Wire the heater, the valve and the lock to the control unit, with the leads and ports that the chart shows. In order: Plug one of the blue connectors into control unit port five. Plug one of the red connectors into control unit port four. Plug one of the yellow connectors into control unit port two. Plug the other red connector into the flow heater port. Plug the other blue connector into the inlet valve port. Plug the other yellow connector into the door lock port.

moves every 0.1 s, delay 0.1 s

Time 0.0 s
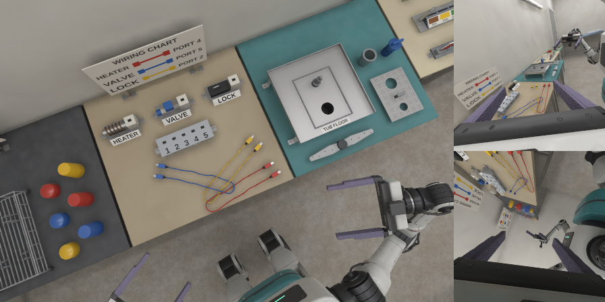C581 R578689237404523482523520405128e658739215 L467690198556519581580515442128e436743107

hold
R500498500 L500498500
R500491500e500491500 L500491500e500491500
R500483500e500483499 L500483500e501483500
R500477500e500478500 L500477500e500477500
R500474500e501475502 L500474500e497474501
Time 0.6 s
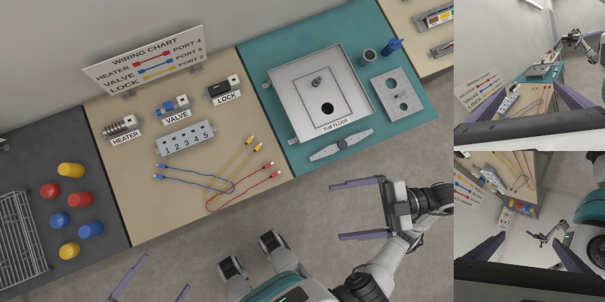C581 R579682236404523482522520405128e658732215 L467683198556519581580515442128e435736107

R500475500e501476502 L500475500e497475500
R500478500e500479501 L500478500e499479500
R500480500e500480500 L500480500e501481500
R500480500e500480499 L500480500e501480500
R500481500e499481499 L500481500e502481500
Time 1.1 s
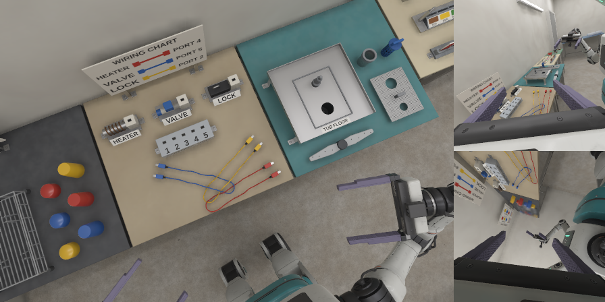C581 R579671237404523482523520405128e658722216 L466672198556519581580515442128e435726107

R500486500e498485497 L500486500e504485499
R500494500e499493497 L500494500
hold
hold
hold
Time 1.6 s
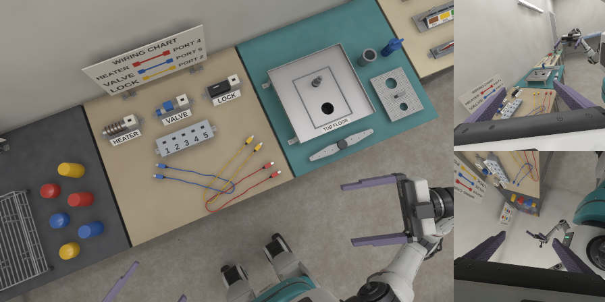C581 R579666237404523482523520405128e658716215 L467667198556519581580515442128e436720107

hold
hold
B505500507
B515500520
R498500501 B527501535
B538502548
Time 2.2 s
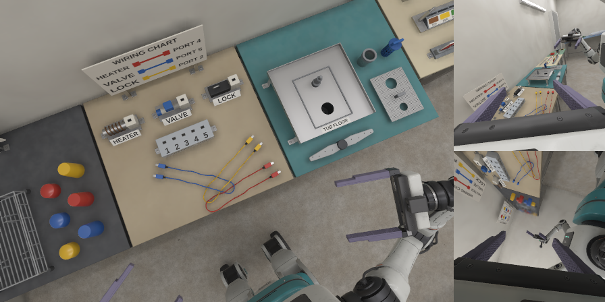C581 R570666242405523477528520406128e650716226 L460667198551519584583515447128e434720105

L498501500 B546502558
R498500501 B552503565
B555503570
B555504571
B552504568
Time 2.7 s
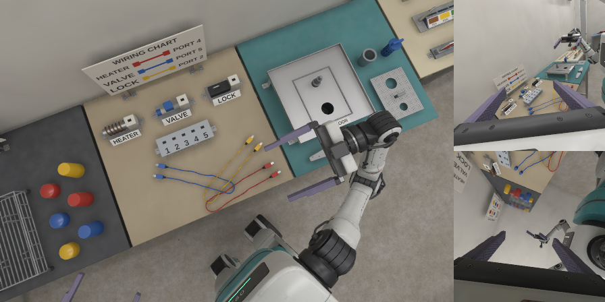C581 R530666263413523456548520415128e618716260 L434667195531519593593515466128e430720100

B547503561
B540502552
L501499500 B532501541
B521501528
L501499500 B509500512
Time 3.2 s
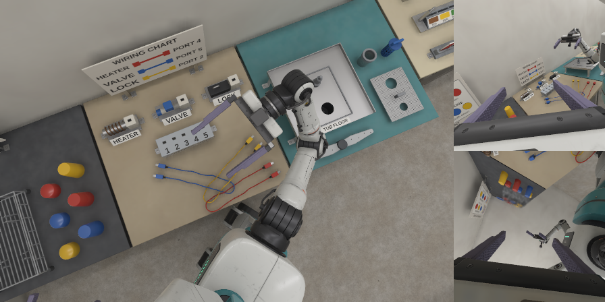C581 R490666273424523439565519427128e571716292 L410667187511519598598515486128e426720092

R504499499 L502499500 B501500497
B499500483
B500500470
L499501501 B500500459
L500500502 B500500448
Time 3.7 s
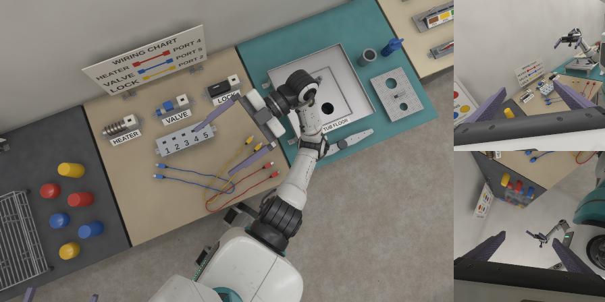C581 R498666275420523445559520422128e580716287 L411667195518519597597515479128e419720099

B500500439
R501500501 B501500432
B501500428
B500500426
L501500500 B500500426
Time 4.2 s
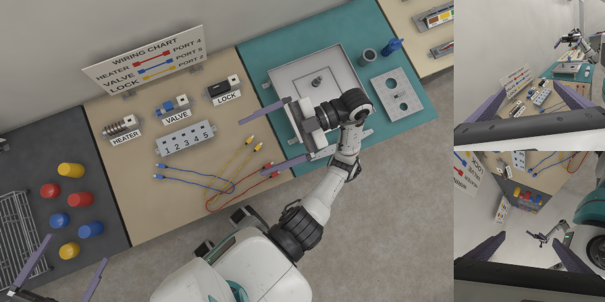C581 R522666277409523466539520410128e601716272 L418667220540519590589515457128e405720121

B500500429
B500500434
B500500441
R500500499 B500500451
L499500499 B500500462
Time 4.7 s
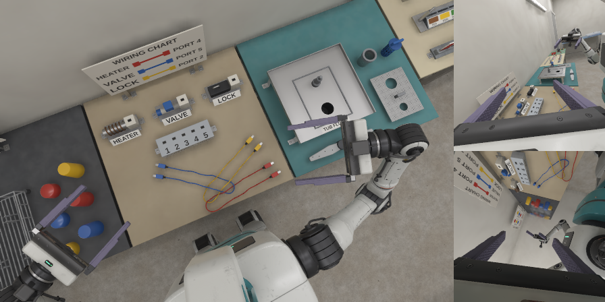C581 R548666272403523491514520403128e625716243 L433667244563519576574515435128e394720156

R499500500 B500500474
B500500486
R498500500 L499500499
R499500500
hold
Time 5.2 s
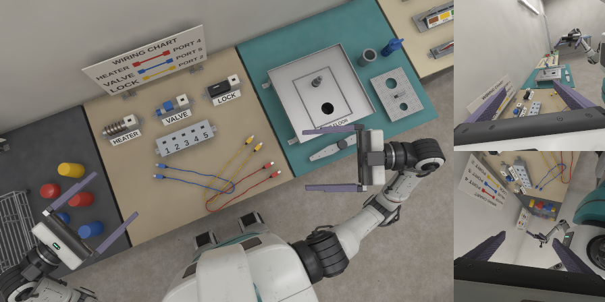C581 R553666270403523496509520402128e628716238 L436667248566519572571515431128e393720162

hold
hold
hold
R499501502499500500500
R497503505498501500500
R495505508496502500500e496504503
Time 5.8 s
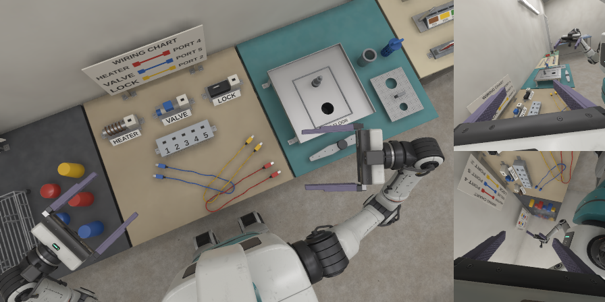C581 R552666271403523496508518402128e628716238 L437667248566519572571515431128e393720162

R494507510495502500500e494506505
R492509513493502500500e494506505
R489512516492502500500e492507506
R486514518491503500500e491508507
R484516520490503500500e490508508
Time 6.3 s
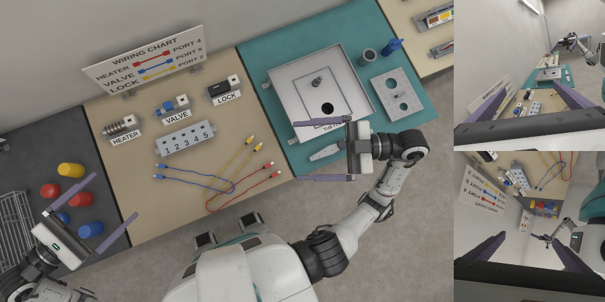C581 R548671278403523496505506400128e625719240 L437667248566519572571515431128e393720162

R481518520489503499500e488509509
R477520520488504498500e486509510
R473522521488504498500e485509511
R469524520488503497500e484509513
R466526518488502496500e482508514
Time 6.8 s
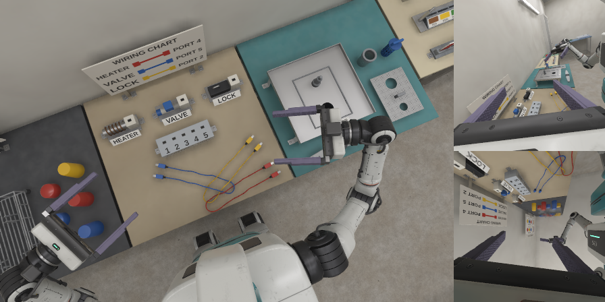C581 R535682289403525497499484401128e618723246 L437667248566519572571515431128e393720162

R462528515488502496500e481508514
R458529512489502495500e479507515
R455530510490502493500e478506516
R453530506491502492500e477504517
R452530502492501492500e477503517
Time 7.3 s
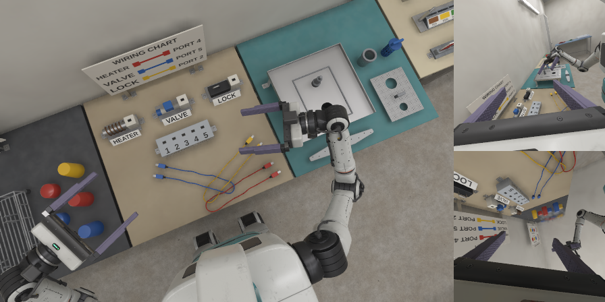C581 R509700296407535493493462408128e605727256 L437667248566519572571515431128e393720162

R451530498494501491500e476501517
R450530495496501490500e475499517
R451529491498501490500e475498516
R453528488499500490500e475497516
R456528486501500490500e476495516
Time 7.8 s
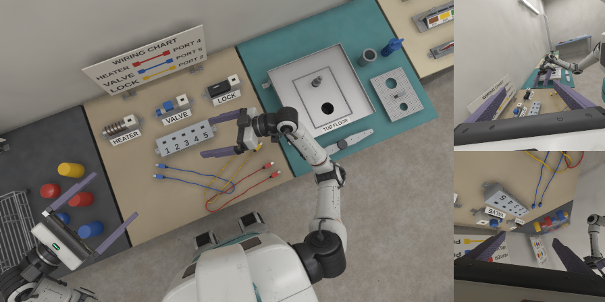C581 R482716292415551490485458411128e590727266 L437667248566519572571515431128e393720162

R459527485503500491500e477494515
R462526484504500491500e477492514
R465525483505500491500e477491513
R469524484507500492500e479490512
R473523485508499493500e480490511
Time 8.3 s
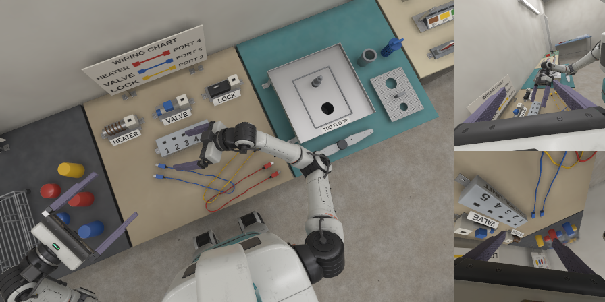C581 R463729284424565494480467408128e580723272 L437667248566519572571515431128e393720162

R476521486508499494500e481489510
R480519487508499494500e482490509
R483517488508499495500e485489509
R486516490508499496500e486489508
R488514493508498497500e488491506
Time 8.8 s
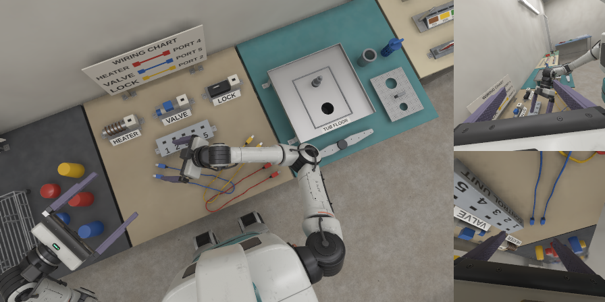C581 R451741276432574504479486403128e568716279 L436667248566519572571515431128e393720162

R490512494507498497500e489492505
R493510494506499498500e491492504
R495509495505499498500e493493503
R496507497504499499500e494495502
R497505498503499499500e496496502
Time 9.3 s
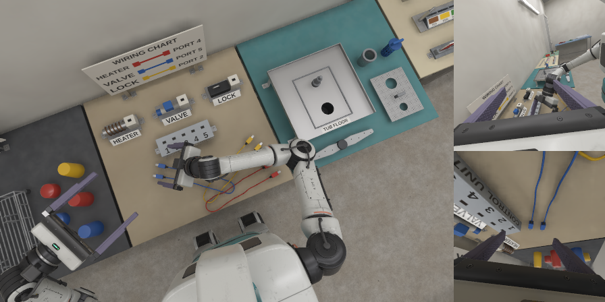C581 R447747274435575511481498402128e563712280 L437667248566519572571515431128e393720162

R498502499502499499500
R499501500501500500500
hold
hold
hold
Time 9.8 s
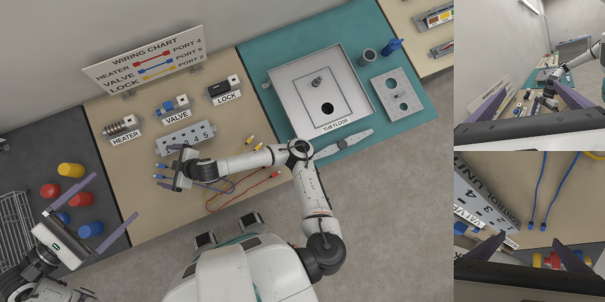C581 R447748274435575512481500402128e562712281 L437667248566519572571515431128e393720162

R500502500500500500460
R499504500500500500460
R498505500500500500460
R498505500
R498506500500500500460
R498506500500500500460
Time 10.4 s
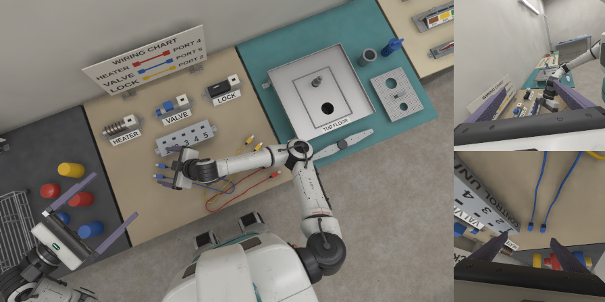C581 R446750274435575512481500402094e562713280 L437667248566519572571515431128e393720162

R498505500500500500460
R498506500500500500467
R496512501
R494518501
R493519501
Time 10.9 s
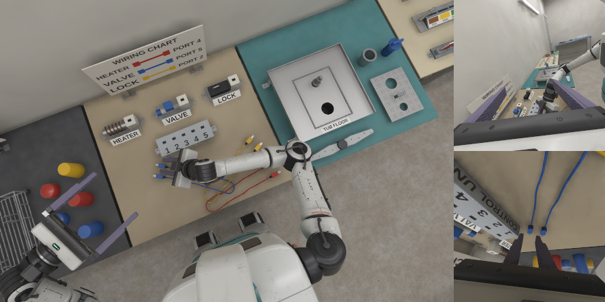C581 R445754274436575512481500402033e561715279 L437667248566519572571515431128e393720162

R494518502
R496514501
R497510500
hold
hold
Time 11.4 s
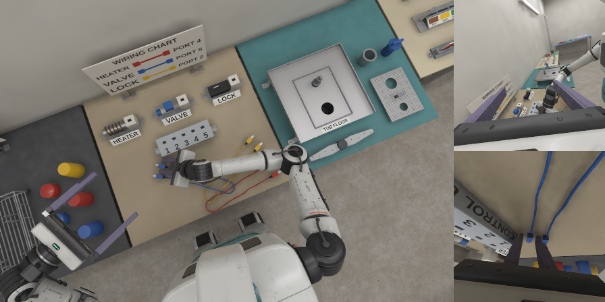C581 R442762274436575512481500402033e559718277 L437667248566519572571515431128e393720162

R500500500
R500500501500500500468
hold
R500500500
hold
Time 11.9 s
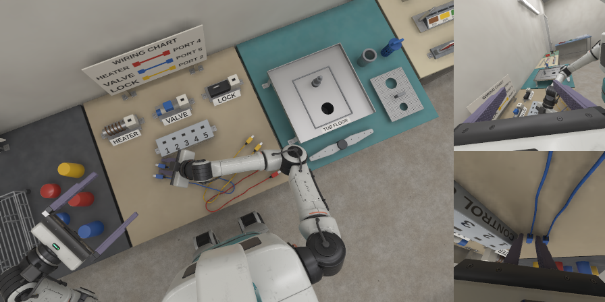C581 R442763274435575512481500402033e559718277 L437667248566519572571515431128e393720162

hold
hold
hold
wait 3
R502490502
R505479505499501500500
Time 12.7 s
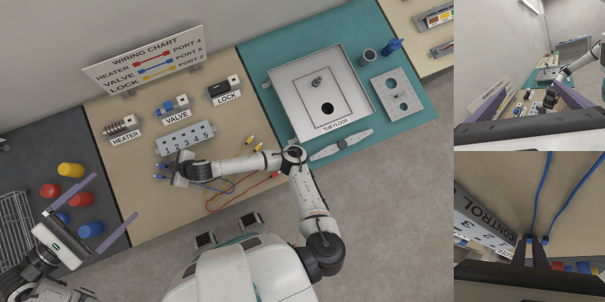C581 R442762274436575512481500402015e559718277 L437667248566519572571515431128e393720162

R508471508493506501500
R511469511485512502500
R514469514476520504500
R517471516469526505500e516497502
R519475519466528504500
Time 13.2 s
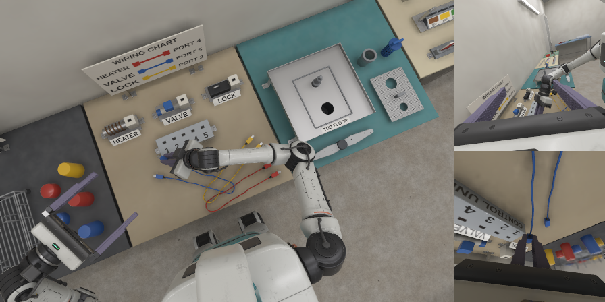C581 R448746280434575506459472413015e564715279 L436667248566519572571515431128e393720162

R521477521466528503500
R522481522466528501500
R524483523465528500500
R525487524465528499500
R525491525465528498500
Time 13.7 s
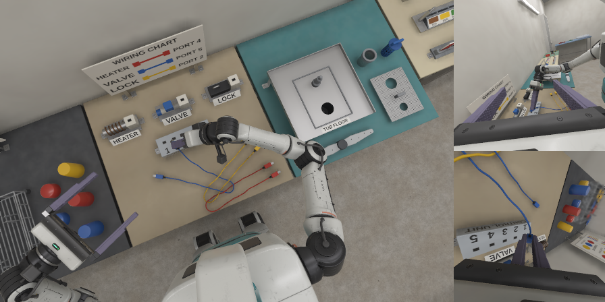C581 R461734294432573492428431487015e574714279 L437667248566519572571515431128e393720162

R526494526465527497500
R526498526465527496500
R526504526465527494500
R525509524464526493500
R522517521464526492500
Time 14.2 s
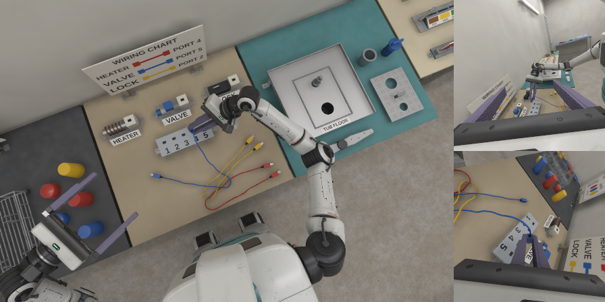C581 R474734306431569480435452559015e579713279 L437667248566519572571515431128e393720162

R518524518466525491500
R511524511473520492500
R505519504481514494500
R501511501490507496500
hold
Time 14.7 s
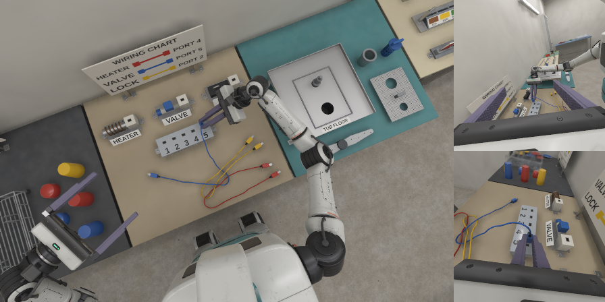C581 R481745313431566470461500592015e578714279 L437667248566519572571515431128e393720162

hold
hold
R500503500
R500506499
R500508499
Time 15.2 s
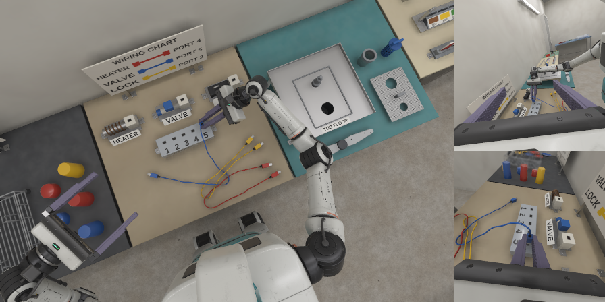C581 R481746313431566470461500592015e578714279 L437667248566519572571515431128e393720162

R500508500
R500509500
R500511500
R500514500501500499500
R499517500501500497500
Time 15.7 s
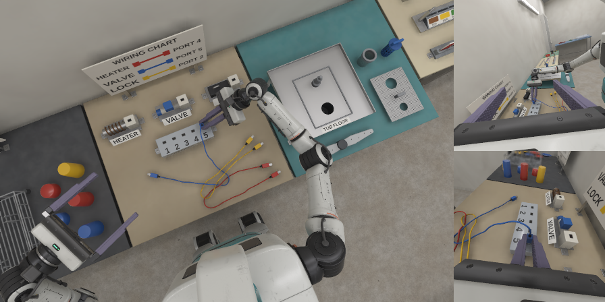C581 R481750313430565470460500592015e578716278 L437667248566519572571515431128e393720162

R499519500
R499522500501500496500
R499522500
hold
R500512500501500497500
R500506500500500498500
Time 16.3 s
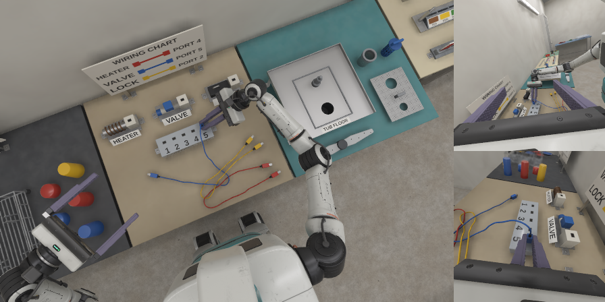C581 R481751313431566470460499592015e577716278 L437667248566518572571515431128e393720162

R500501500500500499500
R500497500
hold
R500496500
hold
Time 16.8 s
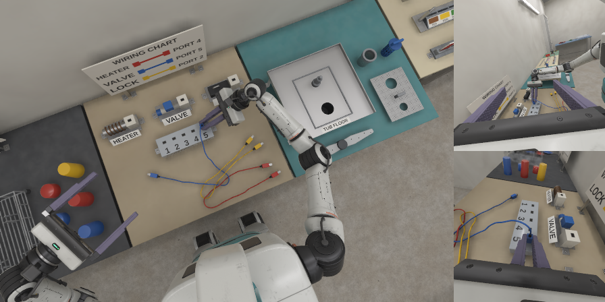C581 R481751313432567470460500592015e577716278 L436667248566519572571515431128e393720162

hold
R500498500500500501514
R500499500
hold
hold
hold
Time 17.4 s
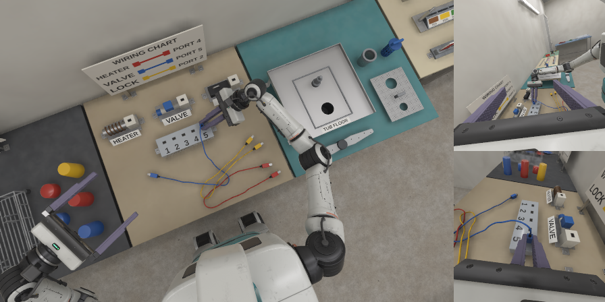C581 R481751313431566470460499592015e577716278 L437667248566519572571515431128e393720162

hold
hold
hold
hold
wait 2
R505492501
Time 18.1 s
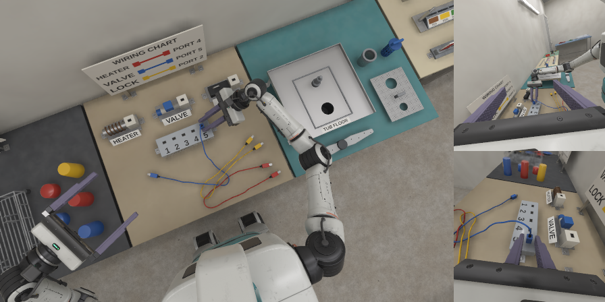C581 R481751313431566470460499592029e577716278 L437667248566519572571515431128e393720162

R510482504
R517471507
R524464508500501500500e514488504
R529460508500506499500e522489501
R531460508500510499500
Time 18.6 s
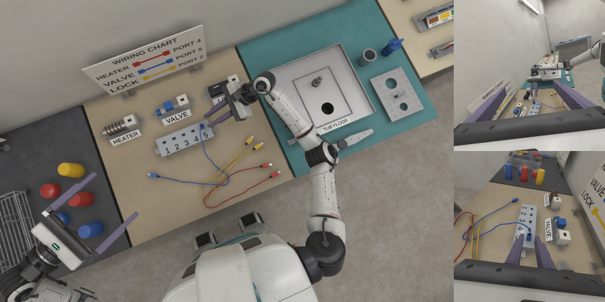C581 R490737316431566472462499592029e585710279 L436667248566519572571515431128e393720162

R532461508500512499500
R533463508500513500500
R534464508500513500500
R535465508499513500500
R536465508499512500500
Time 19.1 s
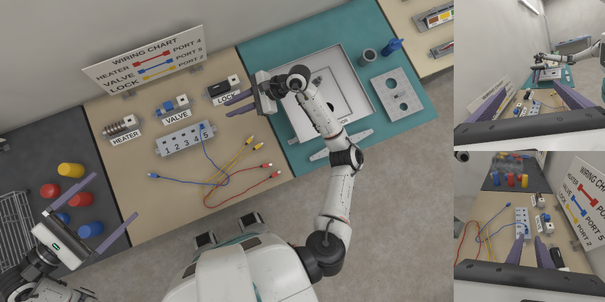C581 R506718320427567488483499599029e600705276 L437667248566519572571515431128e393720162

R536467507500512501500
R531471506500513501500
R525478505499512501500
R514487503500507501500
hold
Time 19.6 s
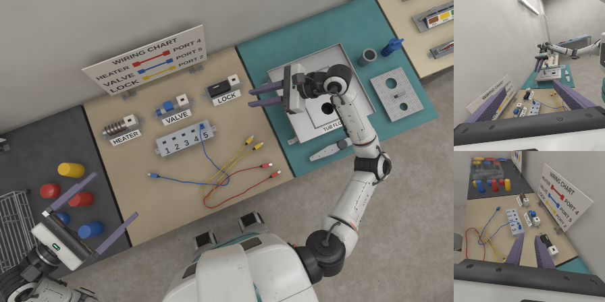C581 R525700324425566507509500600029e615696270 L437667248566519572571515431128e393720162

hold
hold
hold
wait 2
L501501502
L503502505499501498500
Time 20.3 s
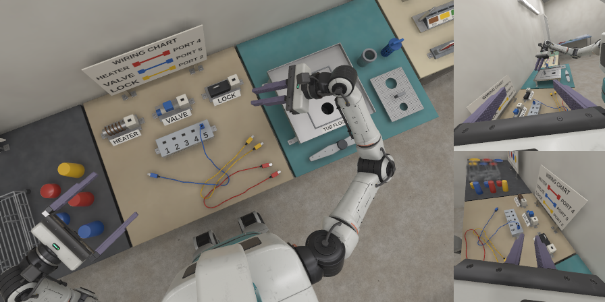C581 R525700324425566507509499600029e615696270 L437667248566519572571515431128e393720162

L505502508499502497500
L507504512498503496500e503504512
L510505515498503496500e504505516
L513506518497503495500e504505517
L517508521496504494500e505504519
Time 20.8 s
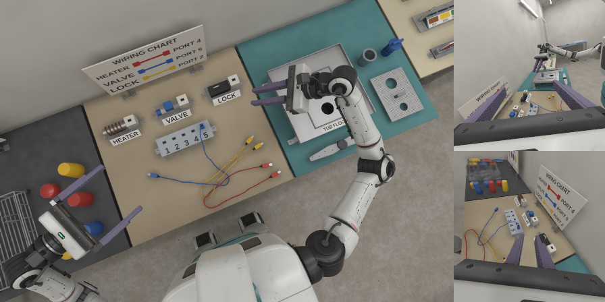C581 R525700324425566507509499600029e615696270 L440668253570517569569509428128e394721167

L522509524496506494500e506504522
L527511526496506495500e507503524
L532513526495506496500
L538515526494507497500
L544517526493508497500
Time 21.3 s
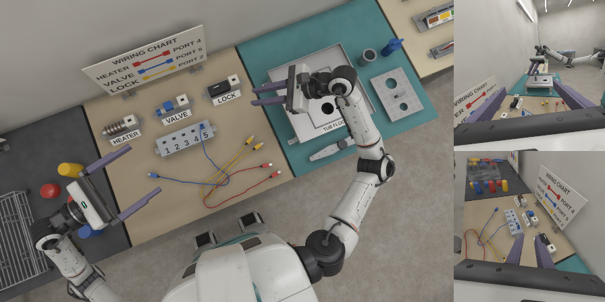C581 R525700324425566507509499600029e615696270 L453674267579515560561496421128e398723180

L550519525493508499500e511498532
L555521522494509501500e511495531
L559525518494509503500e513493532
L562528514494509505500e514492532
L563532510494509507500e515490532
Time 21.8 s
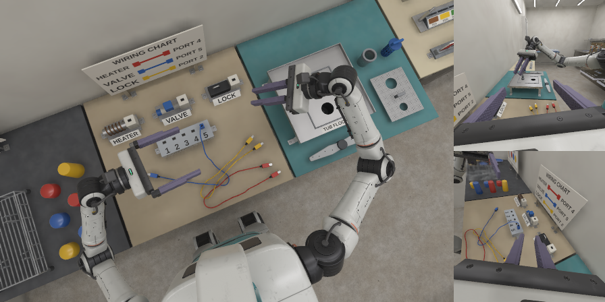C581 R525700324425566507509499600029e615696270 L485687280588523541545485412128e406720201

L562535505494509509500e516488531
L560538501496508510500e516486529
L556541497497508511500e516485527
L550543494498508513500e516485526
L543544492499507514500e516484524
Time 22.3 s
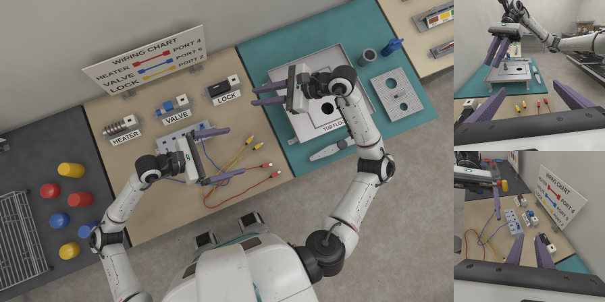C581 R525700324425566507509499600029e615696270 L515705282588540525534484407128e413715215

L536545491499506514500e515484521
L529544491500506514500e514484518
L522542491501505513500e514485516
L516539492502504512500e512485514
L511535494502504511500e511487512
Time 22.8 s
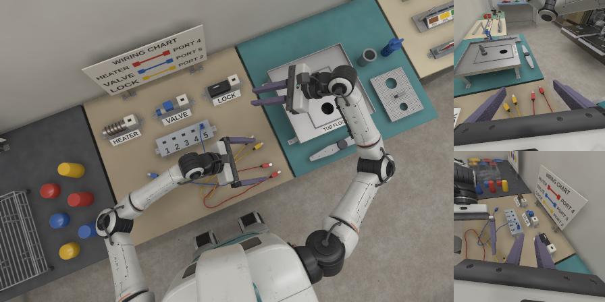C581 R525700324425566507509499600029e615696270 L535732277576563514525492404128e423704227

L507530495502504510500e510489510
L504525496502503509500e509491508
L502520497502502507500e507492506
L500514499502501505500e504494504
L500508499501501503500e502497502
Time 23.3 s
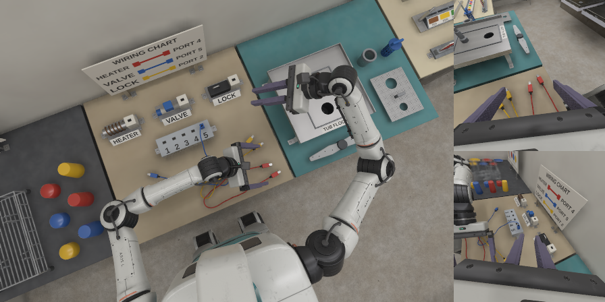C581 R525700324425566507509499600029e615696270 L538745275566574513520499402128e427700231

L500503500
hold
hold
L501502500500500500460
L502504500500500500460
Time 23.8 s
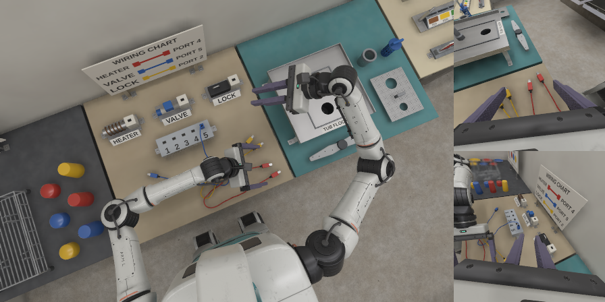C581 R525700324425566507509499600029e615696270 L537747275564575513519500402128e427700232

L502505500500500500460
L502505500
L502505500
L502505501500500500460
L502506501500500500460
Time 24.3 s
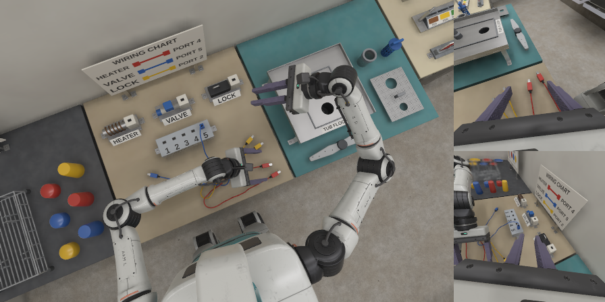C581 R525700324425566507509499600029e615696270 L539750275564576513519500402088e429701232

L502507500500500500465
L505511500
L507517501
L507520502
L507519502
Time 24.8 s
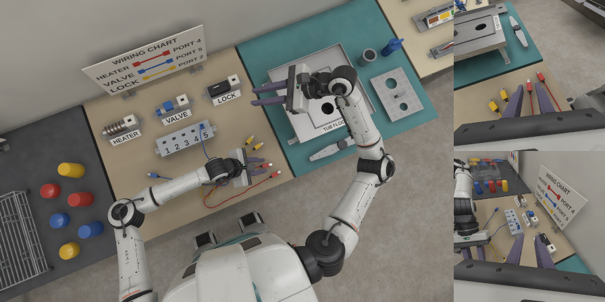C581 R525700324425566507509499600029e615696270 L541757276564576512519500402032e432705231

L505514501
L504509500
L501505501500500500500
hold
L500500500
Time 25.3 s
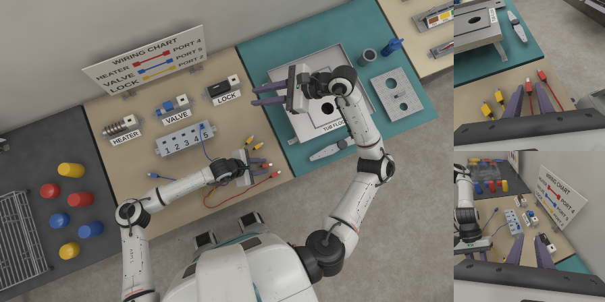C581 R525700324425566507509499600029e615696270 L543763276564576512519500402032e434707231

L500499500500500500468
hold
L500500500
hold
hold
hold
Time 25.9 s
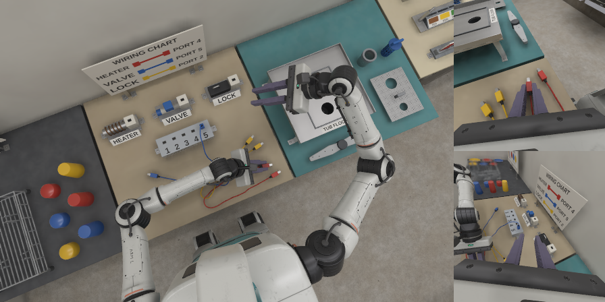C581 R525700324425566507509499600029e615696270 L543763276564575512519500402015e434707231

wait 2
L496490502
L491480504499499500500
L485471507494493498500
L479468509488484497500
L473468512480474495500
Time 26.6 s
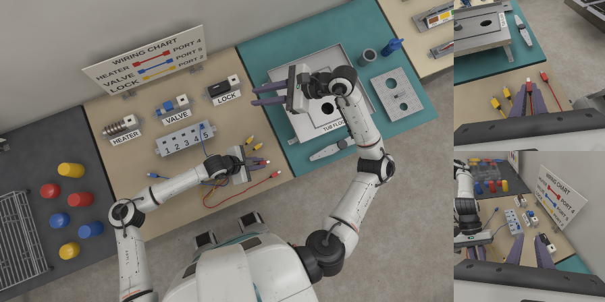C581 R525700324425566507509499600029e615696270 L538753278565575513527493404015e431704231

L470472514473467493500
L467476515471464491500
L465479516471463491500
L464482516470463490500
L463484517470463490500
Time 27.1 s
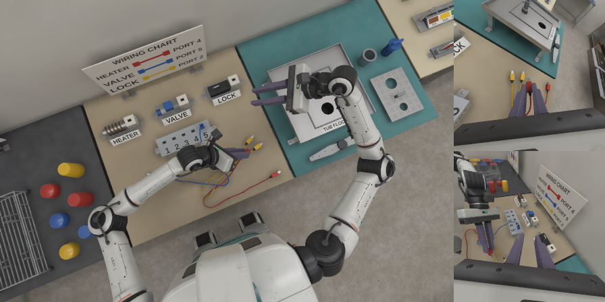C581 R525700324425566507509499600029e615696270 L520739286566573518571447453015e419699228

L462487518470464490500
L461490518470464489500
L461494518469464489500
L461496519469465488500
L460498518470465488500
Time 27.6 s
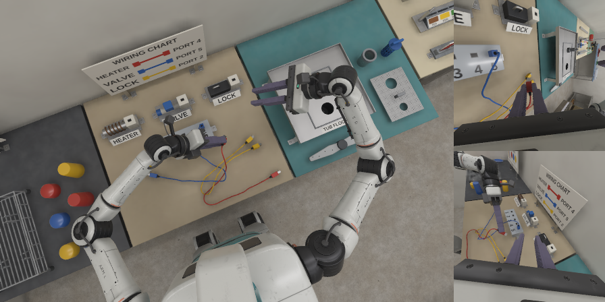C581 R525700324425566507509499600029e615696270 L497733297568570523555431548015e408697221

L460501518470465488500
L461506518469465487500
L462511518469466486500
L466518516469466486500
L473522512470467487500
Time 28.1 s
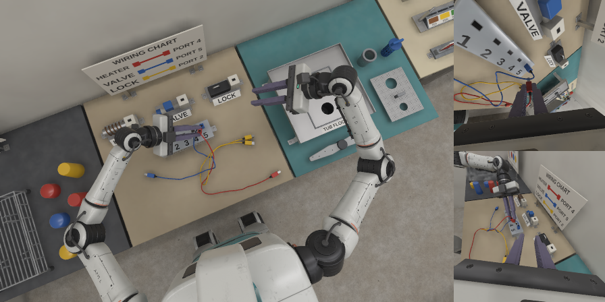C581 R525700324425566507509499600029e615696270 L476738306569567527490471595015e404697217

L483522507476474489500
L492519504484482492500
L497511502491490496500
hold
L500500500
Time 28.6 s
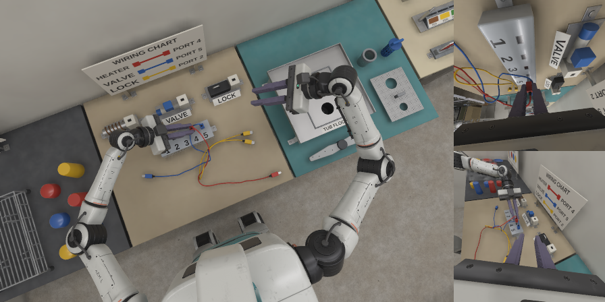C581 R525700324425566507509499600029e615696270 L471745308569566530460501592015e404700216

hold
hold
L503501499
L505503498500500501500
L503505499
L500506500
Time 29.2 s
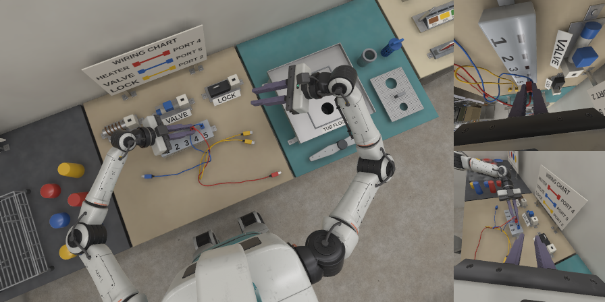C581 R525700324425566507509499600029e615696270 L472746308569566530460500592015e404700216

L498504501
L496501501
L497500501
hold
hold
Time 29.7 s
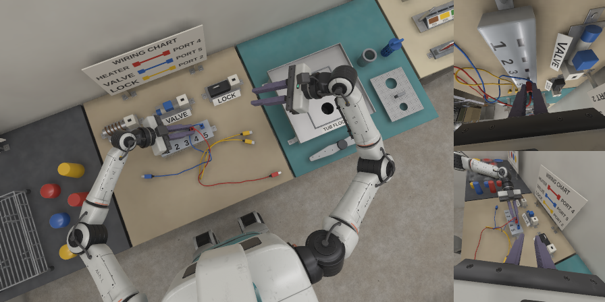C581 R525700324425566507509499600029e615696270 L471747308569566530460500592015e405701216

L499501501
hold
L499503500
L499505500
L499508500
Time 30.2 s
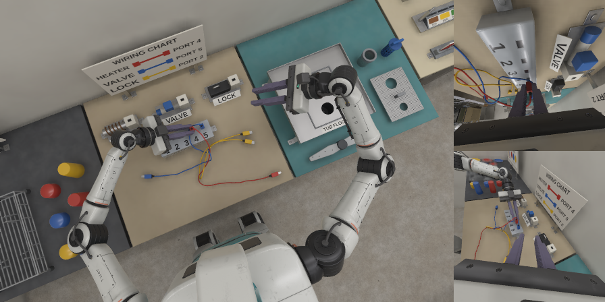C581 R525700324425566507509499600029e615696270 L471748308569566530460500592015e405701216

L499511501
L499514501499500501500
L499516501499500502500
L500520501498499503500
L500521501498499504500
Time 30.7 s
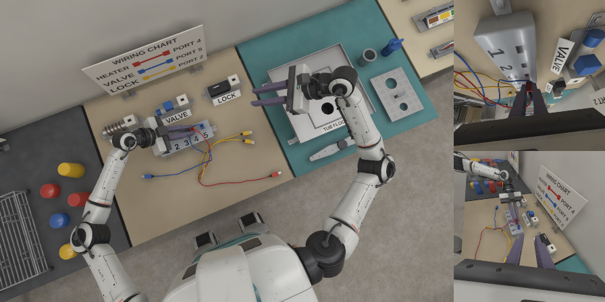C581 R525700323425566507509499600029e615696270 L471751308569566530461500592015e406702216

L500520500
R500502503499500500500 L499519500
L499514500498500503500
L499508500499500502500
L499502500499500501500
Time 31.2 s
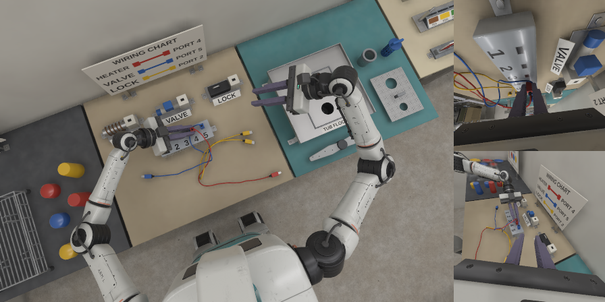C581 R525700324425566507509500600029e615696270 L471751308569566530461500592015e406703216

L499498500
L499497500
hold
hold
L499498501500500500514
L500500501
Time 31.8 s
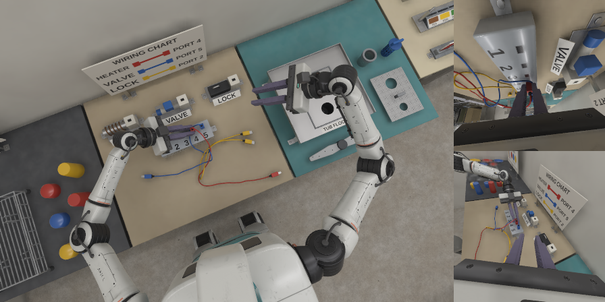C581 R525700324425566507509500600029e615696270 L471751309569567529461500592015e406702216

hold
hold
hold
hold
hold
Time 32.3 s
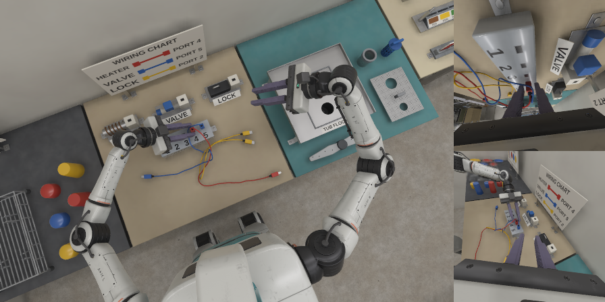C581 R525700324425566507509500600029e615696270 L471751309569567529461500592029e406702216

hold
L496492497
L491482495
L488470494
L488463492
L489460490
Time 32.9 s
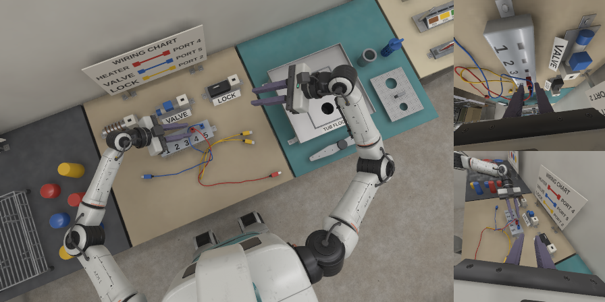C581 R525700324425566507509500600029e615696270 L468744307569567529460500592029e402699214

L492460490
L497459489
L502459489500500499500
L506463490
L508470490
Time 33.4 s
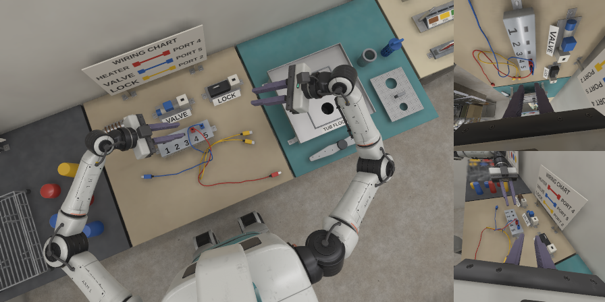C581 R525700324425566507509500600029e615696270 L465719301569566530460500592029e395687210

L506483494
hold
hold
hold
B500500499
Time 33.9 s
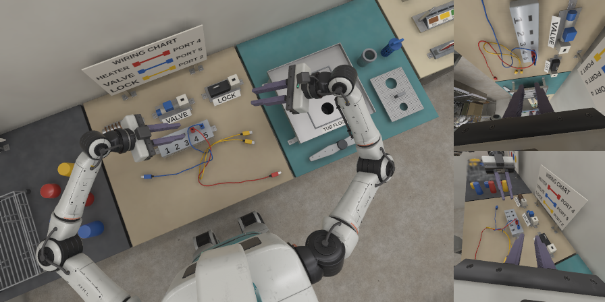C581 R525700324425566507509500600029e615696270 L467713299569566530460500592029e395685210

B500500492
L500500500 B500500478
R501500500 L501500500 B500500462
R502500500 B500500448
R502500500 L502500500 B500500438
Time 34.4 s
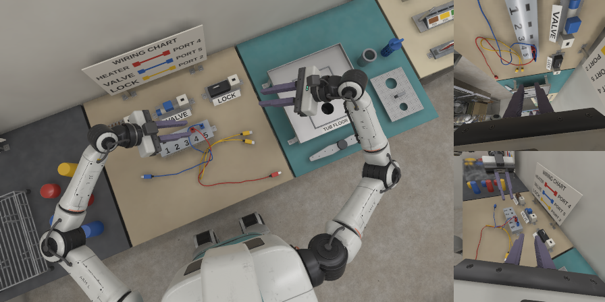C581 R534700323426566512515500599029e621696263 L474713302571566525466500594029e397685218

B500500433
L501500501 B500500432
B500500435
R500500499 B500500441
B500500451
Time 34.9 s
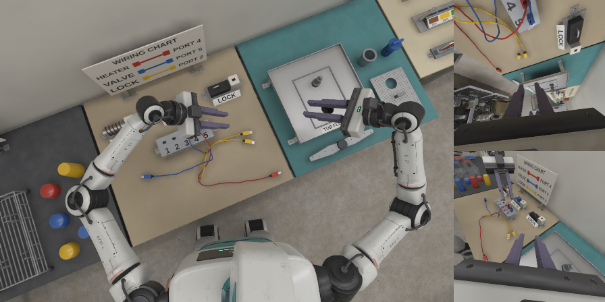C581 R570700314431566530539500592029e639696235 L507713308575566507491500600029e412685246

R499500500 B500500465
L498500500 B500500480
R498500501 L498500500500500500500
L498500500
hold
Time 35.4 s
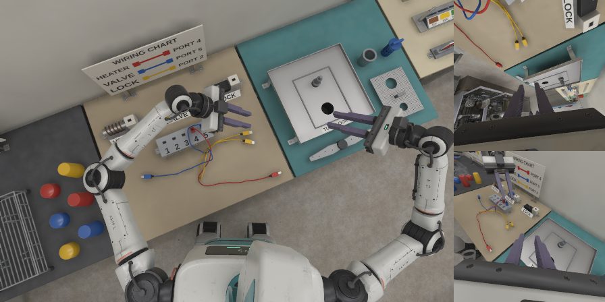C581 R585700307435566537550500587029e645696221 L522713309575566498502500600029e420685258

hold
hold
L499507497507506500497
L498514493516514500500
L497517492525521500500
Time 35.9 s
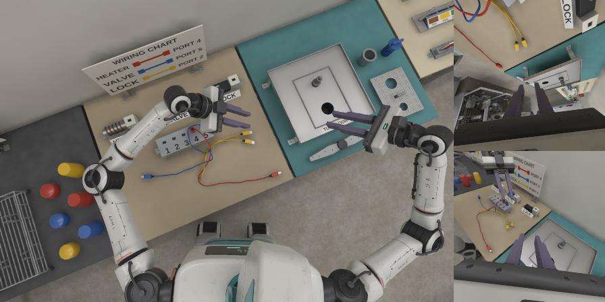C581 R585700307435566537549500587029e645696221 L522714308575566498506496600029e419686257

L497517493531526500500
L497518493533529501500
L497518493533530501500
L497517494533530501500
L498517495534529501500
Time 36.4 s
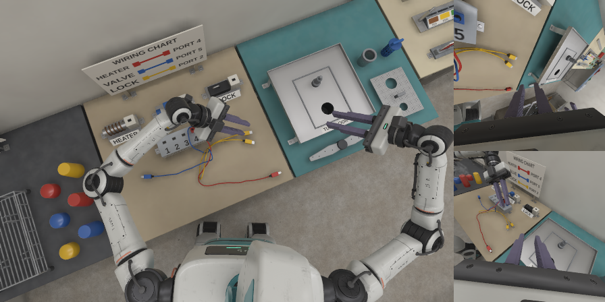C581 R585700307435566537549500587029e645696221 L520725304573568499553443563026e416694254

L499518495534530501500
L499519496533530501500
L500518496533530502500
L501518497533531502500
L501518497533531502500
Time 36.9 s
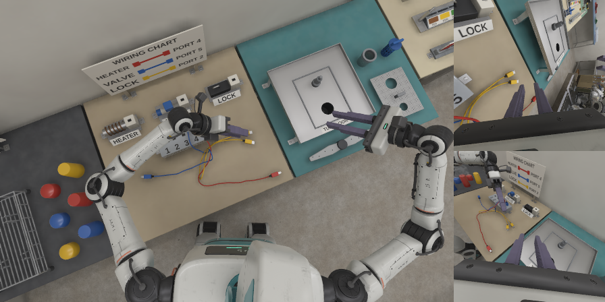C581 R585700307435566537549500587029e645696221 L520733301572569502569428491026e415699251

L502518498532531502500
L502519498532531502500
L503519498532531502500
L503518499532531502500
L503517500531530502500
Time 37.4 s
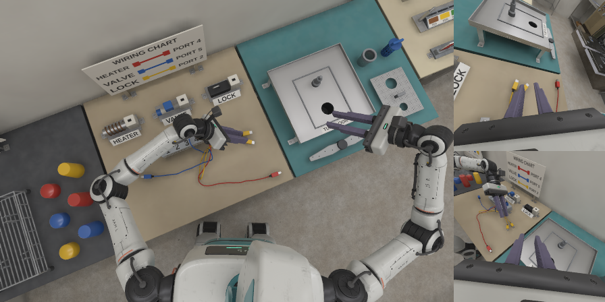C581 R585700307435566537549500587029e645696221 L521744300570571503543460419026e416704250

L503519500526525502500
L504517500519518502500
L502510499510510501500
L501503500
hold
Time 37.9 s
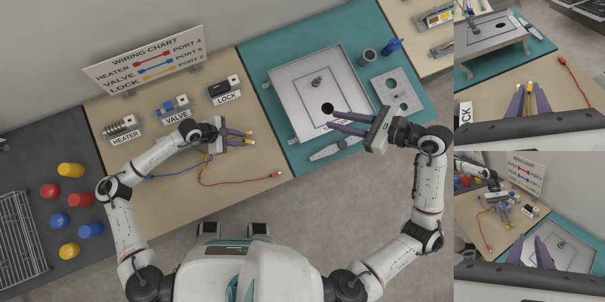C581 R585700307435566537549500587029e645696221 L522752300569572504506500400026e418708249

hold
L503508500
L506516500500500498500
L508520500
L507518501500499498500
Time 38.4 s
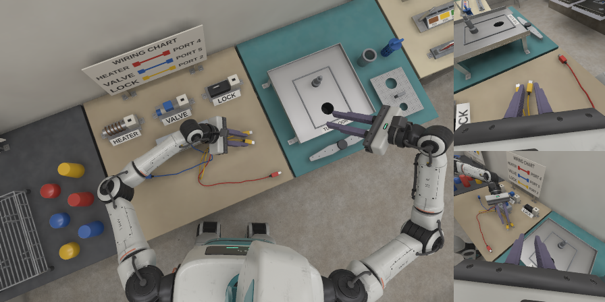C581 R585700307435566537549500587029e645696221 L524757300571571504506500400026e420711248

L506514500500499498500
L504510500500500498500
L502505500
hold
hold
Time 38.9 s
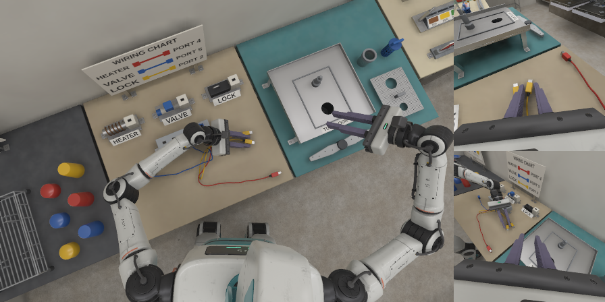C581 R585700307435566537549500587029e645696221 L527763300573569504506500400026e422714247

L500500500500500500474
hold
hold
hold
hold
hold
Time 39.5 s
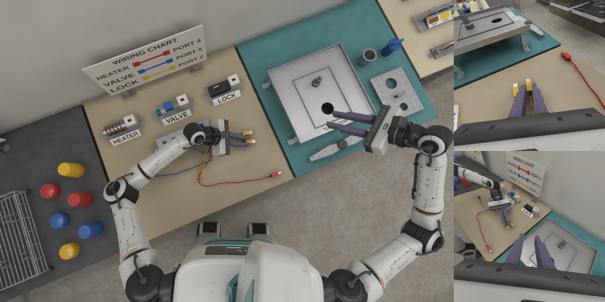C581 R585700307435566537549500587029e645696221 L527763300573569504506500400015e422714247

L496490500
L491479500501500500500
L483469500506502503500
L475465500511504507500
L468466500517506513500
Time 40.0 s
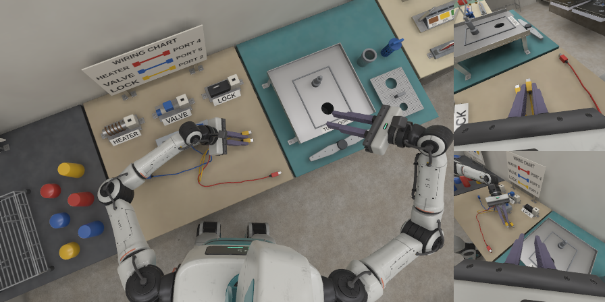C581 R585700307435566537549500587029e645696221 L521752300570570508505507400015e415707247

L465470500522508517500
L462474500523510520500
L459478500522511521500
L457483500520512522500
L455486500519512524500
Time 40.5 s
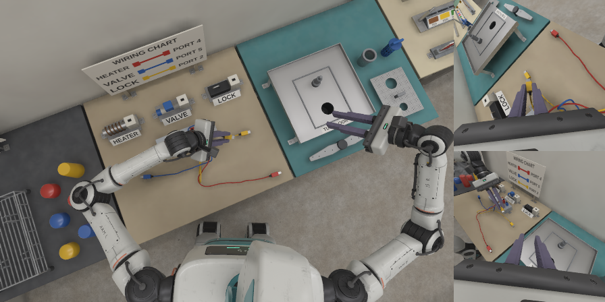C581 R585700307435566537549500587029e645696221 L500738300546583530479543412015e403693243

L454489501517512525500
L454492501515512526500
L454496500514512527500e489484491
L453500500512512528500e490485491
L453505500510512529500e493492492
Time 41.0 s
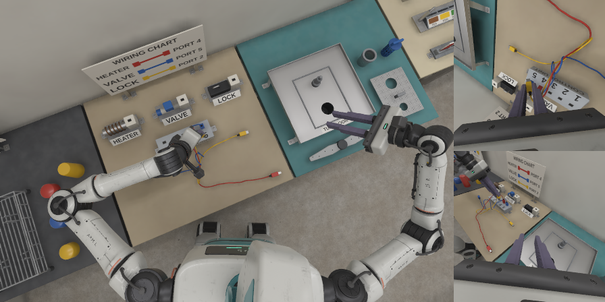C581 R585700307435566537549500587029e645696221 L477733300517586548442548434015e397685239

L455511500509511529500
L462518500507510530500
L470523500505510530500
L482522501503508524500
L492518500502505517500
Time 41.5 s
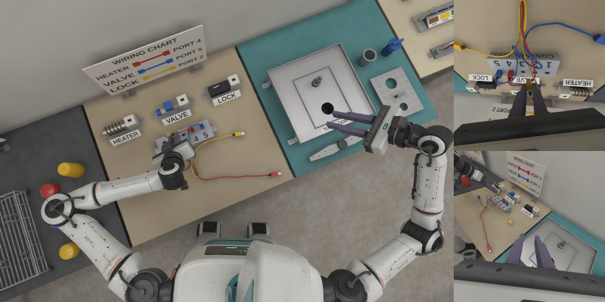C581 R585700307435566537549500587029e645696221 L454741300480576561410510458015e397686238

L498510500501502509500
L500503500
hold
hold
hold
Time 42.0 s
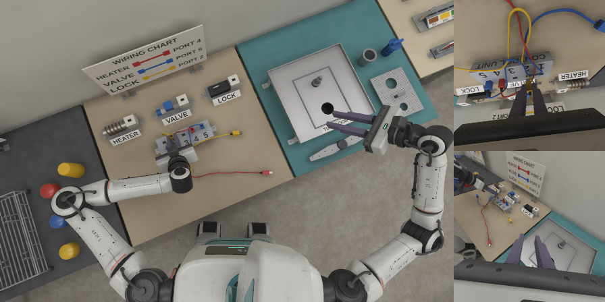C581 R585700307435566537549500587029e645696221 L453745300473573563408500460015e399688240

hold
hold
L503501501
L505503501499500500500
L504505501
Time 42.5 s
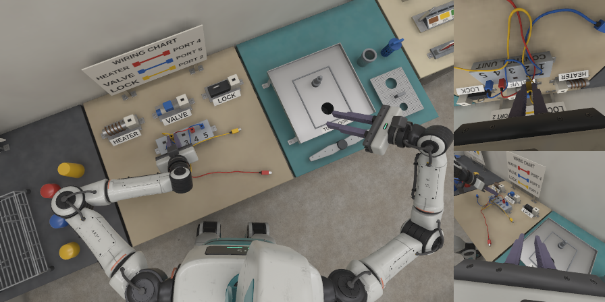C581 R585700307435566537549500587029e645696221 L454745300473573563408500460015e400688241

L501507500
L497505499
L494502498
L495500498
hold
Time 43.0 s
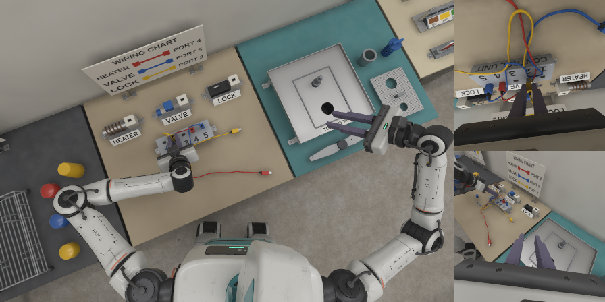C581 R585700307435566537549500587029e645696221 L453747300473574562408500460015e399689240

hold
hold
L497499506
L494499510
L491500506
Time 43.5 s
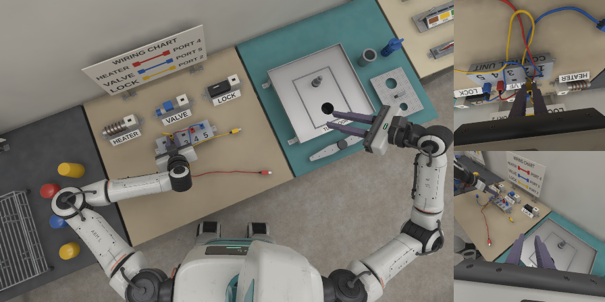C581 R585700307435566537549500587029e645696221 L452747302473574562408500460015e398688239

L489500499
L492500493
L495500489
L501500488
L504500489
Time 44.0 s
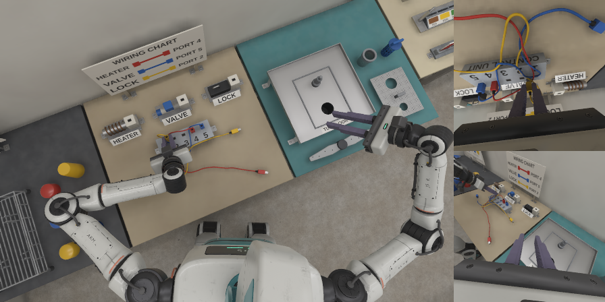C581 R585700307435566537549500587029e645696221 L449747298473574562408500460015e395687236

L508501496
L509501503
L509500507
L506499508
L504499506
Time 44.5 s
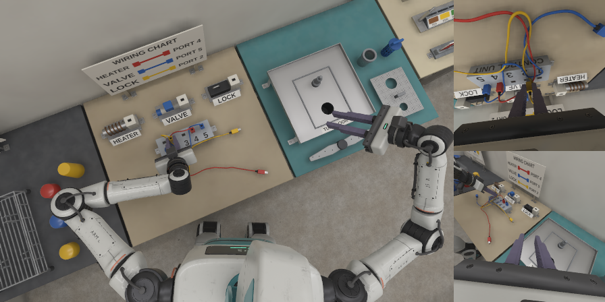C581 R585700307435566537549500587029e645696221 L453747299473574562408500460015e398689239

L502500504
hold
hold
hold
L500500499
L500501498
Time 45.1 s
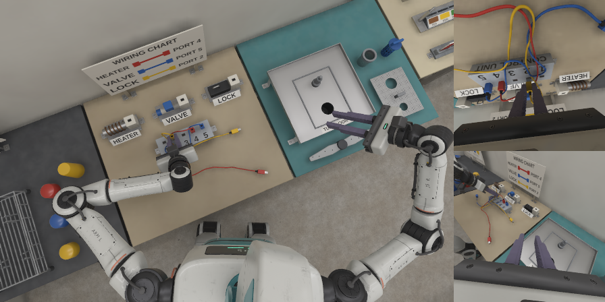C581 R585700307435566537549500587029e645696221 L453747300473574562408500460015e399689240

L500503499
L500505500
L500507500
L500510499
L500513500498500499500
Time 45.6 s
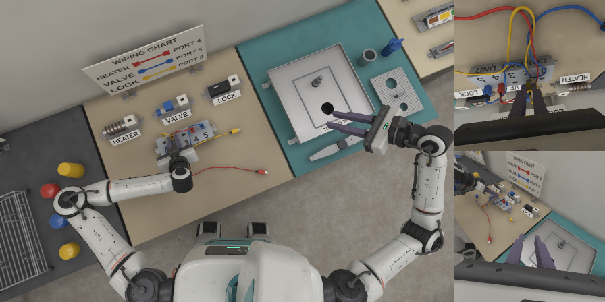C581 R585700307435566537549500587029e645696221 L453750300473573563408500460015e399690240

L500514500497500499500
L500516500
L500515500497501499500
L499516500496501498500
L499515500
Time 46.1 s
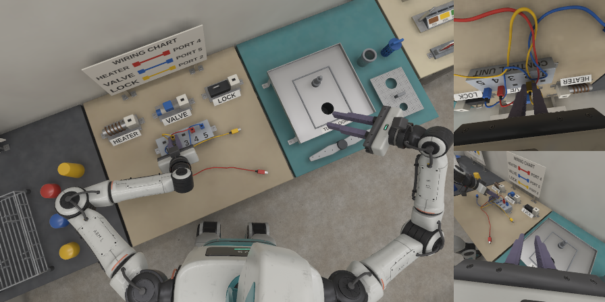C581 R585700307435566537549500587029e645696221 L453751300473573562408500461015e399690240

L499511499497500499500
L500506499498500499500
L500501499
L500498499499500500500
L500497499
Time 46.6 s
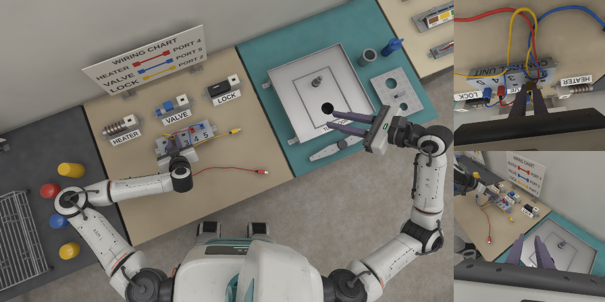C581 R585700307435566537549500587029e645696221 L453751300473574562408500461015e399690240

hold
hold
L500498499500500500514
L500499500
L500500500
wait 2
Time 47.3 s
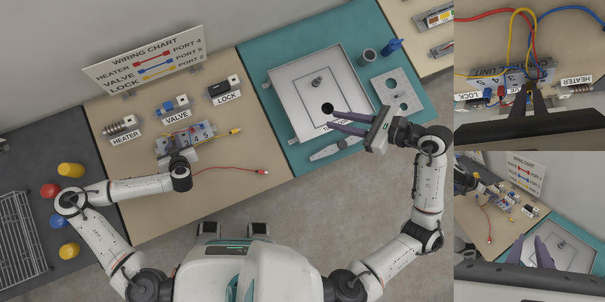C581 R585700307435566537549500587029e645696221 L453751300474574562408500461025e399690240

hold
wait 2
L503491498500500500503
L508481496
L519473493
L528468490500499499500
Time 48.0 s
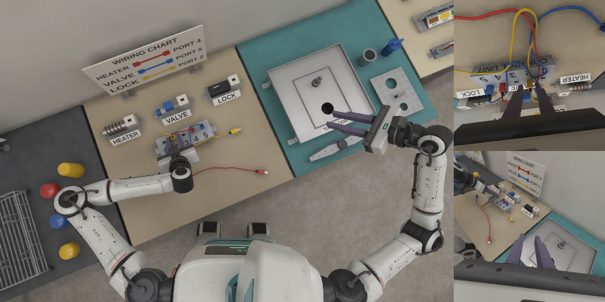C581 R585700307435566537549500587029e645696221 L455747299474574562408500461032e400689241

L535470489498498495500e523482525
L539475489497496489500e522480522
L542481488495493482500e520490516
L544486487492491477500e516498511
L545491487490490476500
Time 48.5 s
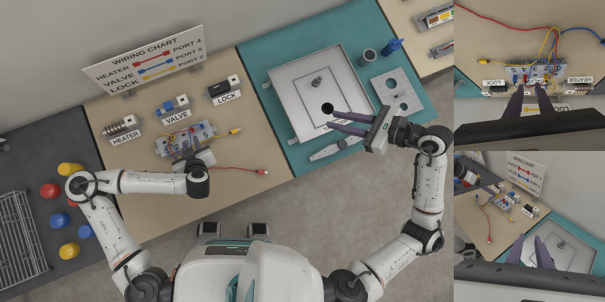C581 R585700307435566537549500587029e645696221 L477731293485582556413516453032e413682253

L546494487490489476500
L547499487489489477500
L547502486487489478500
L546506485486488479500
L545510485485488479500
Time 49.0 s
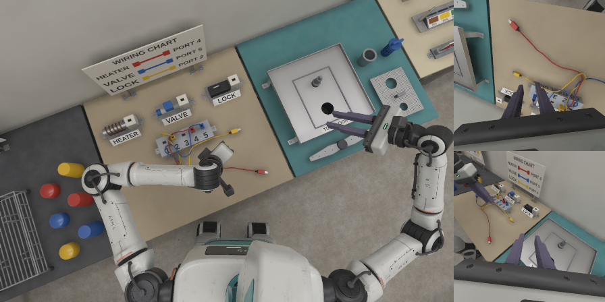C581 R585700307435566537549500587029e645696221 L502730285514592536438536430032e422688258

L543514485484488480500
L542518484483488481500
L539522484482488483500
L536526484481489484500
L530528484481489484500
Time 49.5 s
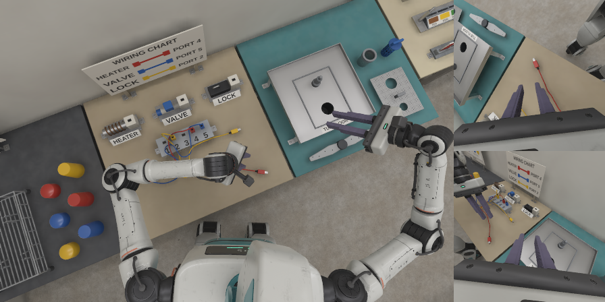C581 R585700307435566537549500587029e645696221 L525740277540591512469526408032e428704256

L523528486480489486500
L515524490483492489500
L510517493488494492500
L504509496493497496500
L501502499498499499500
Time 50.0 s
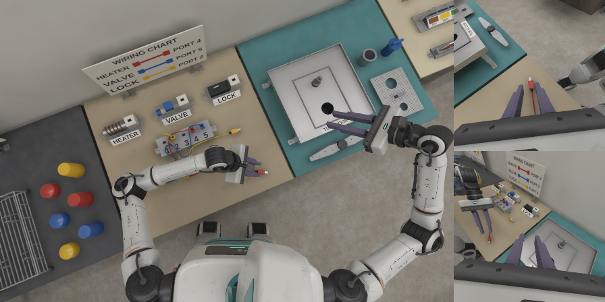C581 R585700307435566537549500587029e645696221 L535752271557582494487502401032e428715250

L500500500
hold
hold
hold
Le496490504
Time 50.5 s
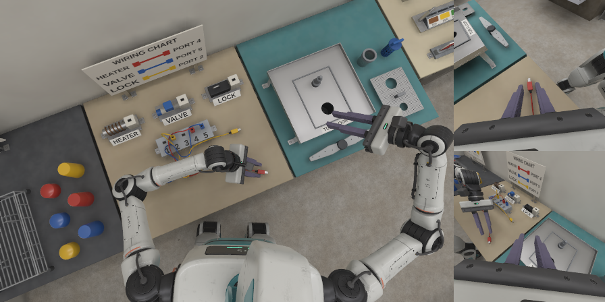C581 R585700307435566537549500587029e645696221 L535752271558581493488500401032e428716250

Le494485506
hold
L500500499
hold
hold
L503509500500501500500
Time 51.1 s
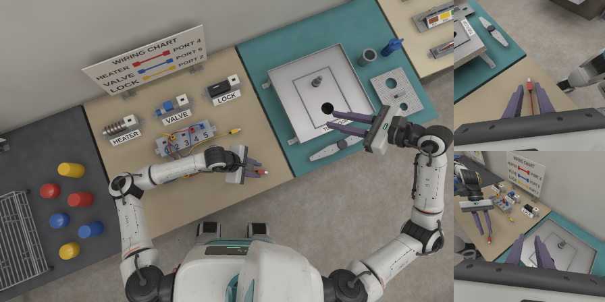C581 R585700307435566537549500587029e645696221 L535752270558581493488500401032e426712251

L506518499
L507521499
L506519499
L504514499500500499500
L503510500
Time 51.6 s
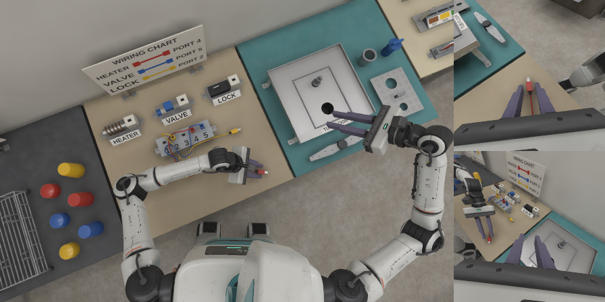C581 R585700307435566537549500587029e645696221 L538760270558581493487500401032e429715250

hold
hold
hold
L500500500500500500468
hold
hold
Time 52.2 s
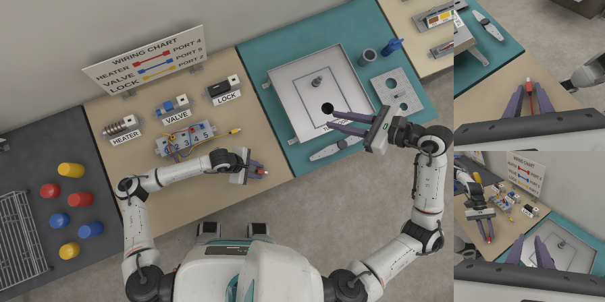C581 R585700307435566537549500587029e645696221 L539763270559581493487500401032e429717250

hold
hold
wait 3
L494491502
L487481505499499500500
L475473510495492500500
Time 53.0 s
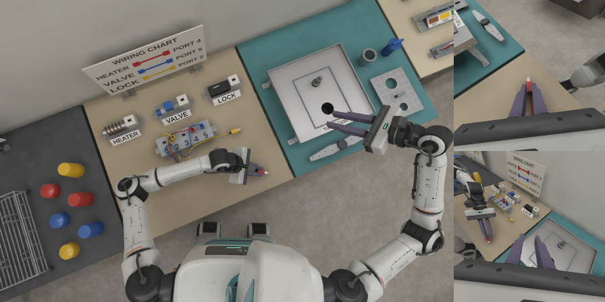C581 R585700307435566537549500587029e645696221 L538761270559581492487500401015e428716250

L465469513490484500500
L456469516484475500500
L452472518480467499500
L449475519478465498500
L448479520477465498500
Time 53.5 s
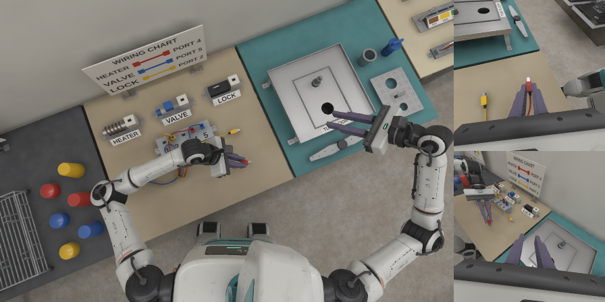C581 R585700307435566537549500587029e645696221 L515744279562578498530474408015e408707241

L447482521477465497500
L446484521477465496500
L445486520476466495500
L445488521476466495500
L445490521476467494500
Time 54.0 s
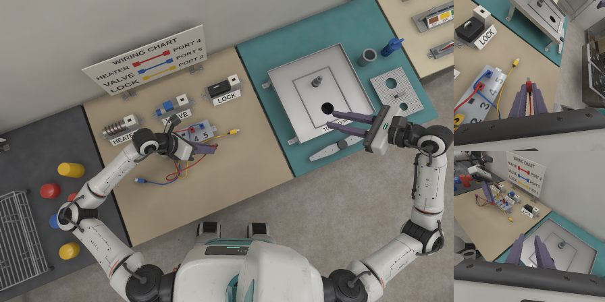C581 R585700307435566537549500587029e645696221 L488736289566575506569442457015e395700229

L445492521476467494500
L445493521475467493500
L445494522475468492500
L444496522475468491500
L444498522475468491500
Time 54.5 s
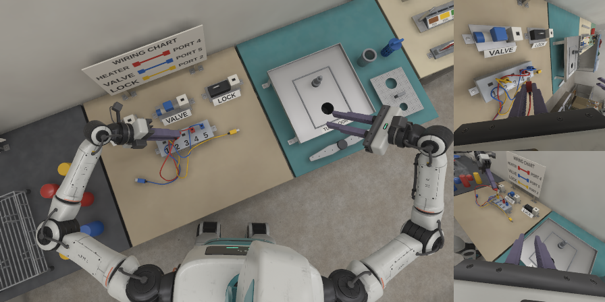C581 R585700307435566537549500587029e645696221 L454731302570569516559431541015e387692219

L444501521474469490500
L444504521474470489500
L445507521474470488500
L446511521474470488500
L455515518473471487500
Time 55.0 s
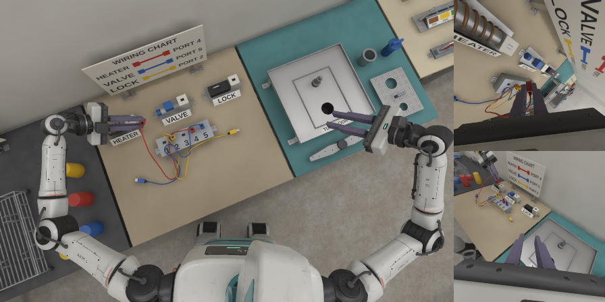C581 R585700307435566537549500587029e645696221 L426732312573564524512454588015e388692222

L466519513474472487500
L480520508478477490500
L490517504484484492500
L496510502491491496500
hold
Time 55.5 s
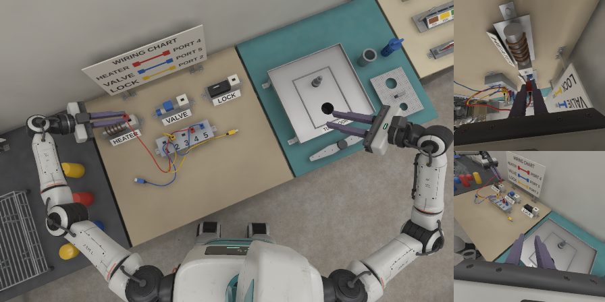C581 R585700307435566537549500587029e645696221 L410741318575559531462500592015e393695230

hold
hold
hold
hold
hold
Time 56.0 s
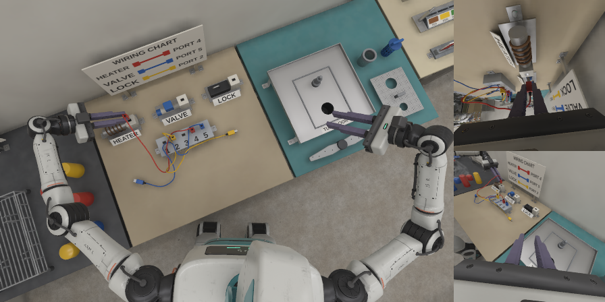C581 R585700307435566537549500587029e645696221 L410741318574559532460501592015e393695230

hold
hold
hold
hold
hold
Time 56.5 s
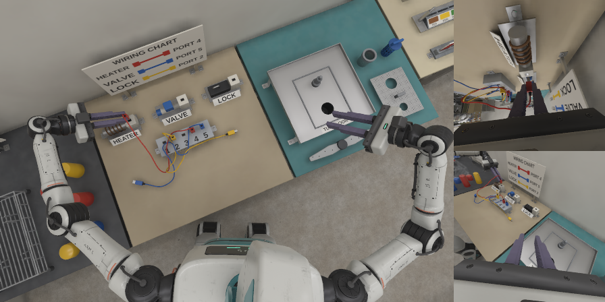C581 R585700307435566537549500587029e645696221 L410741318574559532461500592015e393695230

L500501499
L500503498
L500504498
L500505499
L500506500
L500508500
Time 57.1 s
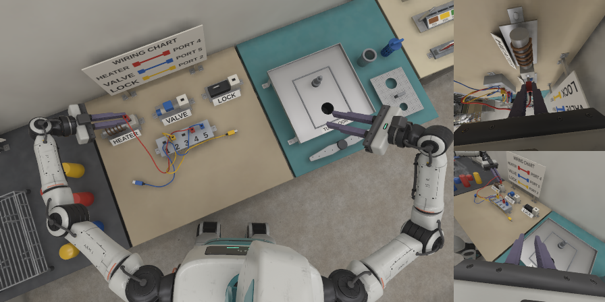C581 R585700307435566537549500587029e645696221 L410743317574559532461500592015e393695229

L500510500
L500511500
L500515500500500501500
L500518501499500502500
L501520501498500503500
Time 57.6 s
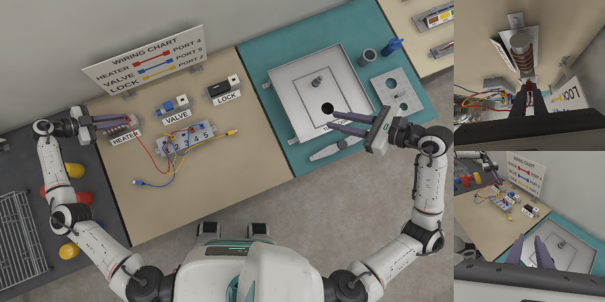C581 R585700307435566537549500587029e645696221 L410746317575558533461499592015e394697230

L501523501497500504500
L501523501
L500518501
L500513500498500503500
L500507500498500502500
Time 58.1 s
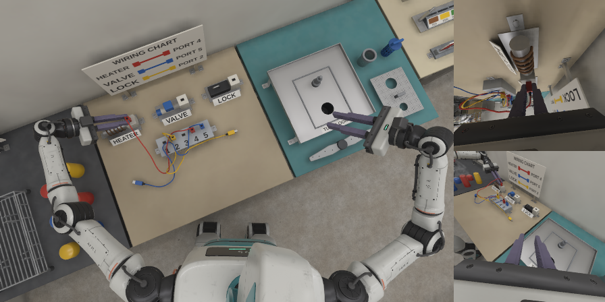C581 R586700307435566537549500587029e645696221 L410747317575558532461499592015e394697231

L500502500499500501500
L500498500
L500497500
L500497500500500500500
hold
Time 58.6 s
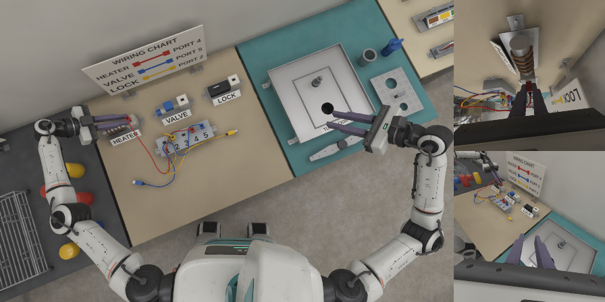C581 R585700307435566537549500587029e645696221 L410747317574559532461500592015e394697230

hold
L500498500500500499514
L500499501
hold
hold
L500502499
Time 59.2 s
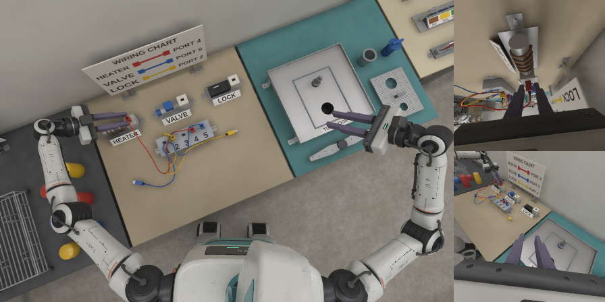C581 R585700307435566537549500587029e645696221 L410747318574559532461500592029e394697230

hold
hold
hold
L497492497
L494481494
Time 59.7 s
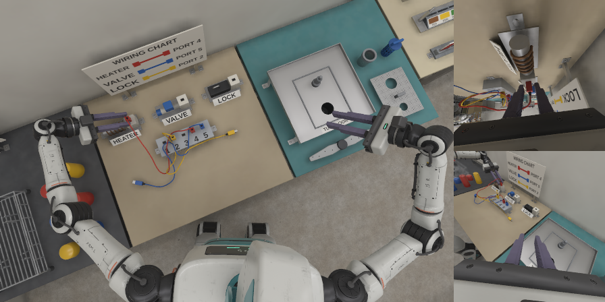C581 R585700307435566537549500587029e645696221 L409746317574559532461501592029e394696230

L496468488
L501460483
L511456478
L522457475
L531461474
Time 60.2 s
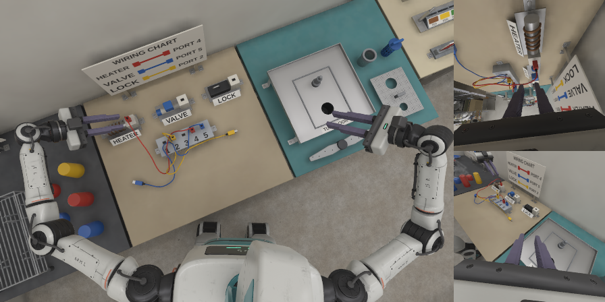C581 R585700307435566537549500587029e645696221 L411727309574559532460500592029e386690218

L536464474
L539468474
L541470475
L543471476
L543474477
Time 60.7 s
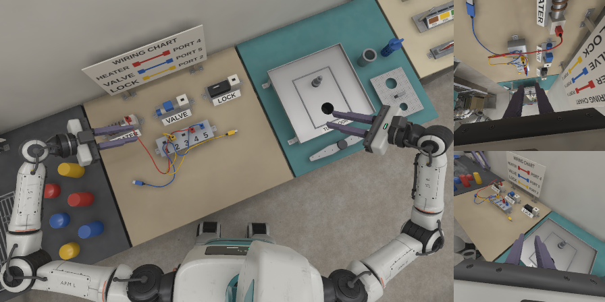C581 R585700307435566537549500587029e645696221 L435707294574559532460500592029e380676197

L537479480
L528484485
L516491492
hold
L500499500
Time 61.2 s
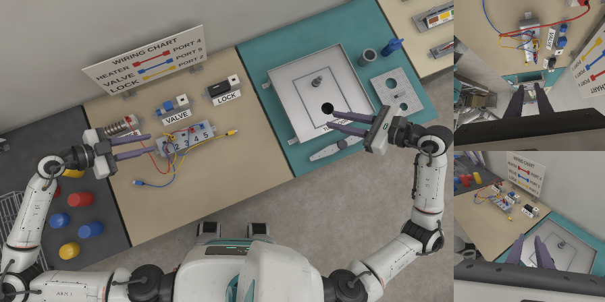C581 R585700307435566537549500587029e645696221 L447700287574559532460500592029e379672193

hold
B500500501
B500500509
B500500523
B500500539
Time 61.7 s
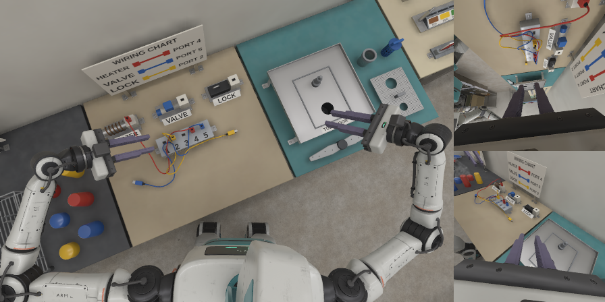C581 R581700309434566535547500588029e644696225 L444700285573559534458500591029e379672189

R498500500 L498501499 B500500552
R498500501 B500500561
B500500567
B500500568
B500500565
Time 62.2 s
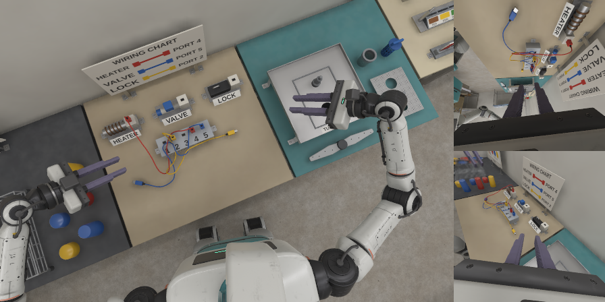C581 R552700320428566521527500596029e633696247 L423700267565559548440500580029e379672164

B500500559
B500500548
B500500534
R501500500 L501500501 B500500518
R502500500
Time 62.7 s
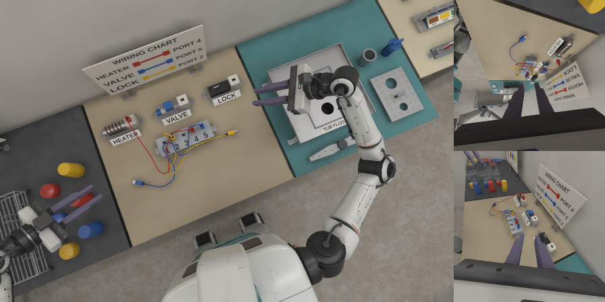C581 R525700324425566507509500600029e616696269 L408700248555559560426500568029e385672136

R502500500
hold
hold
hold
R491502494507494499503
R481505487515487497500
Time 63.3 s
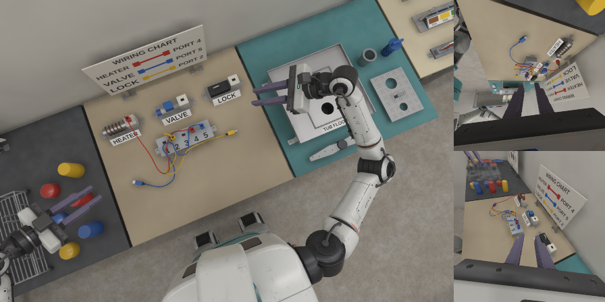C581 R525700324425566507509500600029e616696270 L408700248555559559426500568029e385672135

R469509479521481495500
R460511474524478495500
R454512470526476495500
R452513468526476495500
R452514467525476495500
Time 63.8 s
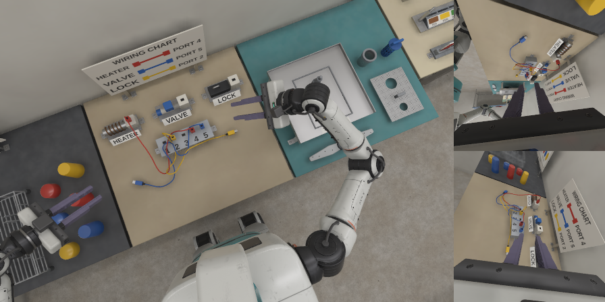C581 R505706310429570508469458585032e606701274 L408700248555559559426500568029e385672135

R452515467525475495500
R452515467525475495500
R452516467524475495500
R453517468524475494500
R453518468524474494500
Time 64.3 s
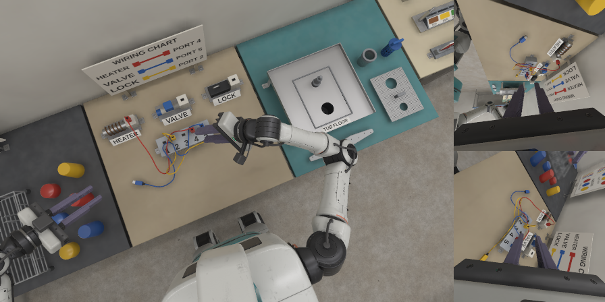C581 R478715292432573509433434534032e585705282 L408700248555559559426500568029e385672135

R453519468523474495500
R453520468523474495500
R454521469523474495500
R454522470523474495500
R455525471522474494500
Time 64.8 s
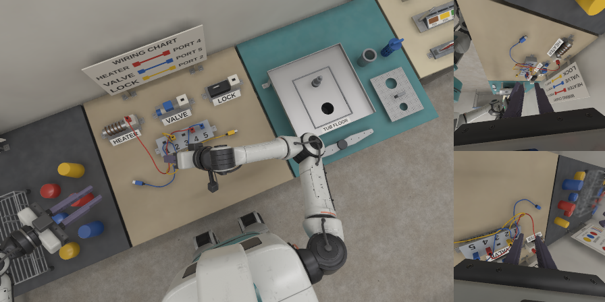C581 R452726274436576509426441467032e560705284 L408700248555559559426500568029e385672135

R455527471522473494500
R457530473522473495500
R460533476522473495500
R467533482521473494500
R476531488520473494500
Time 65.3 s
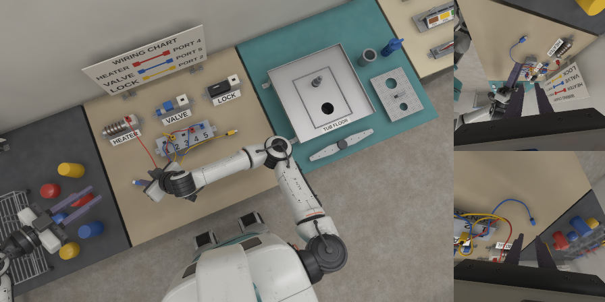C581 R431740260439579510449471419032e540703280 L408700248555559559426500568029e385672135

R485526495517476495500
R492519499513482497500
R497510500507490498500
hold
R501500501500500500500
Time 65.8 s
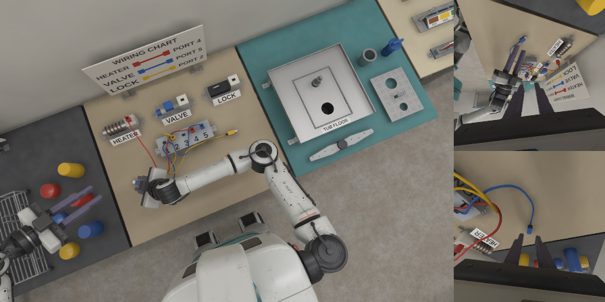C581 R423752256442581510483500401032e532700277 L408700248555559559426500568029e385672135

hold
R500502501
R497509501
R494517501499500499500
R494520501499500498500
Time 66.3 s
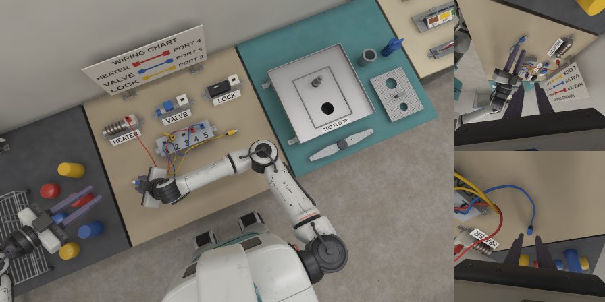C581 R423754257442581510483500401032e532701276 L408700248555559559426500568029e385672135

R495519501
R496515501500500499500
R497510500
R498505500500501499500
hold
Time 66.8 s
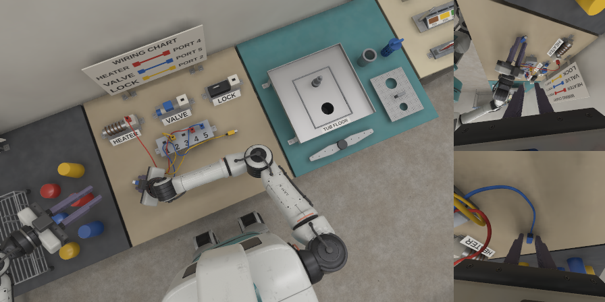C581 R420763257445583510483500402032e529704273 L408700248555559559426500568029e385672135

R500500500500500500500
R500500500500500500468
hold
hold
hold
hold
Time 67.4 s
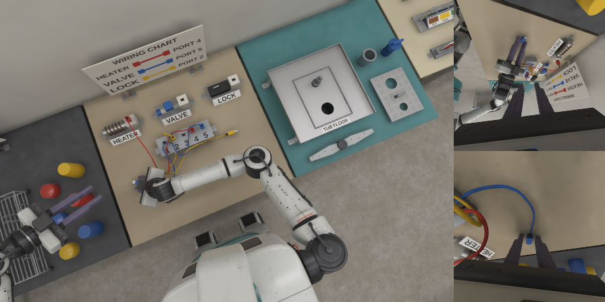C581 R420763257445583510482500402031e528704273 L408700248555559559426500568029e385672135

hold
hold
hold
R502490504
R504478508501499500500
R508466516506494499500
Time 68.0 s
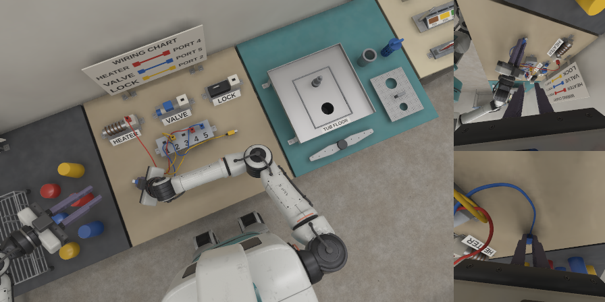C581 R420760258445583510482500402015e529703274 L408700248555559559426500568029e385672135

R512459524513489497500e510466517
R516459531520484495500
R517463534525480493500
R519468538527478492500
R521471541527478490500
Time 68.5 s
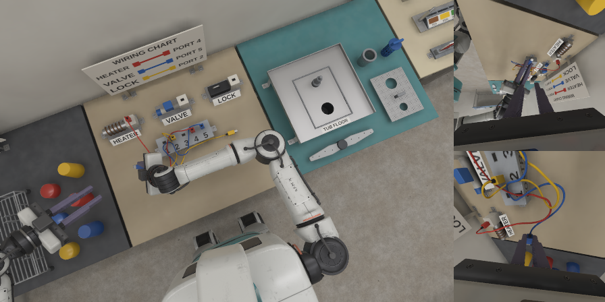C581 R429738276447581525515538409015e536682283 L408700248555559560426500568029e385672135

R522476544527479489500
R522479545527479487500
R523483546526479486500
R523486548526480485500
R524490548526480483500
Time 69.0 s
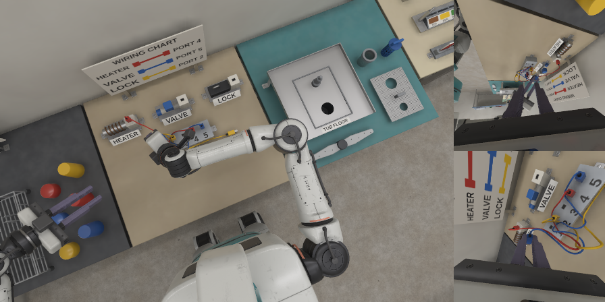C581 R440728298451576543554565446015e545670286 L408700248555559560426500568029e385672135

R524494548525481482500
R524499549524482481500
R524503549524482480500
R523510547524483479500e507492500
R522518543523484478500
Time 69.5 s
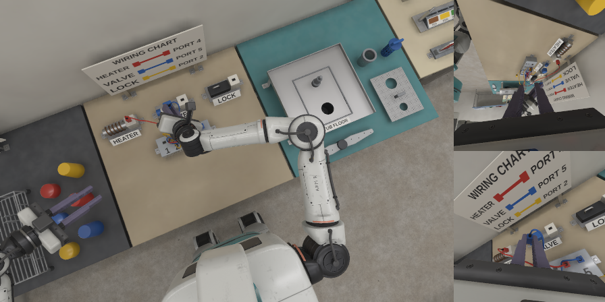C581 R454728328459566563588548506015e554661288 L408700248555559560426500568029e385672135

R517525534522484476500
R512529524521485476500
R506525512518488480500
R503519505513492484500
R501510501507496491500
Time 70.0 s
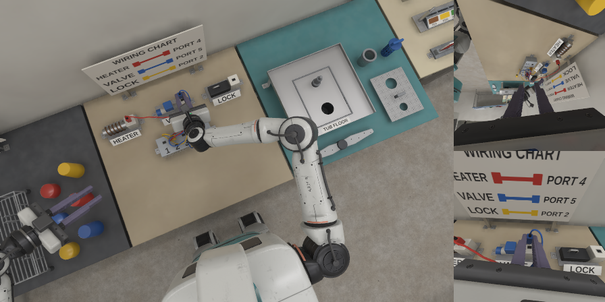C581 R460741339466556575592503539015e548665287 L408700248555559559426500568029e385672135

hold
hold
hold
R500504500
R500508499
R500509499
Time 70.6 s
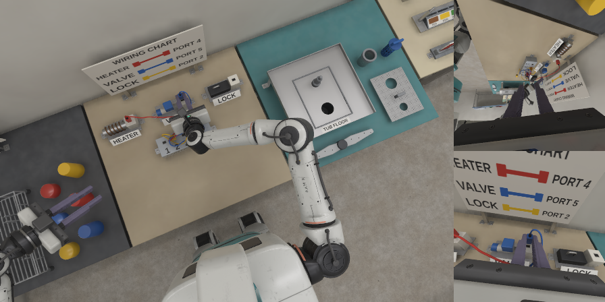C581 R460743339467556576592500540015e547666287 L408700248555559559426500568029e385672135

R500509500
R499509500
R500511499499500499500
R499516499498500499500
R499521500497500499500
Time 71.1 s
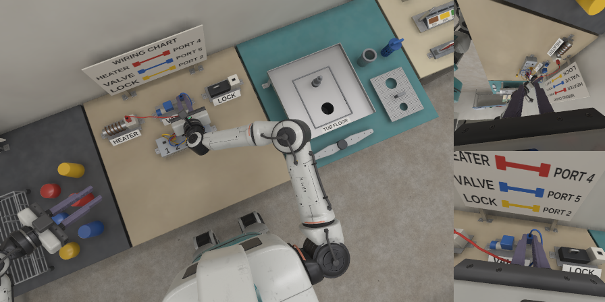C581 R460745339467555577592500539015e546668287 L408700248555559560426500568029e385672135

R500523500496499499500
R500526500
R500523500
R500522500
R500516499
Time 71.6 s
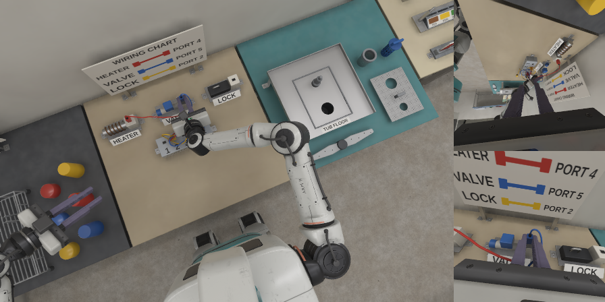C581 R460748339467555577592500540015e545670286 L408700247555559560426500568029e385672135

R500509499497500499500
R500503499
R500498499498500499500
R500496499
hold
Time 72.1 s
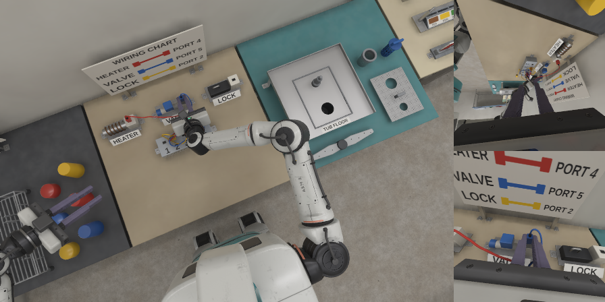C581 R460748339467556576592500539015e546669287 L408701248555559559426501568029e385672135

hold
R500498499500500500514
R499499499
hold
R500500500
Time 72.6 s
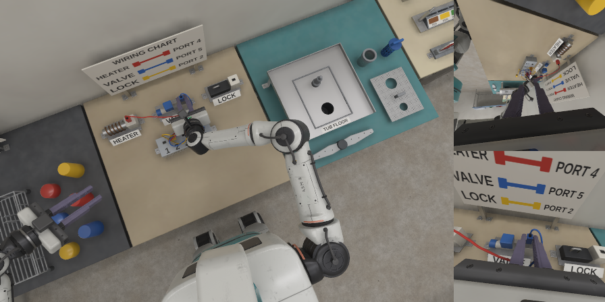C581 R460747339467557576592500540028e545669287 L408700248555559560426500568029e385672135

hold
hold
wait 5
R501500500
hold
hold
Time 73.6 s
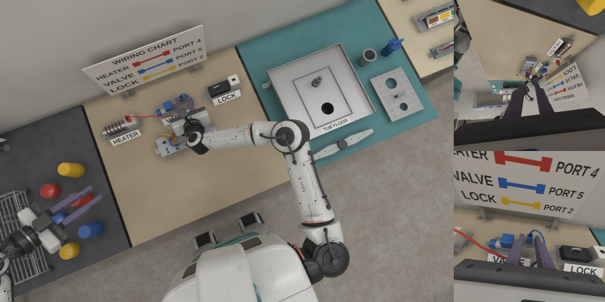C581 R460748339468557576592500539029e546669287 L408700248555559559426500568029e385672135

hold
R502492495
R506483490
R512471485e514475500
R518463481e521468499
R526456481501500500500e529466498
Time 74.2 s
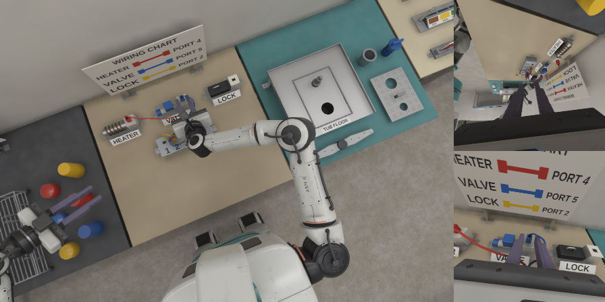C581 R463739334467557575591500541028e551660287 L408701248555559559426501568029e385672135

R534448482e535462495
R538448482
R539452485
R539458488
R539460490
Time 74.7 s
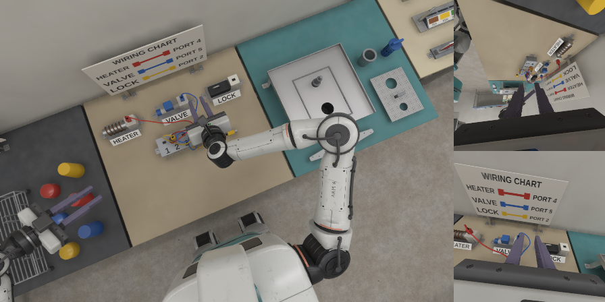C581 R482714325466556576591500541029e574642282 L408700248555559559426500568029e385672135

R534466492
R527475494
R514487498
R504496500
hold
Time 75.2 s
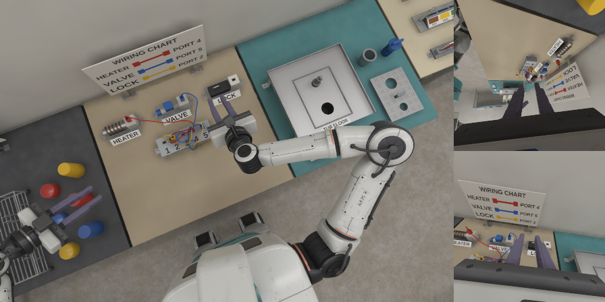C581 R495700322467556576591500540029e588638277 L408700248555559559426500568029e385672135

hold
hold
hold
B500500497
B500500489
B500500477
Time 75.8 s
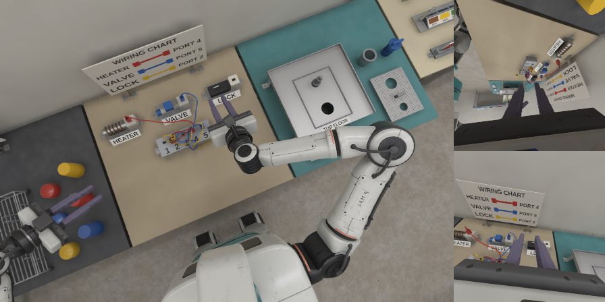C581 R496700322468556576592500539029e589638277 L408700249555559559427500568029e385672135

R501500500 L501500501 B500500464
R502500500 B500500453
L501500501 B500500444
B500500436
R501500501 B500500430
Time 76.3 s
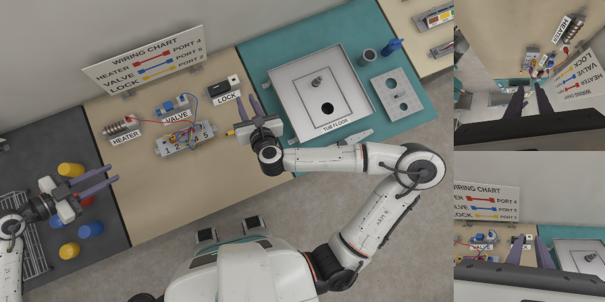C581 R521700323481556581597500523029e603638265 L422701266564559549439500579029e380672155

B500500427
R501500500500501500500 B500500425
B500500425
B500500427
B500500431
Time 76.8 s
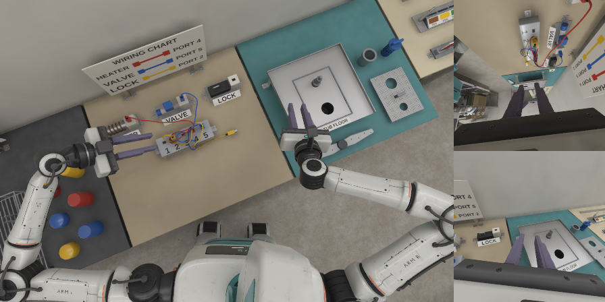C581 R563700316505556583600500494029e624638238 L451701289576559529464501593029e379672195

B500500437
R499500500 B500500445
B500500455
B500500466
R499500501 B500500478
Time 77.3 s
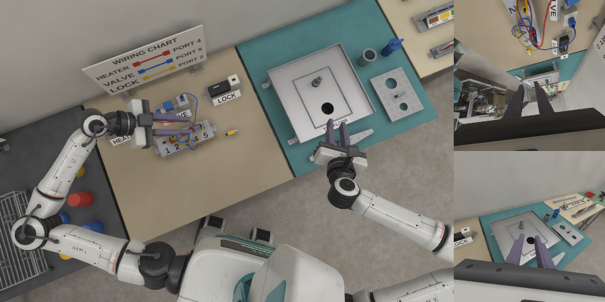C581 R591700303522556580596500474029e635638212 L477700301580559512485501599029e387672225

L499500500 B500500490
R498500501 L498500500
hold
R500500500500499500500
hold
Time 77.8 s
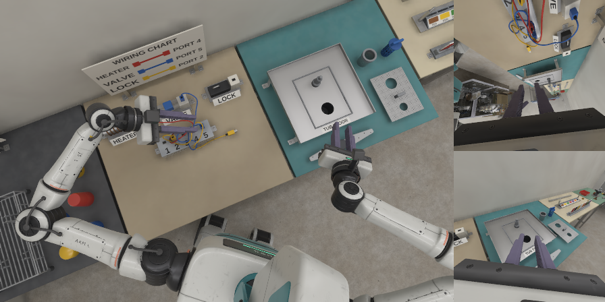C581 R594700302524556579596500471029e636638207 L480700302580559510487500599029e389672230

hold
hold
L507508502500500503503
L515516504499500506500
L522526506499500507500
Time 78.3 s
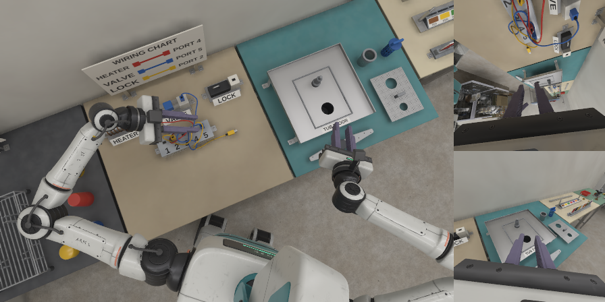C581 R594700302524556579596500472029e636638207 L482703302578561510487500599029e389673231

L525533508499500507500
L526537507499500507500
L524538507500500507500
L522540506500500507500
L520541506500500507500
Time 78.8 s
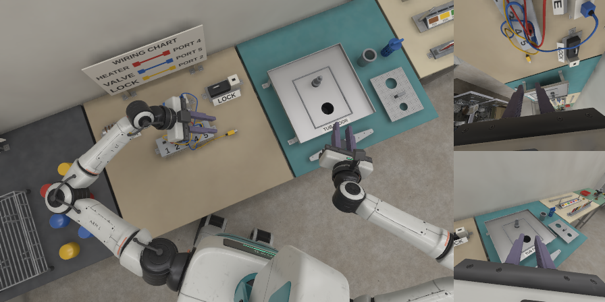C581 R594700302524556579596500472029e636638207 L495722306570571508488500599032e397685245

L519542505499500508500
L517542504499500508500
L514540503500500507500
L510538502500500507500
L507529502500500507500
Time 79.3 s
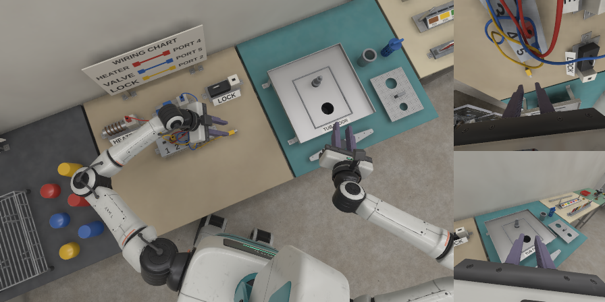C581 R594700302524556579596500472029e636638207 L504745308559580507488500599032e406696255

L504520501499500507500
L502510501
hold
hold
hold
L502508500
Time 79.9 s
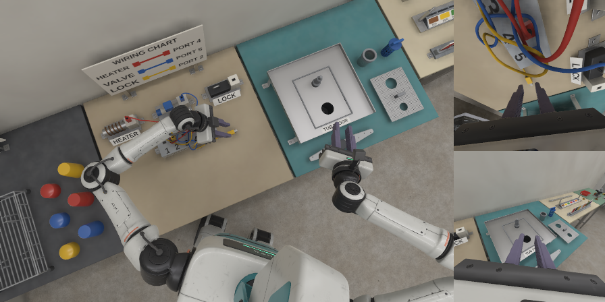C581 R594700302524556579596500472029e636638207 L506752309553585506488500599032e411699259

L504517500
L506520500
L505519501
L504515500
L503510500501501501500
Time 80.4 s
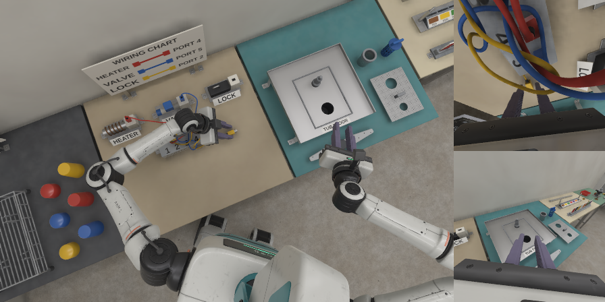C581 R594700302524556579596500472029e636638207 L508761309553585506488501599032e413703259

L501505501
L500501501500500500500
hold
L500500500500500500468
hold
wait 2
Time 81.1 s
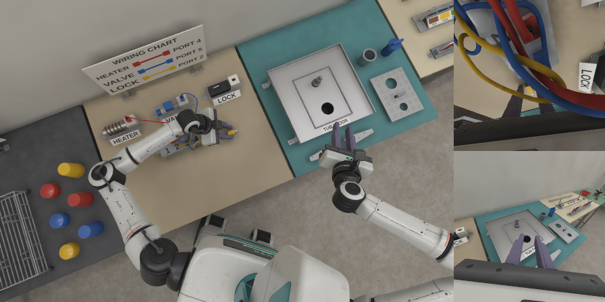C581 R594700302524556579596500472029e636638207 L509763309552585506489500599032e414704259

hold
hold
hold
hold
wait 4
L500489500
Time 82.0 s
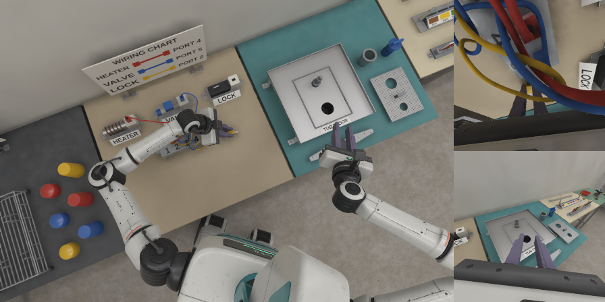C581 R594700302524556579596500472029e636638207 L509763309552585506489500599015e414704259

L500478502
L500472505
L500471507501501500500
L500472510506507499500
L500473514512515498500
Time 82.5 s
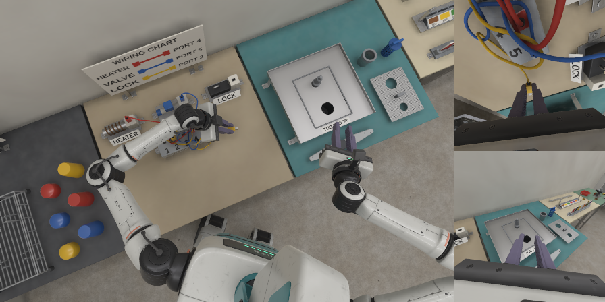C581 R594700302524556579596500472029e636638207 L509752311552585506490499599015e414700261

L500475517519523498500
L501476519525529499500
L501478522528532499500
L501480524529532499500
L501483525530531500500e503496504
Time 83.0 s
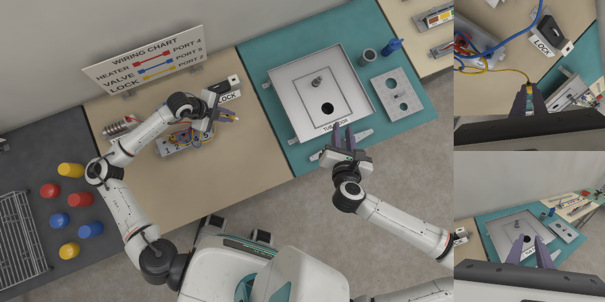C581 R594700302524556579596500472029e636638207 L509737322560579513538458582015e415697263

L501486526531530501500
L502488528532530501500
L502490529532529502500
L501493530533528503500
L501496531533527504500
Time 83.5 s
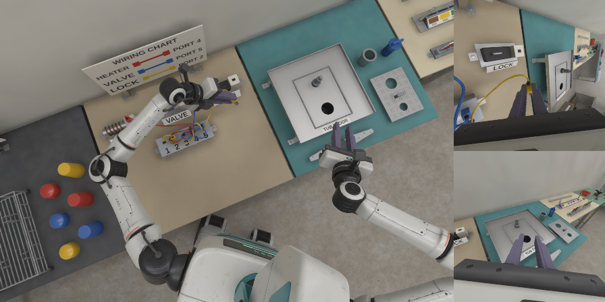C581 R594700302524556579596500472029e636638207 L510730337567571521569429515015e419698266

L501499531534527504500
L501501530535526505500
L501506529535525505500
L501510529536524506500
L501517525537523507500
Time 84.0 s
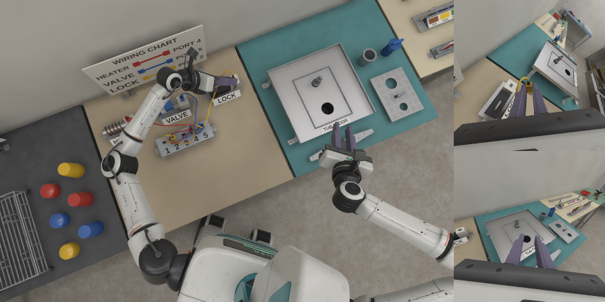C581 R594700302524556579596500472029e636638207 L510731354574561528563451440015e427702269

L500521520536522507500
L500521513529517506500
L500518506521512505500
L500510502512506503500
L500503500504502501500
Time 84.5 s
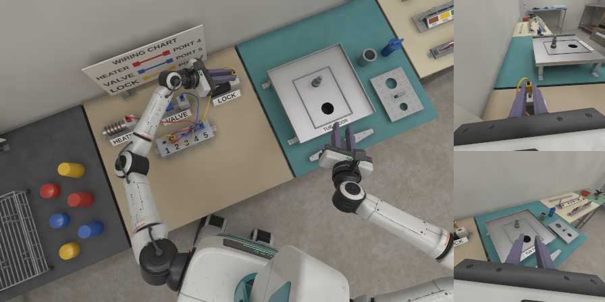C581 R594700302524556579596500472029e636638207 L510741361578553534541498409015e431709268

hold
L500500500
hold
L501501500501501498500
L501502500503501495500
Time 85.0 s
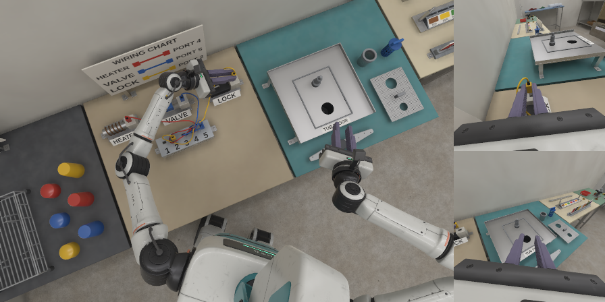C581 R594700302524556579596500472029e636638207 L510741361578552534540500408015e431709268

L501503500503501494500
L501502500503500494500
L500503500
L500505500
L500506500
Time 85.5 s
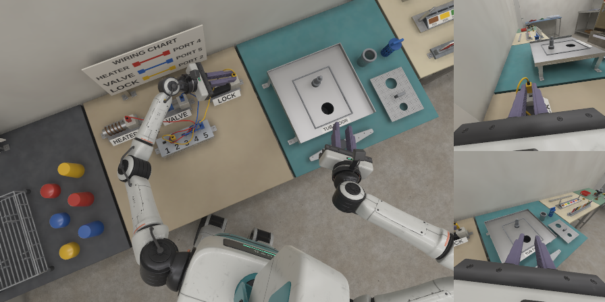C581 R594700302524556579596500472029e636638207 L511743361582544536540501408015e431713266

L500508500
L500509500
L500511500
L500515500499500501500
L500518500
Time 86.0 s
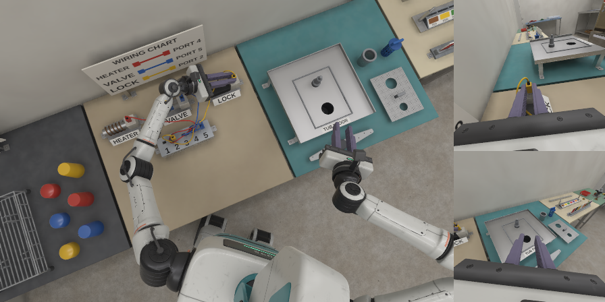C581 R594700301524556580596500472029e636638207 L511746361583543536540500408015e433715265

L500522500498500504500
L500525500
L500522500
L500521500
L500515500
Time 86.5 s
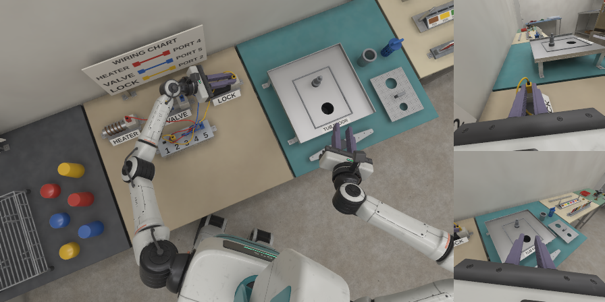C581 R594700301524556580596500472029e636638207 L511748361583543536540500408015e434715266

L500508500499500502500
L500502500
L500497499
L500496499
L500496499500501500500
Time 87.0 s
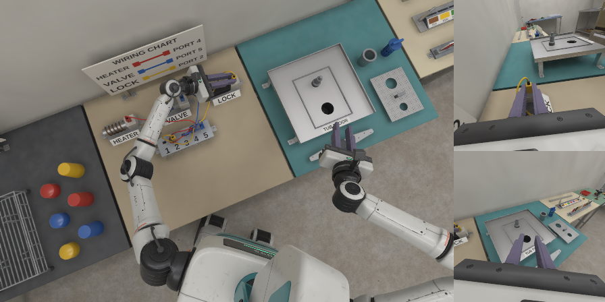C581 R594701302524556579596500472029e636638207 L511748361582545536540500408015e432715265

hold
hold
L500498500500500499514
L501499500
hold
hold
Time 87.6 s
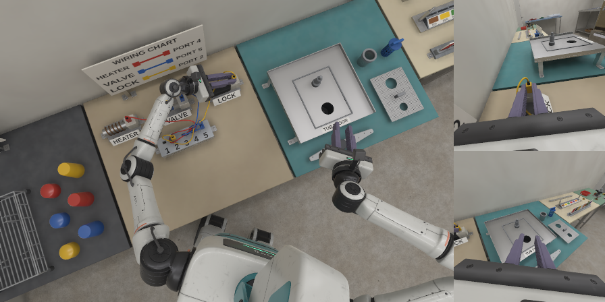C581 R594700302524556579596500472029e636638207 L511748361582545536540500408015e433715266

hold
L499501501
hold
hold
hold
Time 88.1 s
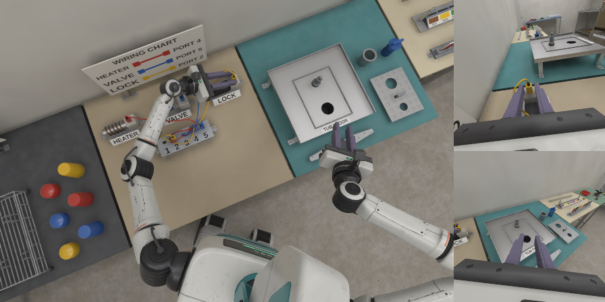C581 R594700302524556579596500472029e636638207 L511747361582544536540500408028e433715266

L494495497
L488488492
L482480485
L478473478
L480468467
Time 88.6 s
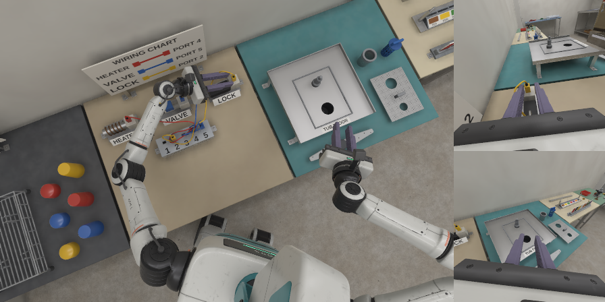C581 R594701302523556579596500472029e636638207 L505739355582544536540500408029e422712261

L486465458500500500540
L495467452500501500540
L502470450500501499540
L507472449500501499540
L510473448499501500540
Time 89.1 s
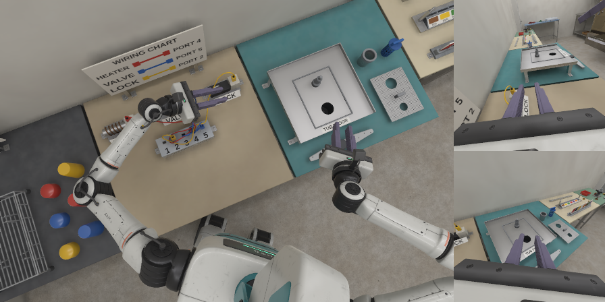C581 R594700302523556579596500472029e636638207 L502723333582544537540501409039e404703249

L513475448499501500530
L514477450
L513482457
L511487467
L507493482
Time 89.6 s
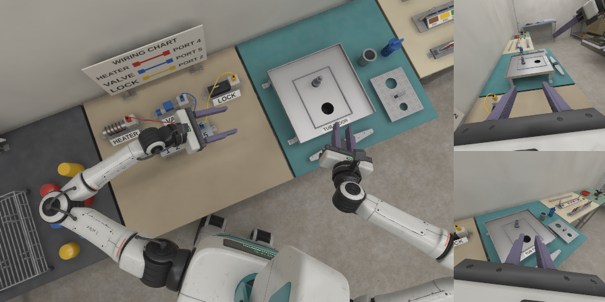C581 R594700302524556579596500472029e636638207 L509711306582544536540501408080e392684237

hold
L501500500
hold
hold
hold
L511500495500502500500
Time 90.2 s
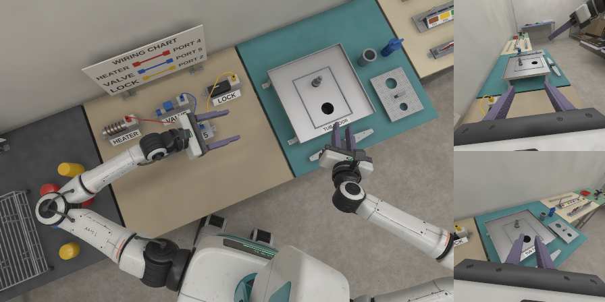C581 R594700302524556579596500472029e636638207 L509710304582544536540500408080e392684237

L523500488500504500500
L534500482500505500500
L542500478500505500500
L546500476500505500500
L545499476500505500500
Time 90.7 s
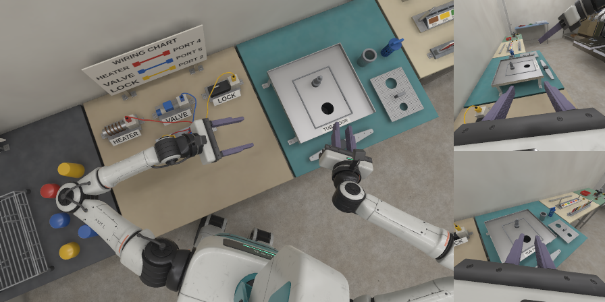C581 R594700302524556579596500472029e636638207 L523710297585544530533500406080e400696246

L537499480500505500500
L527500485500505500500
L514500492
hold
hold
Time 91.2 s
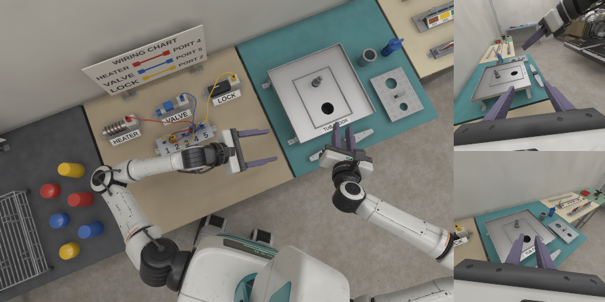C581 R594700302524556579596500472029e636638207 L541710288587545523526500403080e414708257

L500500500
hold
hold
hold
hold
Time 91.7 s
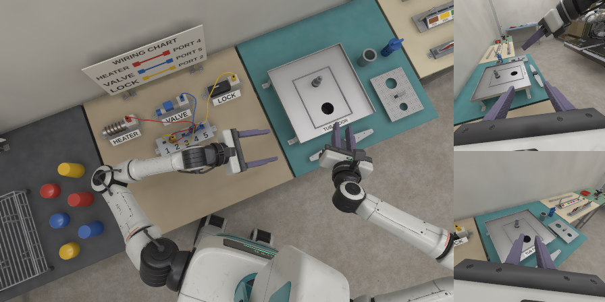C581 R594700302524556579596500472029e636638207 L541710288587544523525500403080e414708257

hold
hold
hold
hold
hold
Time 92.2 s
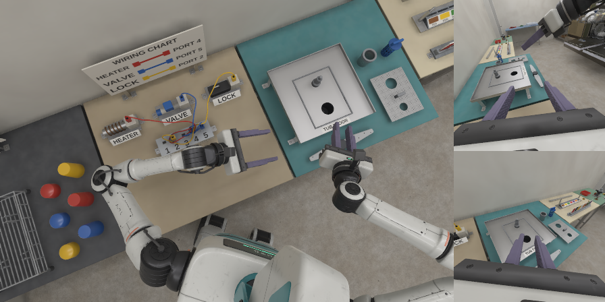C581 R594700302524556579596500472029e636638207 L541710288587544523525500403080e414708257

done
